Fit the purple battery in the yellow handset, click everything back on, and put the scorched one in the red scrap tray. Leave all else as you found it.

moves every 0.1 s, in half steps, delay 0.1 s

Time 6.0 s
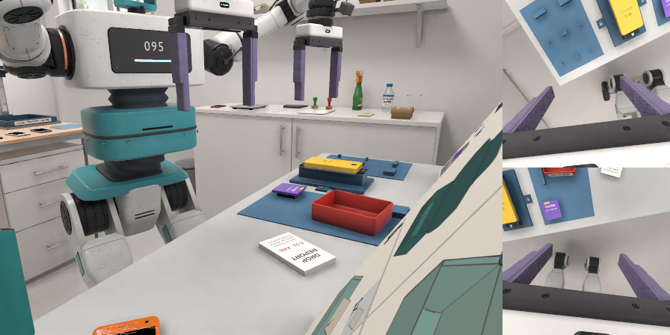C515 R484515407500600500424500435128e418471380 L541517482500600500424500435128e531451557

hold
B501500495
B503500484
B506500468
L500500497 B510500453
R498500496 B512499442
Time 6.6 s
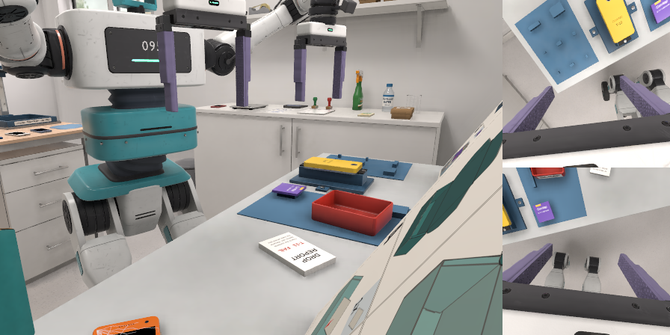C515 R477515399500600500419500442128e409471379 L541517469500600500419500442128e538451544

L500500497 B513499435
B514499431
R499500502 B514499432
L501500498 B513499437
B511500446
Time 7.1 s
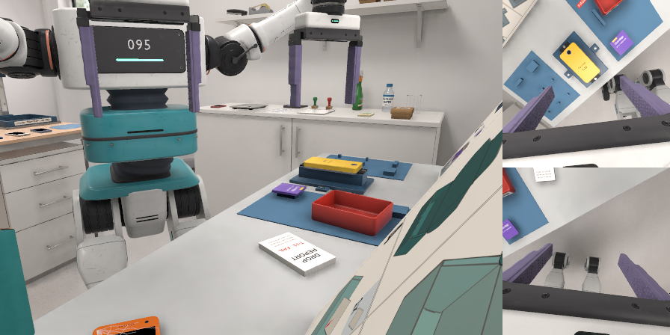C515 R455515381500600500407500464128e384471378 L535517433500600500407500464128e550450506

B508500458
R502500501 B505500472
R502500501 L500500503 B502500488
R503500502 L502500504
hold
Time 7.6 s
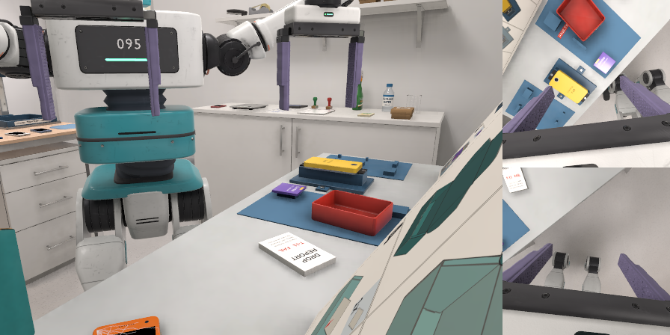C515 R447515376500600500404500473128e376471380 L531517421500600500404500473128e553451492

hold
hold
hold
hold
L509510511500480500460
L521524525500458500460
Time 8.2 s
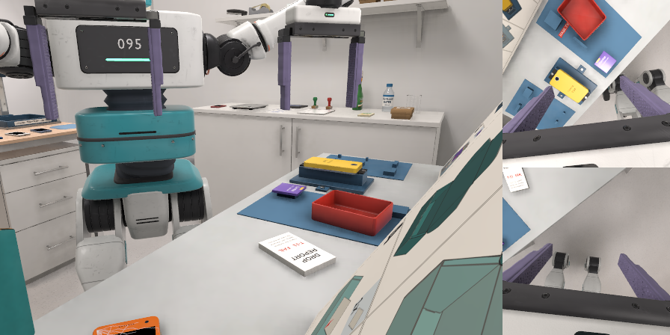C515 R447515376500600500404500473128e376471380 L532518422500600500406500467128e553452494

L534538542500444500460
L543550553500436500500
L540558551500434500500
L531562542501440498464e525628530
L519554526501456498500e522634503
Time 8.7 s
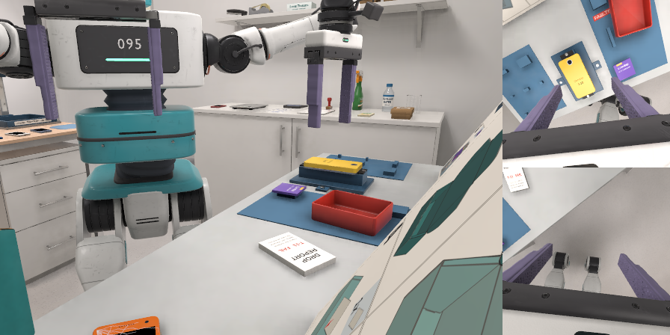C515 R447515376500600500404500473128e376471380 L541530433499600499435499424088e560477506

Re500500500 L507542510503474500500e509612487
L504524505504488498500e504558491
Le500518500
Le498498503
Le498500503
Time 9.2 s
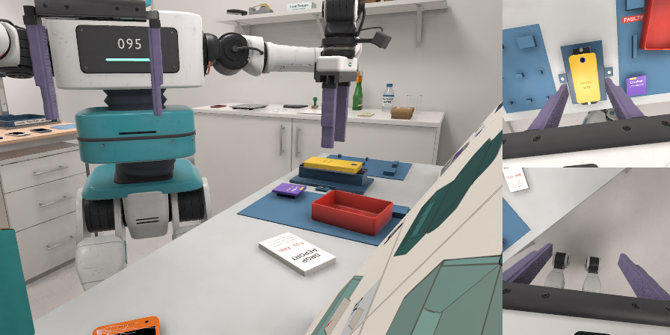C515 R447515376500600500404500473128e376471380 L542537435500600500449500414071e561492504

Le498500503
L500500500e499502504
Le499502504
Le500500503
Le502502501
Le500502500
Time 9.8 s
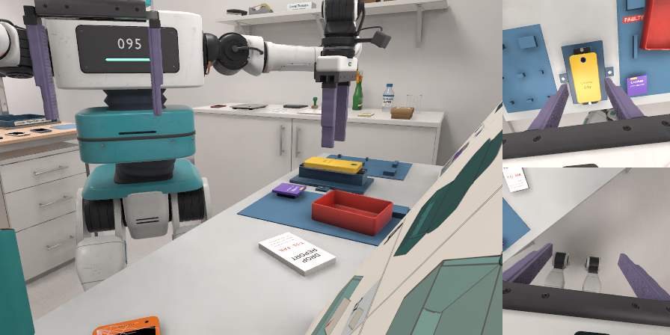C515 R447515376500600500404500473128e376471380 L542537435500600500449500414071e561492504

Le500500503
Le500500503
Le500502503
Le498500503
L500504500
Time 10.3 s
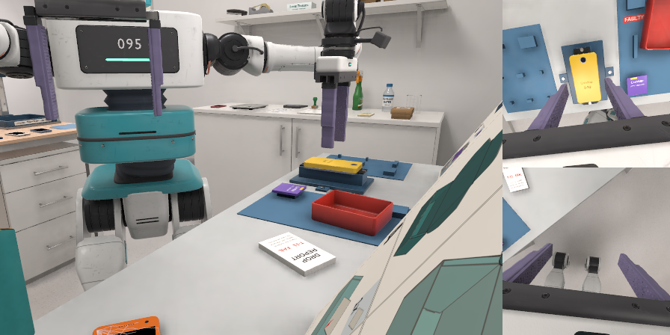C515 R447515376500600500404500473128e376471380 L542537435500600500449500414071e561492504

L500520500
L500538500
L500542500e495544507
L502538501e496516509
L500528500e499500509
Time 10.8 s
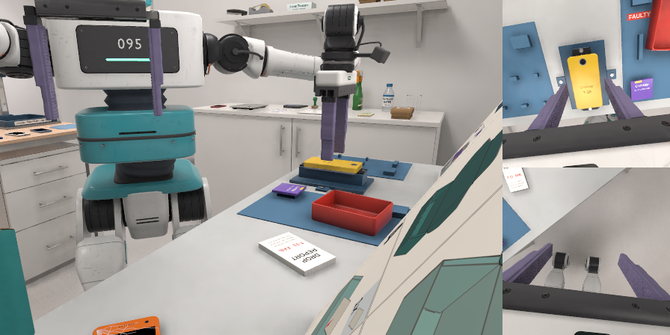C515 R447515376500600500404500473128e376471380 L542546435500600501449500414071e560501504

L500518500e499502509
L500510500e500498507
L500506500e501490506
Le500496503
Le500500500
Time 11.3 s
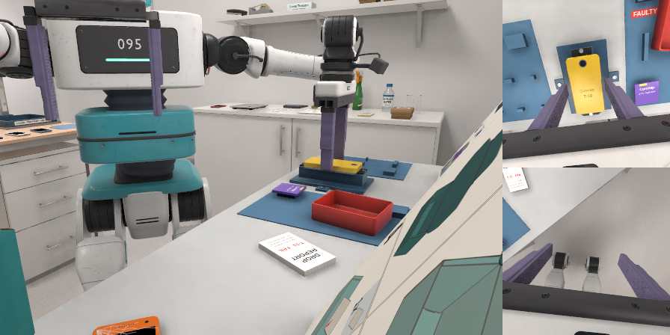C515 R447515376500600500404500473128e376471380 L542549435500600501449501414071e560500505

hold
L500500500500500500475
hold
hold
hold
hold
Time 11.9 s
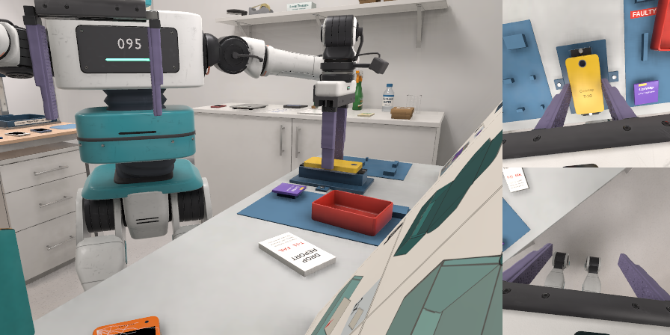C515 R447515376500600500404500473128e376471380 L542549435500600500449500414058e560500505

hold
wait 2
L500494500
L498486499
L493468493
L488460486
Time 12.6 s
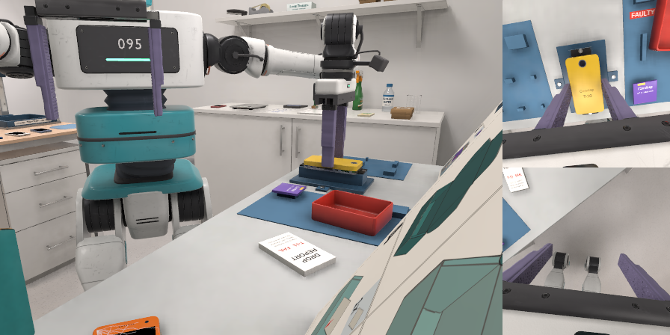C515 R447515376500600500404500473128e376471380 L541544434501600501449501414058e561493505

L478472472e497364483
L465488460e488372462
L459496454
L452496443496500502500
L440498430
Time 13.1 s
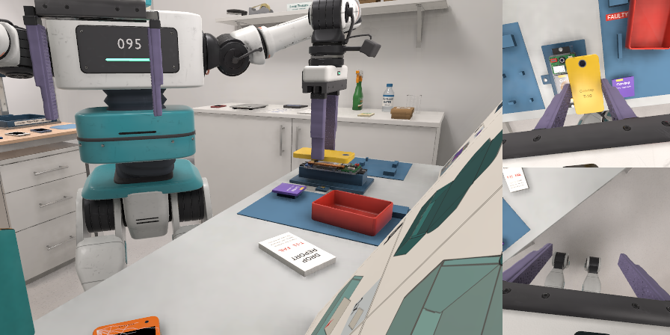C515 R447515376500600500404500473128e376471380 L533541424501600501449501414058e557460492

L429500420e467436395
L424500416e462454392
L426504418
L428510419e461488400
L437528430e472514411
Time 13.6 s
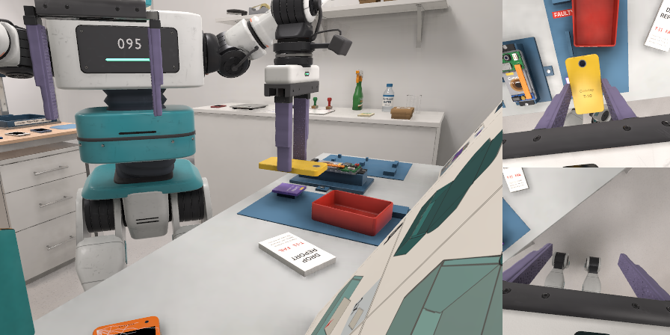C515 R447515376500600500404500473128e376471380 L513542402501600501449501414058e546447463

L454554450
L475566470
L489558487
L500540497499500502500
L503522500
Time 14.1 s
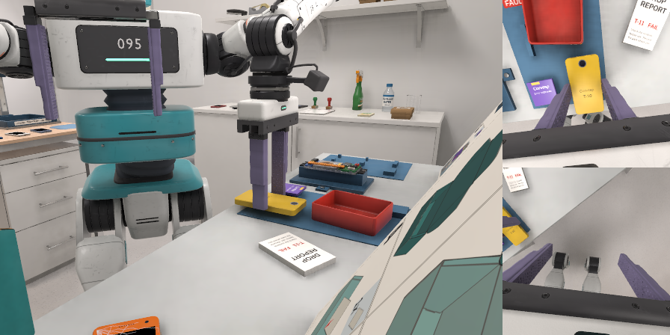C515 R447515376500600500404500473128e376471380 L506556394500600500449500414058e542453450

L500510500
hold
hold
L500502500500500500514
hold
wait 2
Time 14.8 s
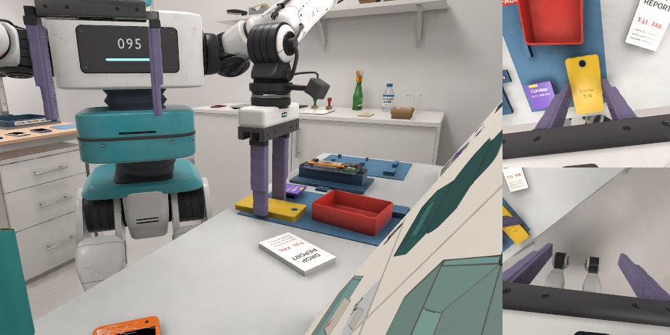C515 R447515376500600500404500473128e376471380 L506557394500600500449500414072e542453449

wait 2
L500498500
L500484500
L502468501
L504450505
L511438513
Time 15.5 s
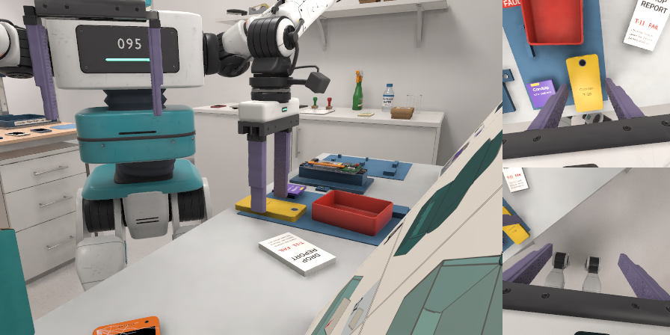C515 R447515376500600500404500473128e376471380 L507553395500600500449500414072e543451452

L527446531500500500500
L540464548
L543482553
L536494546
L520500527
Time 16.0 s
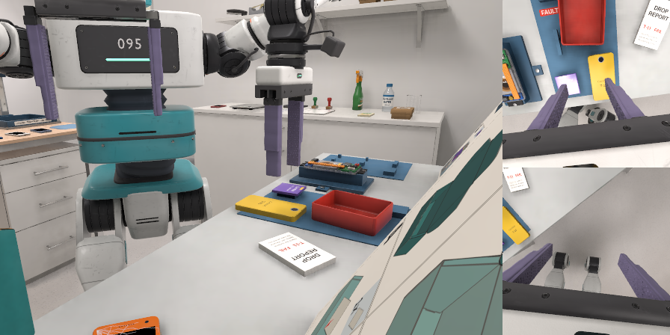C515 R447515376500600500404500473128e376471380 L516542406499600499449499414072e550450469

L509502509
hold
hold
L523500526500500500460e518520533
L546498553500500500460
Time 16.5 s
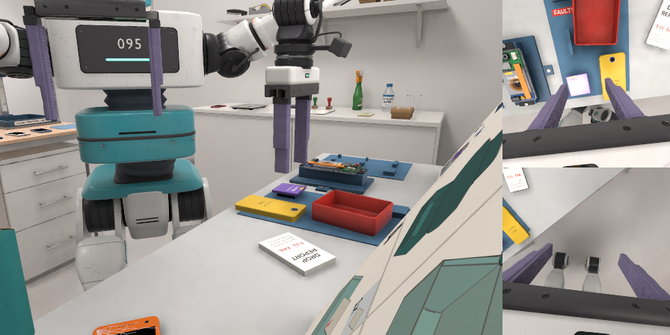C515 R447515376500600500404500473128e376471380 L519542409500600500449500414072e552452473

L559500572500500500460
L563500577
L561500576501500498462
L556504570
L540512551
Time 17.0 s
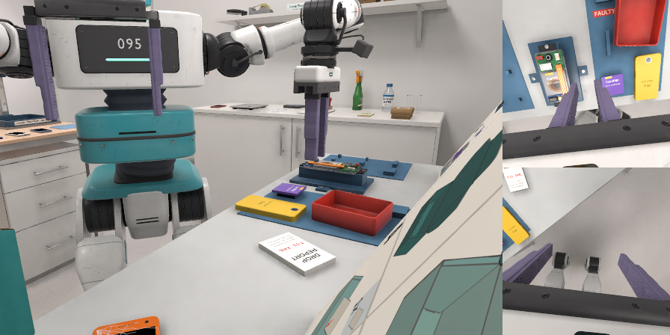C515 R447515376500600500404500473128e376471380 L533542427499600499449498414032e561475500

L527516531
L514510515
hold
L500500503
hold
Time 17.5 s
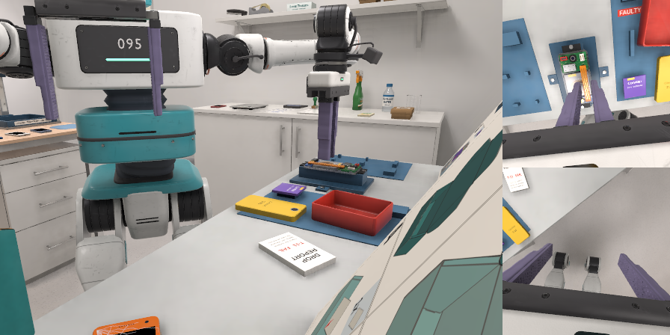C515 R447515376500600500404500473128e376471380 L538544433500600499449499414019e561485504

hold
hold
L500512500
L502522501
L502520501
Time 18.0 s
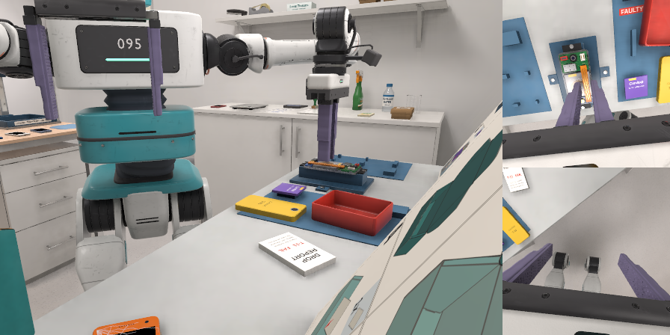C515 R447515376500600500404500473128e376471380 L538547433500600500449500414019e561486504

L501512498
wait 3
L500500500500500500493
hold
L500500500500500500493
hold
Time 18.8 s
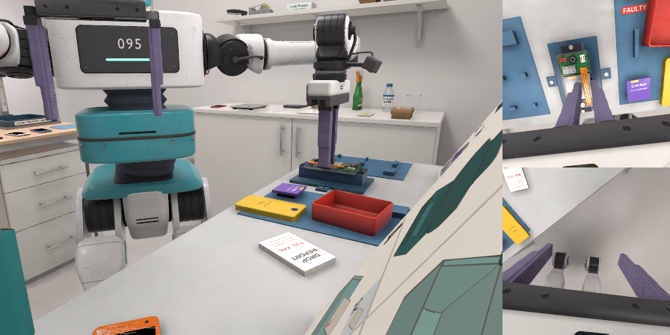C515 R447515376500600500404500473128e376471380 L538548433500600500449500414019e561487504

L500500500500500500494
L499500502500500500495
hold
hold
hold
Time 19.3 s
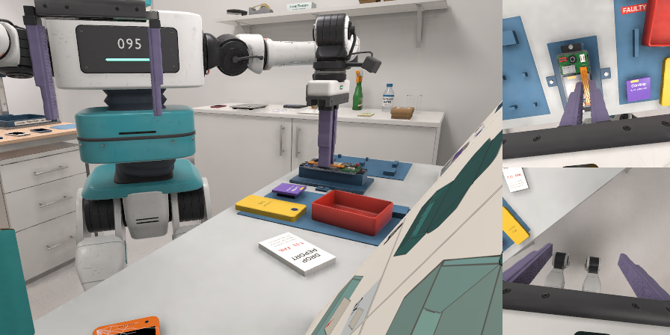C515 R447515376500600500404500473128e376471380 L538548433500600500449500414011e561487504

hold
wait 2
L501496498
L501490498
L508478499
L520468497
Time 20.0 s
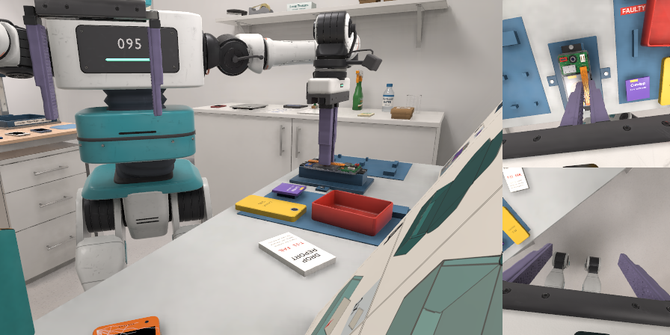C515 R447515376500600500404500473128e376471380 L540545433500600500449500414011e561486504

L549474490
L579488485
L594496481
L599500482
L597510481e500470486
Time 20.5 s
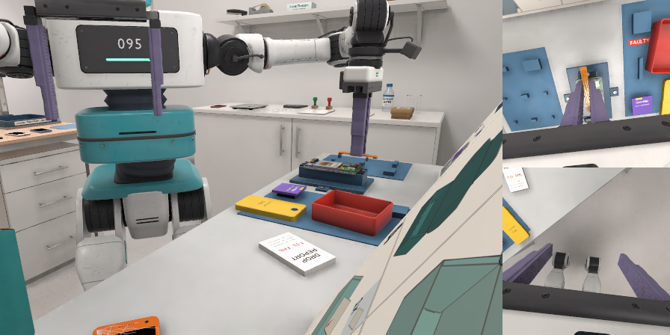C515 R447515376500600500404500473128e376471380 L559542429499600500449499414011e561483504

L590524484e500468483
L567546486e501480481
L541564490500500497500
L520562497
L506546499
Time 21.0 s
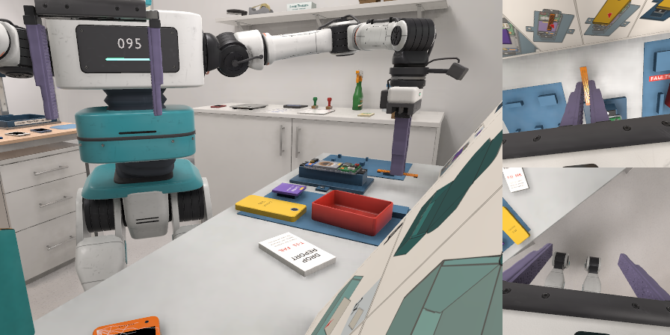C515 R447515376500600500404500473128e376471380 L575554426500600500449500414011e561478499

L498528499
L498516499
hold
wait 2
L500502500500500500514
L500502500500500500508
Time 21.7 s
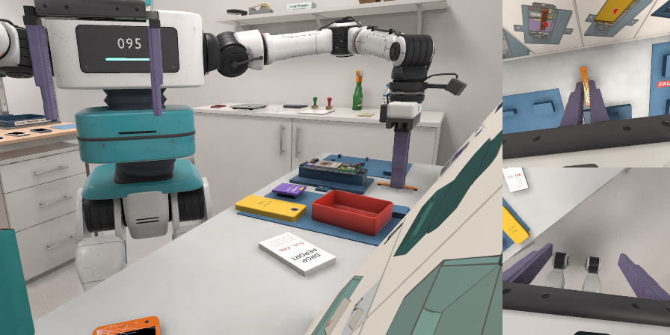C515 R447515376500600500404500473128e376471380 L575558426500600500449500414011e562478499

hold
hold
L500490500
L500472500
L493450503
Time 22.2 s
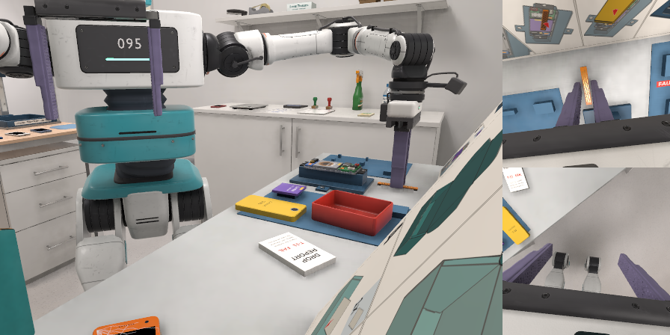C515 R447515376500600500404500473128e376471380 L575554426500600500449500414019e562478499

L481432506
L459436513500500500540
L433456521502500501540
L414478527502500501540
L406492529502500501533
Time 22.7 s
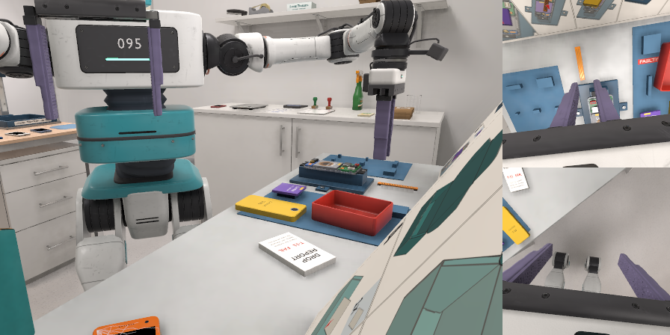C515 R447515376500600500404500473128e376471380 L561542430500600499448500414051e561487504

L409500528
L417504527
L433510521
L455518515
L474518509
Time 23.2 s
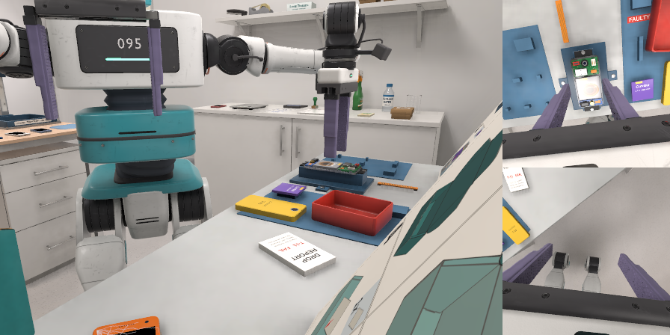C515 R447515376500600500404500473128e376471380 L542544436501600500449500414063e561496506

L490510503
hold
hold
hold
L498512499
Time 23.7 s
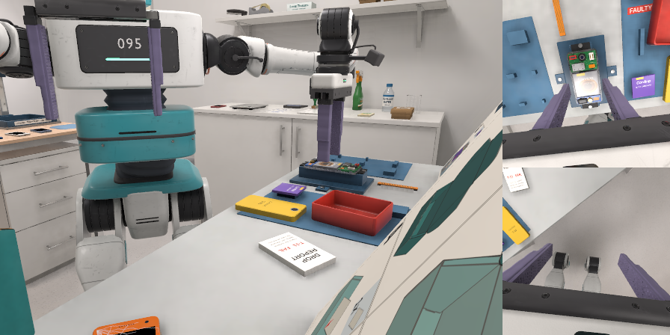C515 R447515376500600500404500473128e376471380 L540545436500600500448500414063e560496506

L498520499
L499520502e498508506
L499514502
L500508500
hold
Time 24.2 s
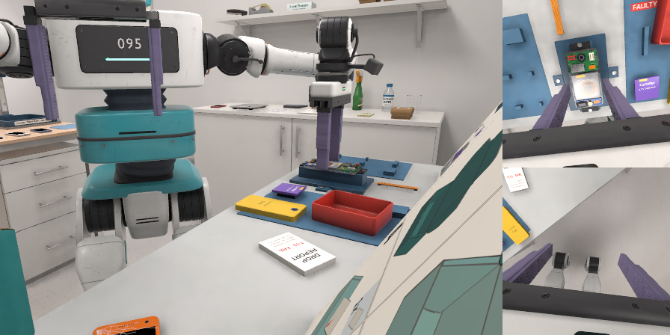C515 R447515376500600500404500473128e376471380 L540549436500600500448500414063e560498507

hold
L500500500500500500476
hold
hold
hold
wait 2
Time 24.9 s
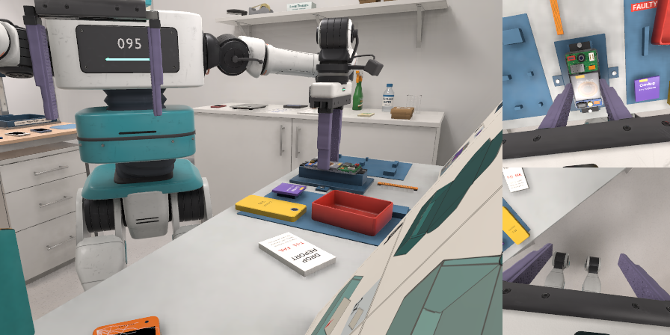C515 R447515376500600500404500473128e376471380 L540549436500600500448500414051e560498507

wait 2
L500496500
L501488498
L505474496
L513464489
L533470467
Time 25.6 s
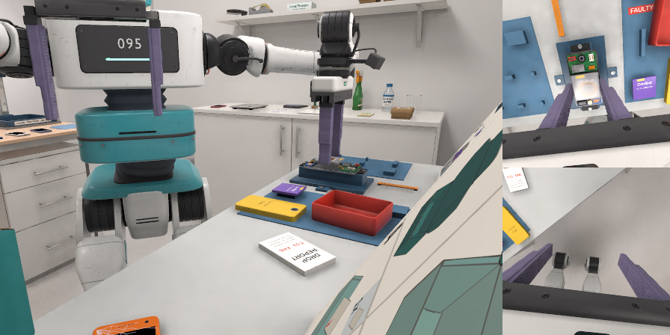C515 R447515376500600500404500473128e376471380 L541544435500600500449500414051e561493506

L556482446
L571492435e496390458
L573500432e492416445
L572512434
L567526437
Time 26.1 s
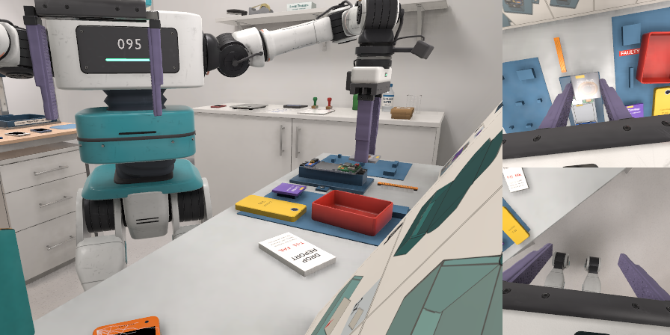C515 R447515376500600500404500473128e376471380 L559543419499600501449500414051e560467493

L550548454
L530564472
L514560488
L505548496
L502530501
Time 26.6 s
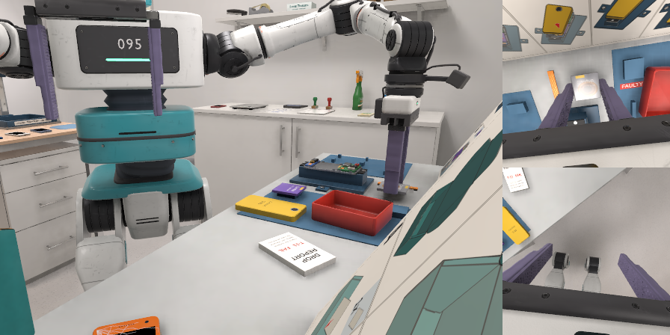C515 R447515376500600500404500473128e376471380 L567557411500600500449500414051e559466482

L500516503
L500506500
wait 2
L500502500500500500514
L500502500500500500512
hold
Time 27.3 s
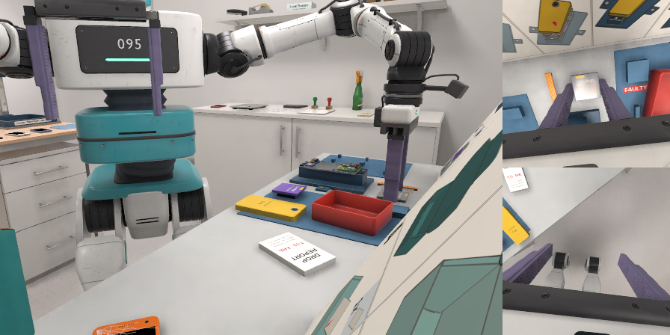C515 R447515376500600500404500473128e376471380 L567558411500600500449500414051e559467482

hold
hold
hold
L500490500
L499470502
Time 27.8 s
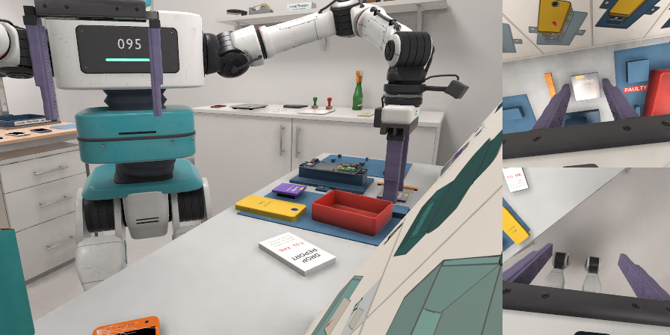C515 R447515376500600500404500473128e376471380 L567557411500600500449500414063e559467482

L490446500
L472426502
L444432502500498500500
L417458502
L399484504
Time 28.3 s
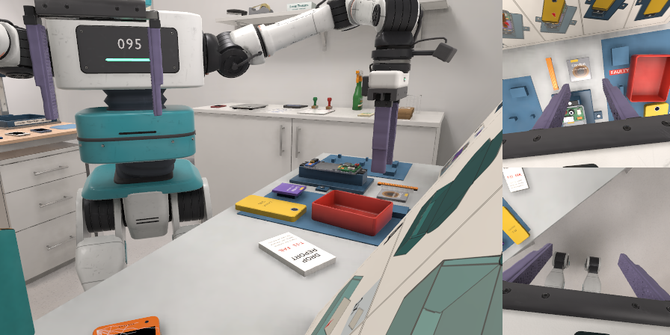C515 R447515376500600500404500473128e376471380 L555543412500600499449500414063e558461486

L392496504502498501500
L390500503502496501500e489476477
L390502503
L397510503499498502500
L409524504499496502500
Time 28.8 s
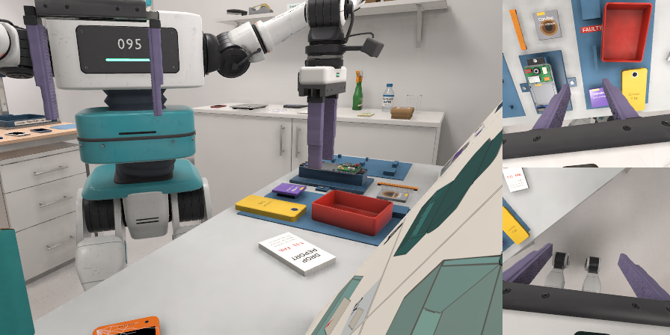C515 R447515376500600500404500473128e376471380 L526543413501600500451501413063e554453479

L433536501
L464542499
L488536499
L497518500
hold
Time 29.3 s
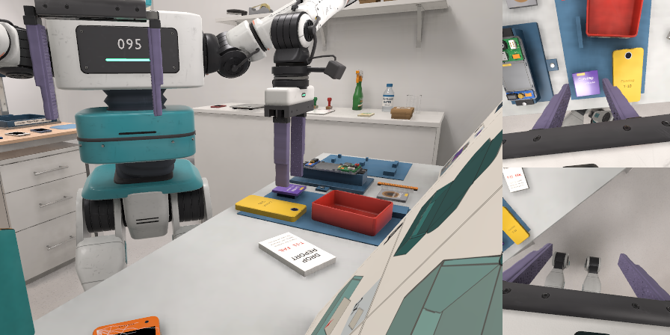C515 R447515376500600500404500473128e376471380 L517551413501600500453500412063e552452471

hold
L500510500
L500520500
L500520500
L500514500
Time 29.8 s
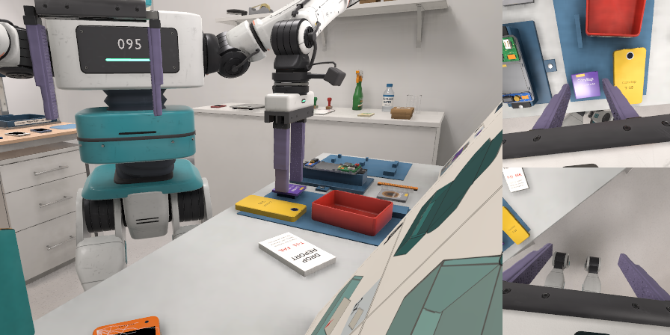C515 R447515376500600500404500473128e376471380 L517554413500600500453500412063e552453470

L500508500
hold
hold
L500500500500500500476
hold
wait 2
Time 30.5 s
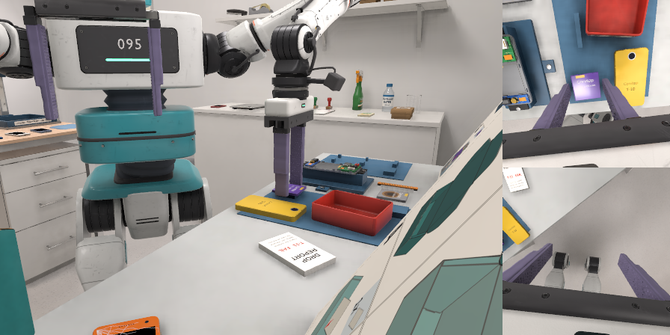C515 R447515376500600500404500473128e376471380 L517555413500600500453500412051e552453470

hold
hold
L500478500
L505456503
L522442521
L543440540500502500500
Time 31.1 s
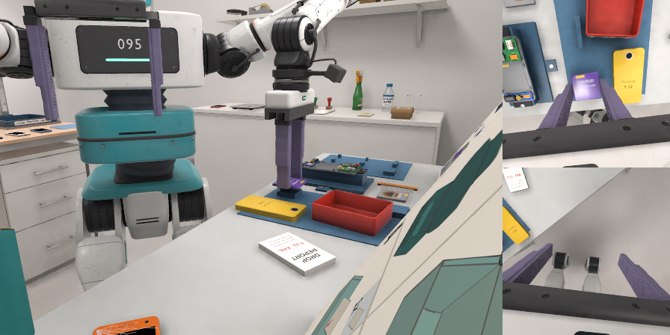C515 R447515376500600500404500473128e376471380 L518549414500600500453500412051e553452476

L562460561e533554602
L572486571503502500500e536586607
L567502565503502500500
L554506556504502498500
L545510547502504497500
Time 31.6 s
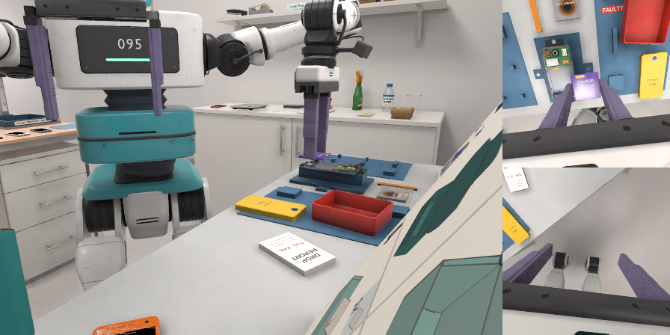C515 R447515376500600500404500473128e376471380 L535542431499600499450499413051e561477502

L534522534
L523532523
L512526514e494534505
L503518507e498498506
L500510503e499492504
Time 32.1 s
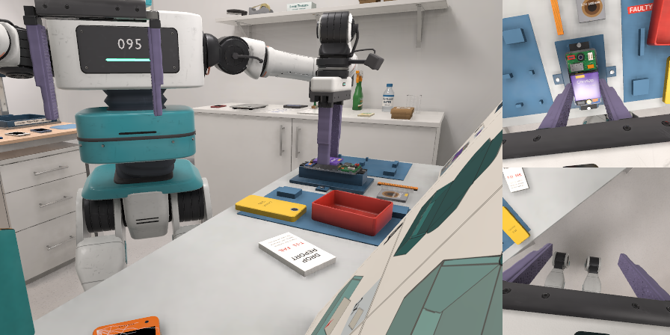C515 R447515376500600500404500473128e376471380 L540548436500600500449500414051e560500506

L500506500e499498502
hold
L500502500
hold
hold
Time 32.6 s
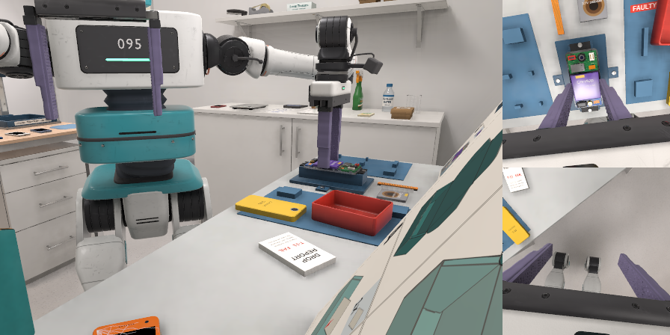C515 R447515376500600500404500473128e376471380 L540549436500600500449500414051e560500507

L500502500500502500500
hold
L500504500
hold
L500502500
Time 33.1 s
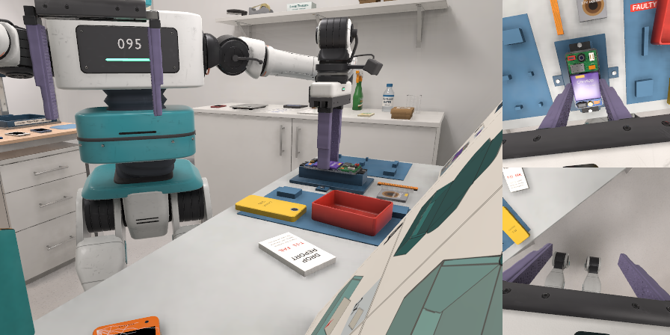C515 R447515376500600500404500473128e376471380 L540549436500600499448500414051e560501507

hold
hold
L500502500500500500514
L500502500500500500512
hold
hold
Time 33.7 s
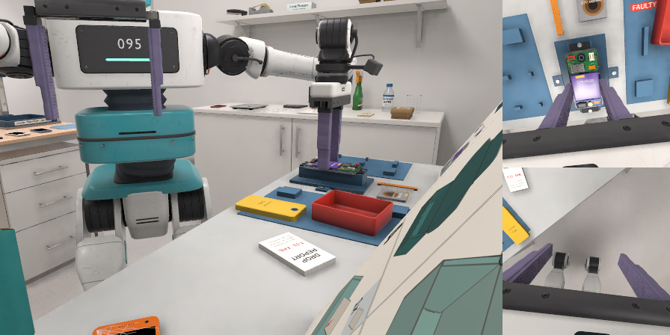C515 R447515376500600500404500473128e376471380 L540550436500600499448499414063e560501507

hold
hold
L500490500
L501474498
L520464492
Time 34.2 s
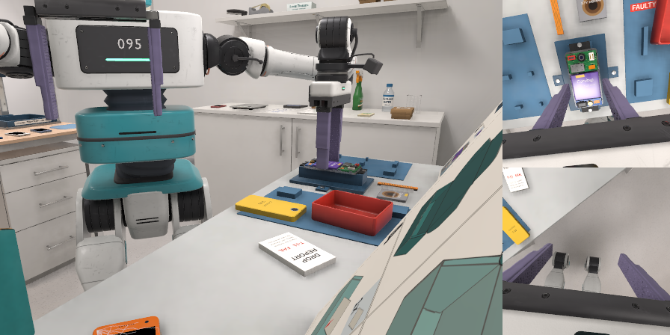C515 R447515376500600500404500473128e376471380 L540547436500600499448500414063e560499506

L550468484
L577478479502500501460
L589490475503500500460
L594500471501500498460
L594506471498500499467
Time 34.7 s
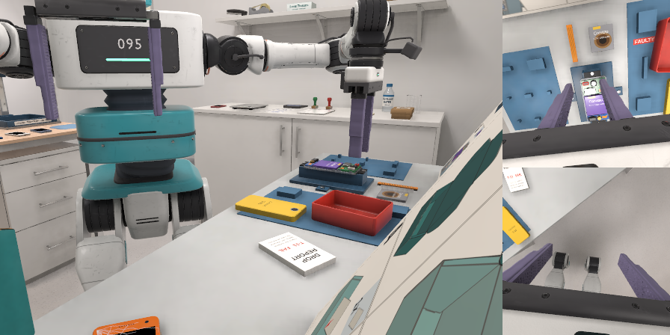C515 R447515376500600500404500473128e376471380 L563542429499600501449500414023e561485504

L582522475
L563544481
L539552486
L517548493
L506534499
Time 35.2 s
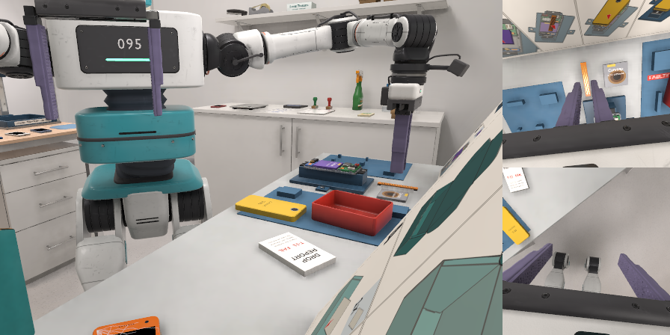C515 R447515376500600500404500473128e376471380 L575552426499600500449500414019e561476499

L500516500
hold
hold
L500500500
L500506500
L500516500
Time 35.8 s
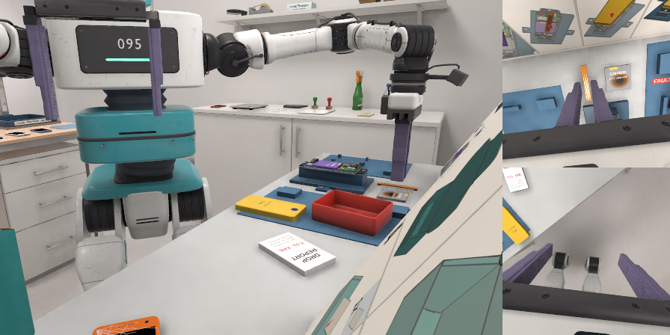C515 R447515376500600500404500473128e376471380 L575554426500600500449500414019e561476499

L500520500
L500516500
L500508500
L500504500
hold
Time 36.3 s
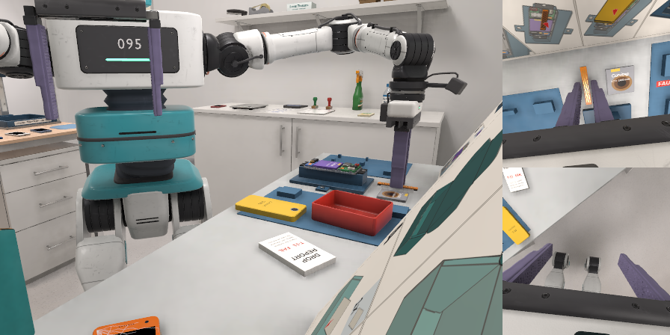C515 R447515376500600500404500473128e376471380 L575558426500600500449500414019e561477498

hold
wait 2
L500498500500500500497
hold
hold
L500500500500500500497
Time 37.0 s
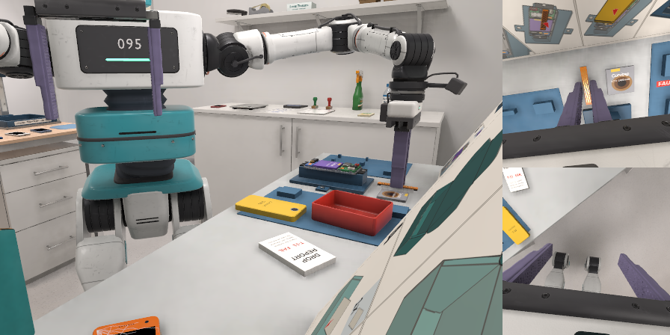C515 R447515376500600500404500473128e376471380 L575558426500600500449500414016e561477498

hold
L500500500500500500497
hold
hold
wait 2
L500482500500500500497
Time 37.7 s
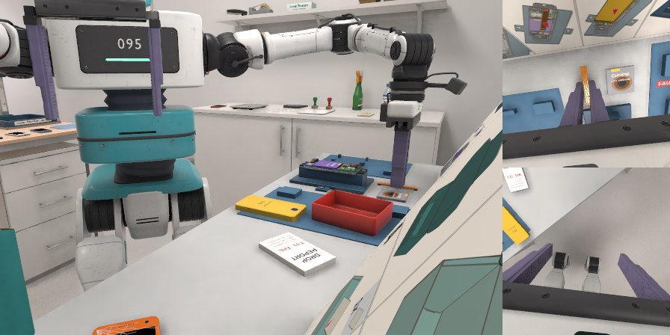C515 R447515376500600500404500473128e376471380 L575558426500600500449500414012e561477498

L497460500500500500507
L484440501
L468430507
L442446513
L417472517
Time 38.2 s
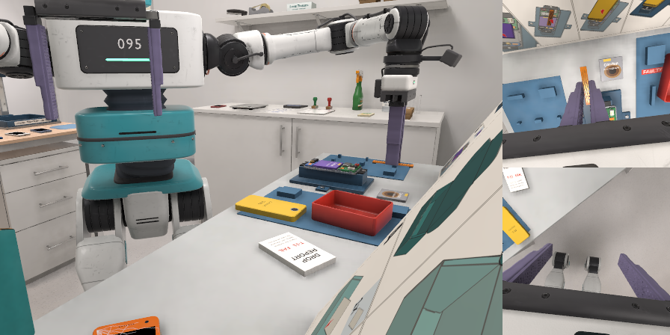C515 R447515376500600500404500473128e376471380 L567543427500600499449499414012e561478502

L404490520
L402498521
L408504518
L418508518
L442518513
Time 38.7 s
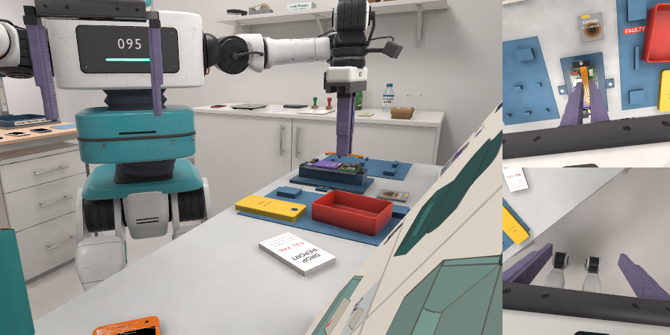C515 R447515376500600500404500473128e376471380 L543543432501600500449500414012e561484504

L465524507
L483524503
L496518499
L500510500
L500506500
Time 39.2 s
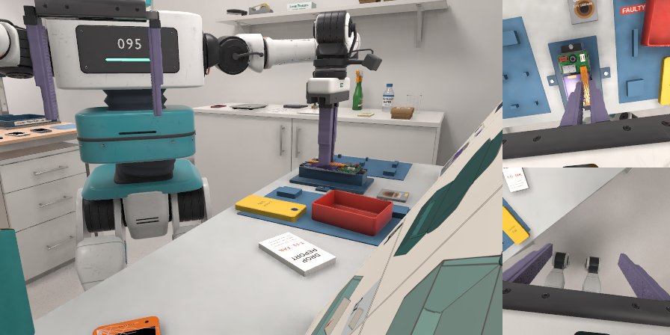C515 R447515376500600500404500473128e376471380 L538548433500600500449500414012e561485504

hold
hold
L500504500
hold
L500504500
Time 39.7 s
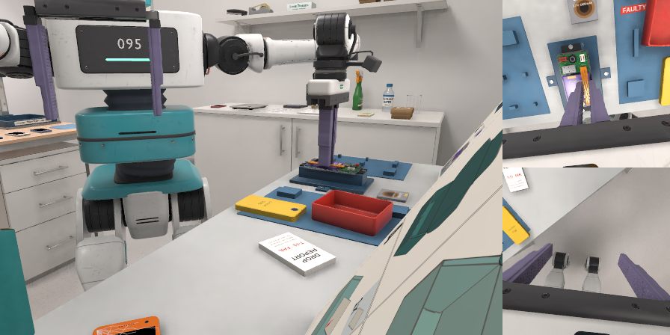C515 R447515376500600500404500473128e376471380 L538548433500600500449500414012e561485504

L500506500
hold
hold
L500502500
L500500500
hold
hold
L500500500500500500514
L500500500500500500513
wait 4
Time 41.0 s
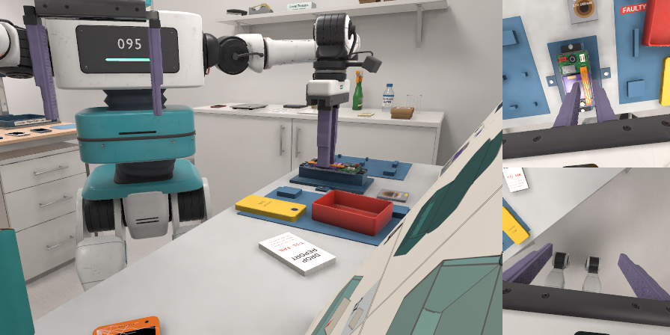C515 R447515376500600500404500473128e376471380 L538548433500600500449500414025e561485504

hold
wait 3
L498482499e500486497
L493466493e499460492
L477470471e493406465
L458482445500500500540e483372434
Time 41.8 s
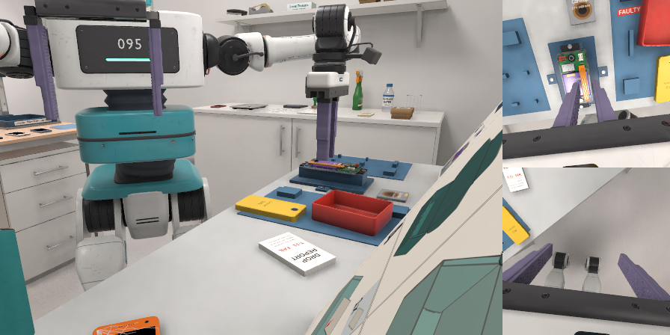C515 R447515376500600500404500473128e376471380 L535543429500600500449500414025e561475501

L444492430500500500540e473380407
L439498424499500502540e467410398
L435500422499500502540e464436396
L435500422499500502534
L435502422
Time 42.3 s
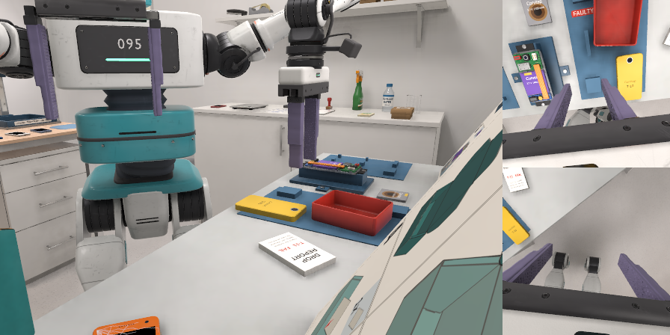C515 R447515376500600500404500473128e376471380 L520542410501600502449502414068e551450473

L437504423496500502500
L446520434e473508424
L458538448e485526435
L478544469e491526454
L492540487
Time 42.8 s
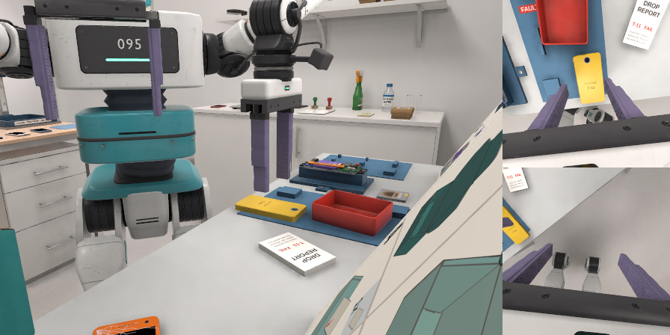C515 R447515376500600500404500473128e376471380 L507549395500600501449501414071e543451452

L500524497
hold
L500500500
hold
hold
L501508498
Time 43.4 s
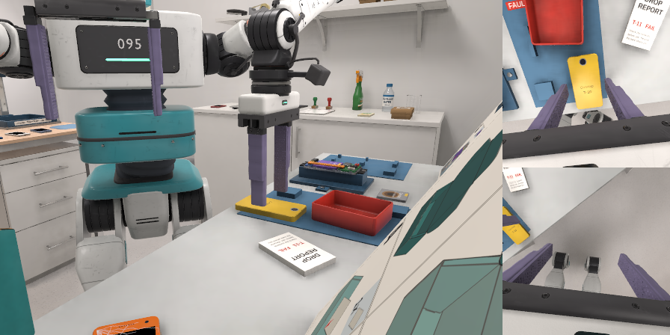C515 R447515376500600500404500473128e376471380 L506552395500600500449500414071e543452451

L501518498
L500522500
L500520500
L500514500
hold
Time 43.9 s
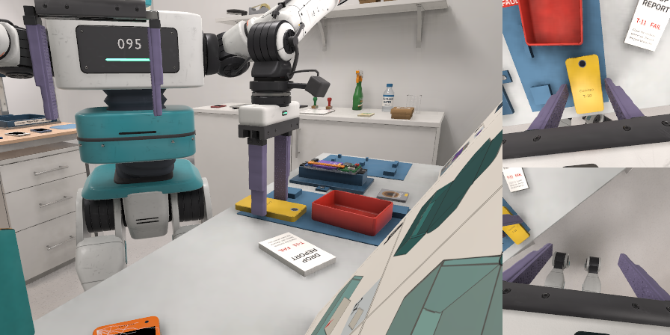C515 R447515376500600500404500473128e376471380 L507557394500600500449500414071e543454450

L500502500
L500500500500500500475
hold
L500500500
hold
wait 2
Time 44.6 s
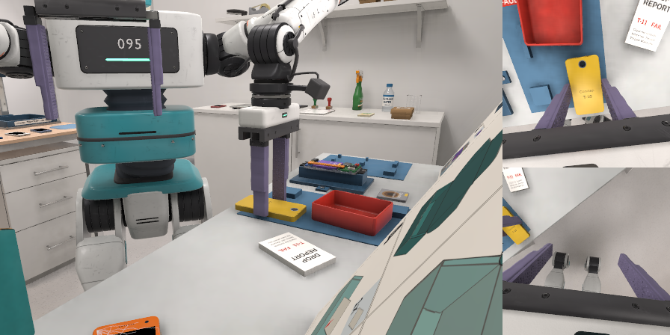C515 R447515376500600500404500473128e376471380 L507557394500600500449500414058e543454449

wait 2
L500484500
L502462501
L509442509
L516432519
L534444539
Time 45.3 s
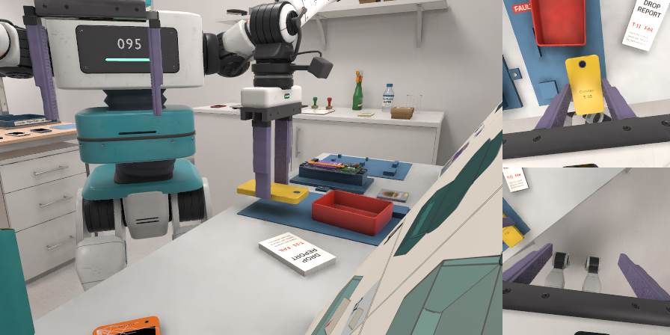C515 R447515376500600500404500473128e376471380 L508546396500600499449499414058e545450456

L551464559
L562484569
L565496571e542536589
L564500573e540548592
L565500574e534558593
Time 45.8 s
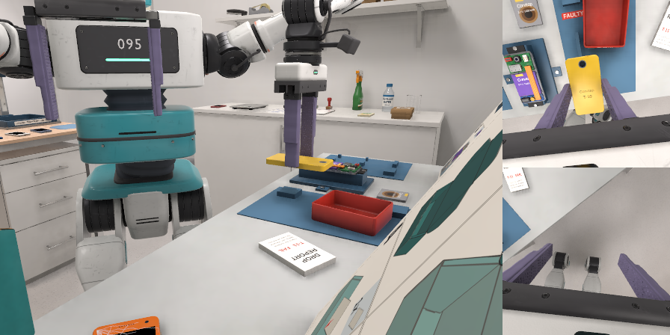C515 R447515376500600500404500473128e376471380 L526541416499600499449499414058e556457481

L565502574e529572594
L565504571e523596588
L558508566
L551514559
L534524539
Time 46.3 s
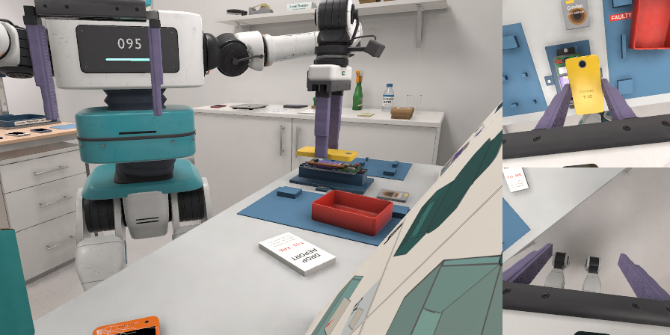C515 R447515376500600500404500473128e376471380 L540542432499600498448498414058e561487504

L519530521
L510524510
L503518502
L500512500
L500506500
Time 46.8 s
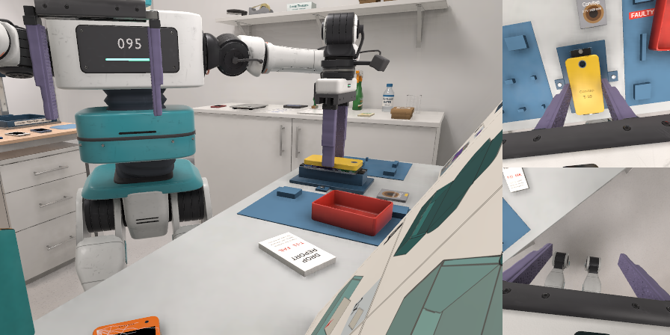C515 R447515376500600500404500473128e376471380 L542548435500600500448500414058e561494506

L500502500
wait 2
L500502500
hold
L500506500
L500510500
L500510500
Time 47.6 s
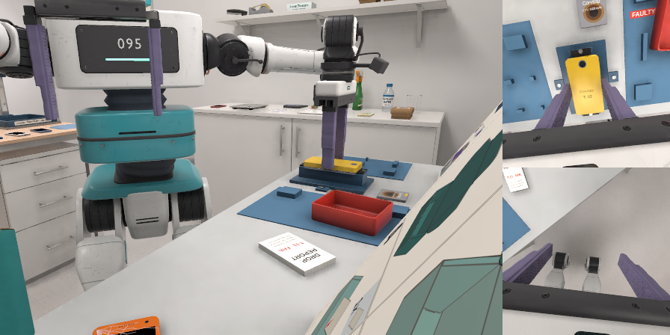C515 R447515376500600500404500473128e376471380 L542549435500600500448500414058e560495507

L500508500
L500502500
L500498500
L500496500
hold
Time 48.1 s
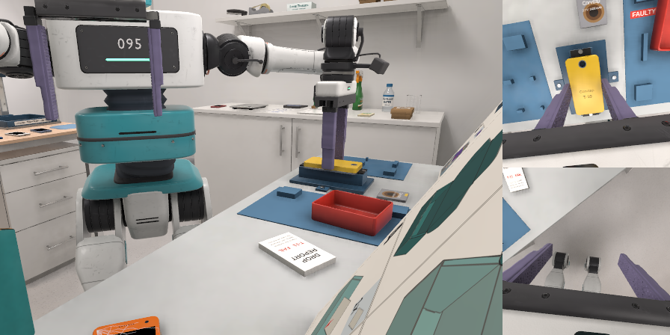C515 R447515376500600500404500473128e376471380 L542549435500600500448500414058e560495507

hold
L500498500500498500514
L500500500
hold
hold
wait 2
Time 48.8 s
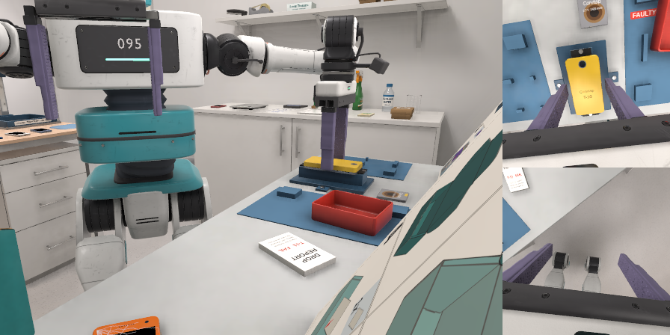C515 R447515376500600500404500473128e376471380 L542549435500600500449500414072e560495507

hold
hold
hold
L500498500500500500474
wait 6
L500502500
L500506500
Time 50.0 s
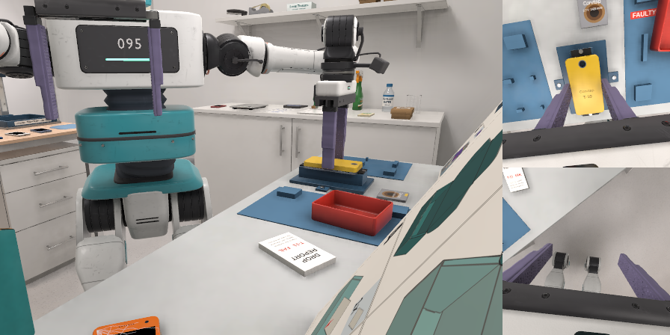C515 R447515376500600500404500473128e376471380 L542549435500600500449500414058e561495507

L500510500
hold
hold
L500502500
L500496500
hold
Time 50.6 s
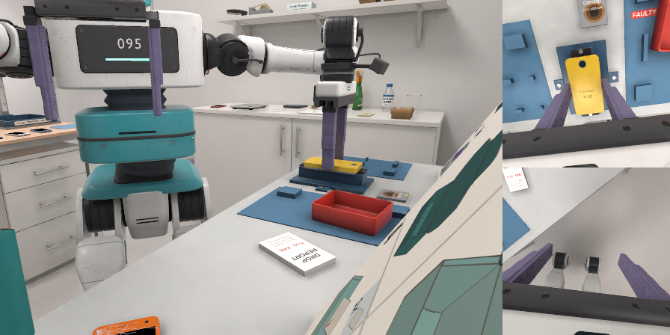C515 R447515376500600500404500473128e376471380 L542549435500600500449500414058e560495507

hold
L500498500500500500514
L500500500
hold
hold
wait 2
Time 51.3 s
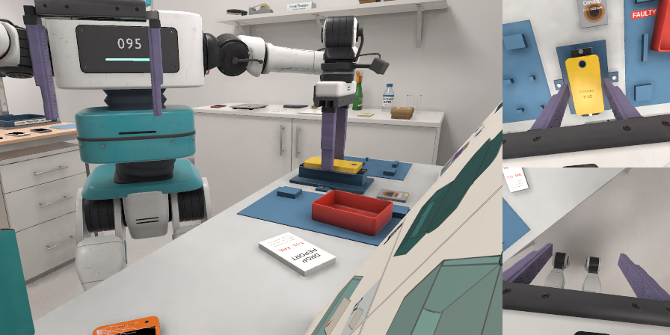C515 R447515376500600500404500473128e376471380 L542549435500600500449500414072e560495507

hold
L500486500
L502474497500504500500
L516470484500524500500
L531474470500546500490
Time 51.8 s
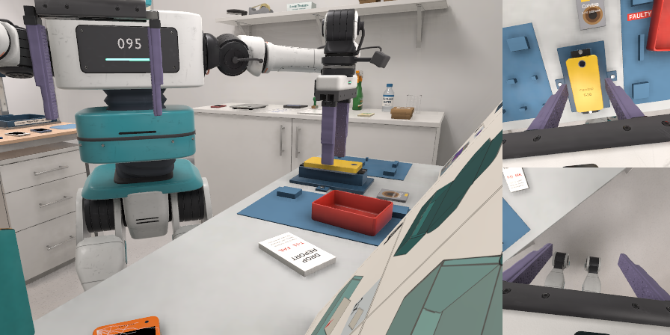C515 R447515376500600500404500473128e376471380 L544544433500600500443500418072e561491505

L546484457500566500500
L554494448501578498500e499416460
L560498444501584498500
L558502443500590500500
L556512446497592500500
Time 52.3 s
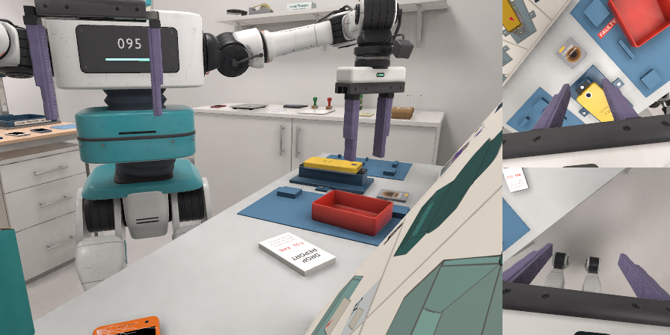C515 R447515376500600500404500473128e376471380 L558542420500600501403500478062e560470494

L551524453497588500500
L536538467498580499500
L521546481498572499500
L511542491498552499500
L504532498498530499500
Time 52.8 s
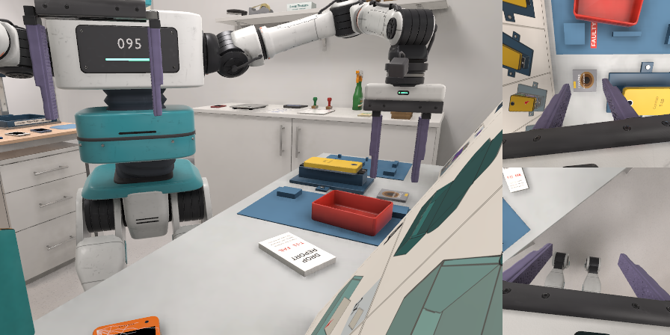C515 R447515376500600500404500473128e376471380 L567552412499600501411499545062e560468484

L500518500498514499500
hold
hold
hold
L500510500
L500520500
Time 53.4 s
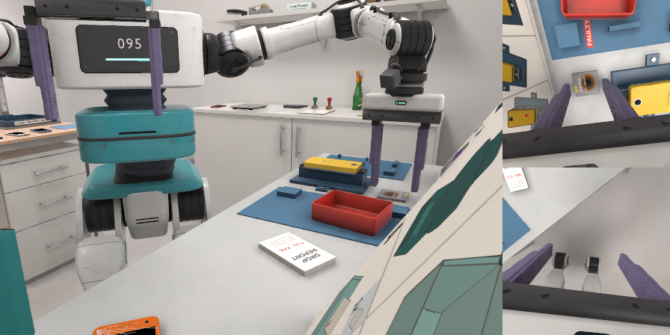C515 R447515376500600500404500473128e376471380 L567554411500600500414500551062e560469484

L502522501
L500514500
L500506500
hold
hold
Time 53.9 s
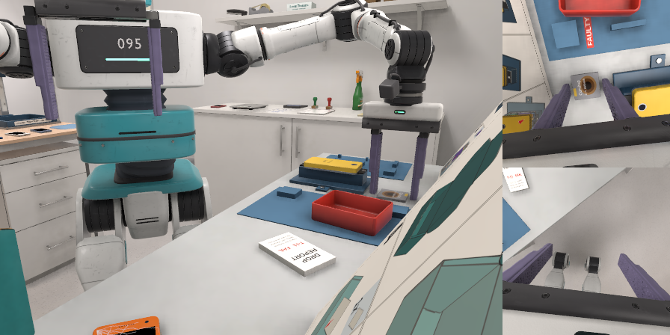C515 R447515376500600500404500473128e376471380 L567558412500600500414500551062e560469483

L500500500500500500477
hold
hold
hold
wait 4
L500480500
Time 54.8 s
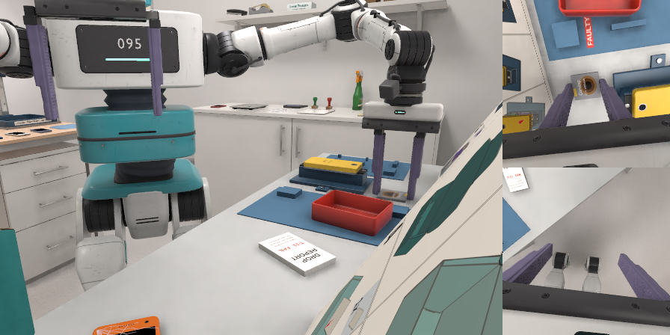C515 R447515376500600500404500473128e376471380 L567558412500600500414500551051e560469483

L497456498
L487436488500502500500
L473428473500506500500
L451446452502508501500
L433472435502510501500
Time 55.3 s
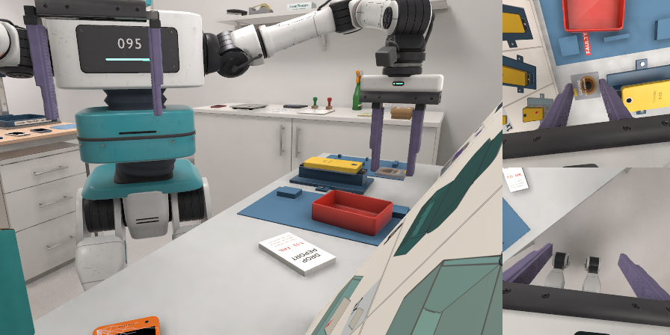C515 R447515376500600500404500473128e376471380 L561543406500600500416500554051e558462479

L425492426500510500500e476474424
L425500426498510499500
L430504433497508500500
L438510439499508502500
L457520457499506502500
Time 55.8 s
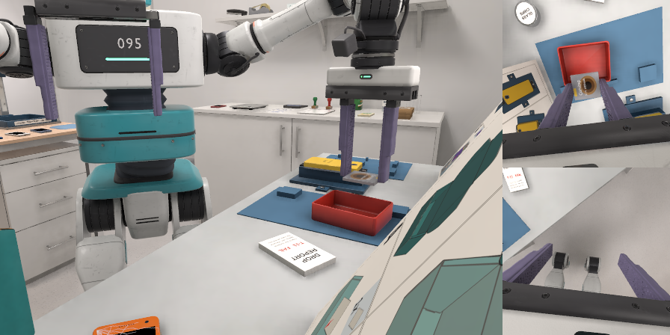C515 R447515376500600500404500473128e376471380 L542543387500600501421500561051e550457459

L476528475
L491518491497502500500
L498506499
L500500500500500500500
hold
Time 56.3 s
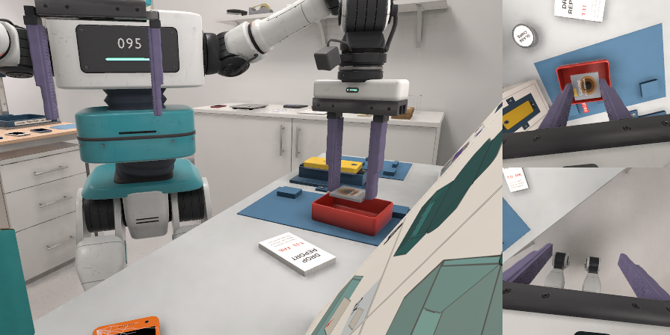C515 R447515376500600500404500473128e376471380 L538547384500600500422500562051e549458455

hold
L501510498
L501524496
L501532496
L501534498
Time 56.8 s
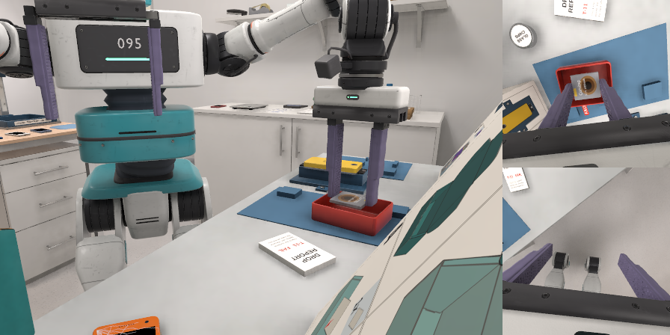C515 R447515376500600500404500473128e376471380 L538552383500600500422500562051e548460453

L500528500
L500522500
L500514500
L500510500
hold
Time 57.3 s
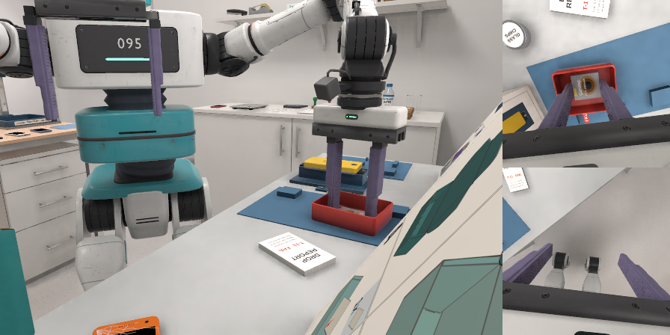C515 R447515376500600500404500473128e376471380 L538557383500600500422500562051e549462452

hold
hold
L500504500500500500514
L500504500500500500508
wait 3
L500500500
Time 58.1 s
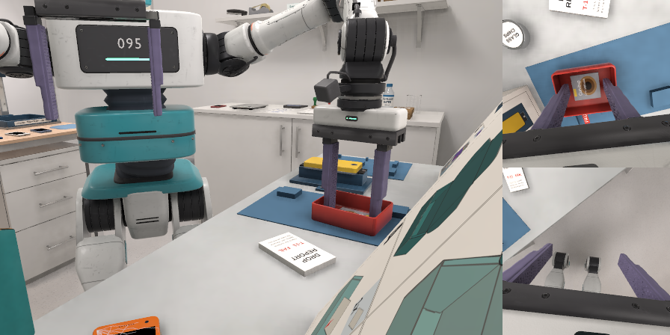C515 R447515376500600500404500473128e376471380 L538557383500600500422500562059e549462452

hold
hold
L500488500
L500468500
L495444504
L485424511
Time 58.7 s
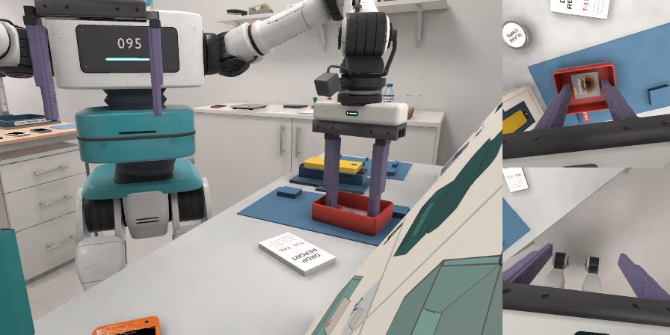C515 R447515376500600500404500473128e376471380 L538552383500600500422500562059e548459454

L470416518
L459420523
L461434524
L468452521
L479472512
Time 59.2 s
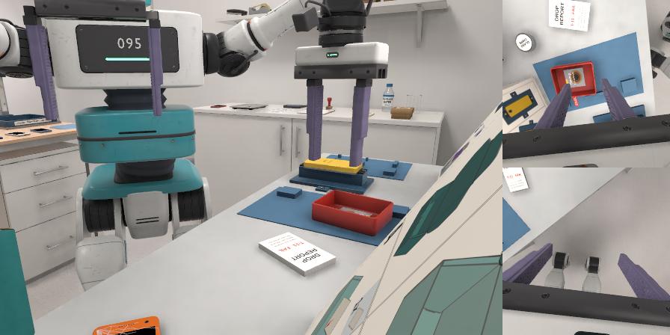C515 R447515376500600500404500473128e376471380 L530532388500600499422501562059e547450461

L492488504
hold
L500500500
hold
hold
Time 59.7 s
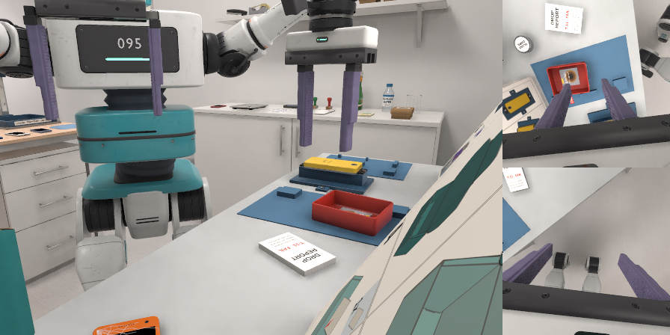C515 R447515376500600500404500473128e376471380 L528530389500600500422500562059e547449461

hold
hold
hold
hold
hold
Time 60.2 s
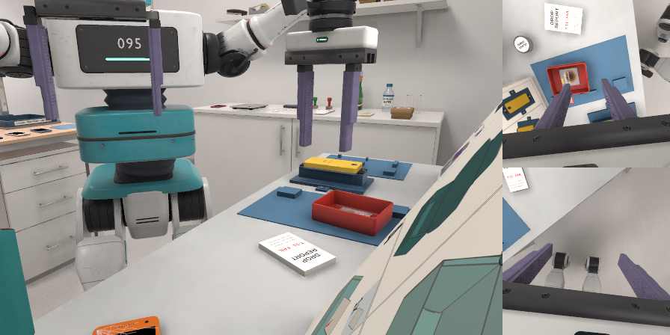C515 R447515376500600500404500473128e376471380 L528530389500600500422500562059e547449461

hold
hold
hold
hold
hold
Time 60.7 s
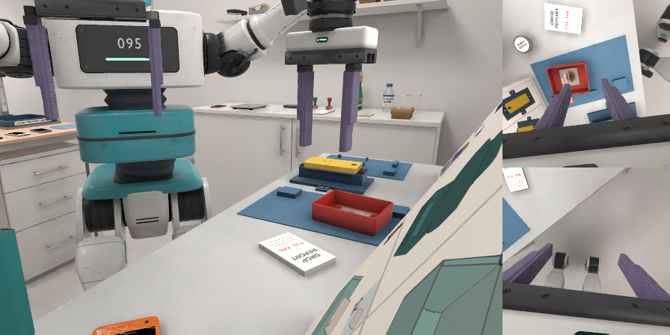C515 R447515376500600500404500473128e376471380 L528530389500600500422500562059e547449461

done
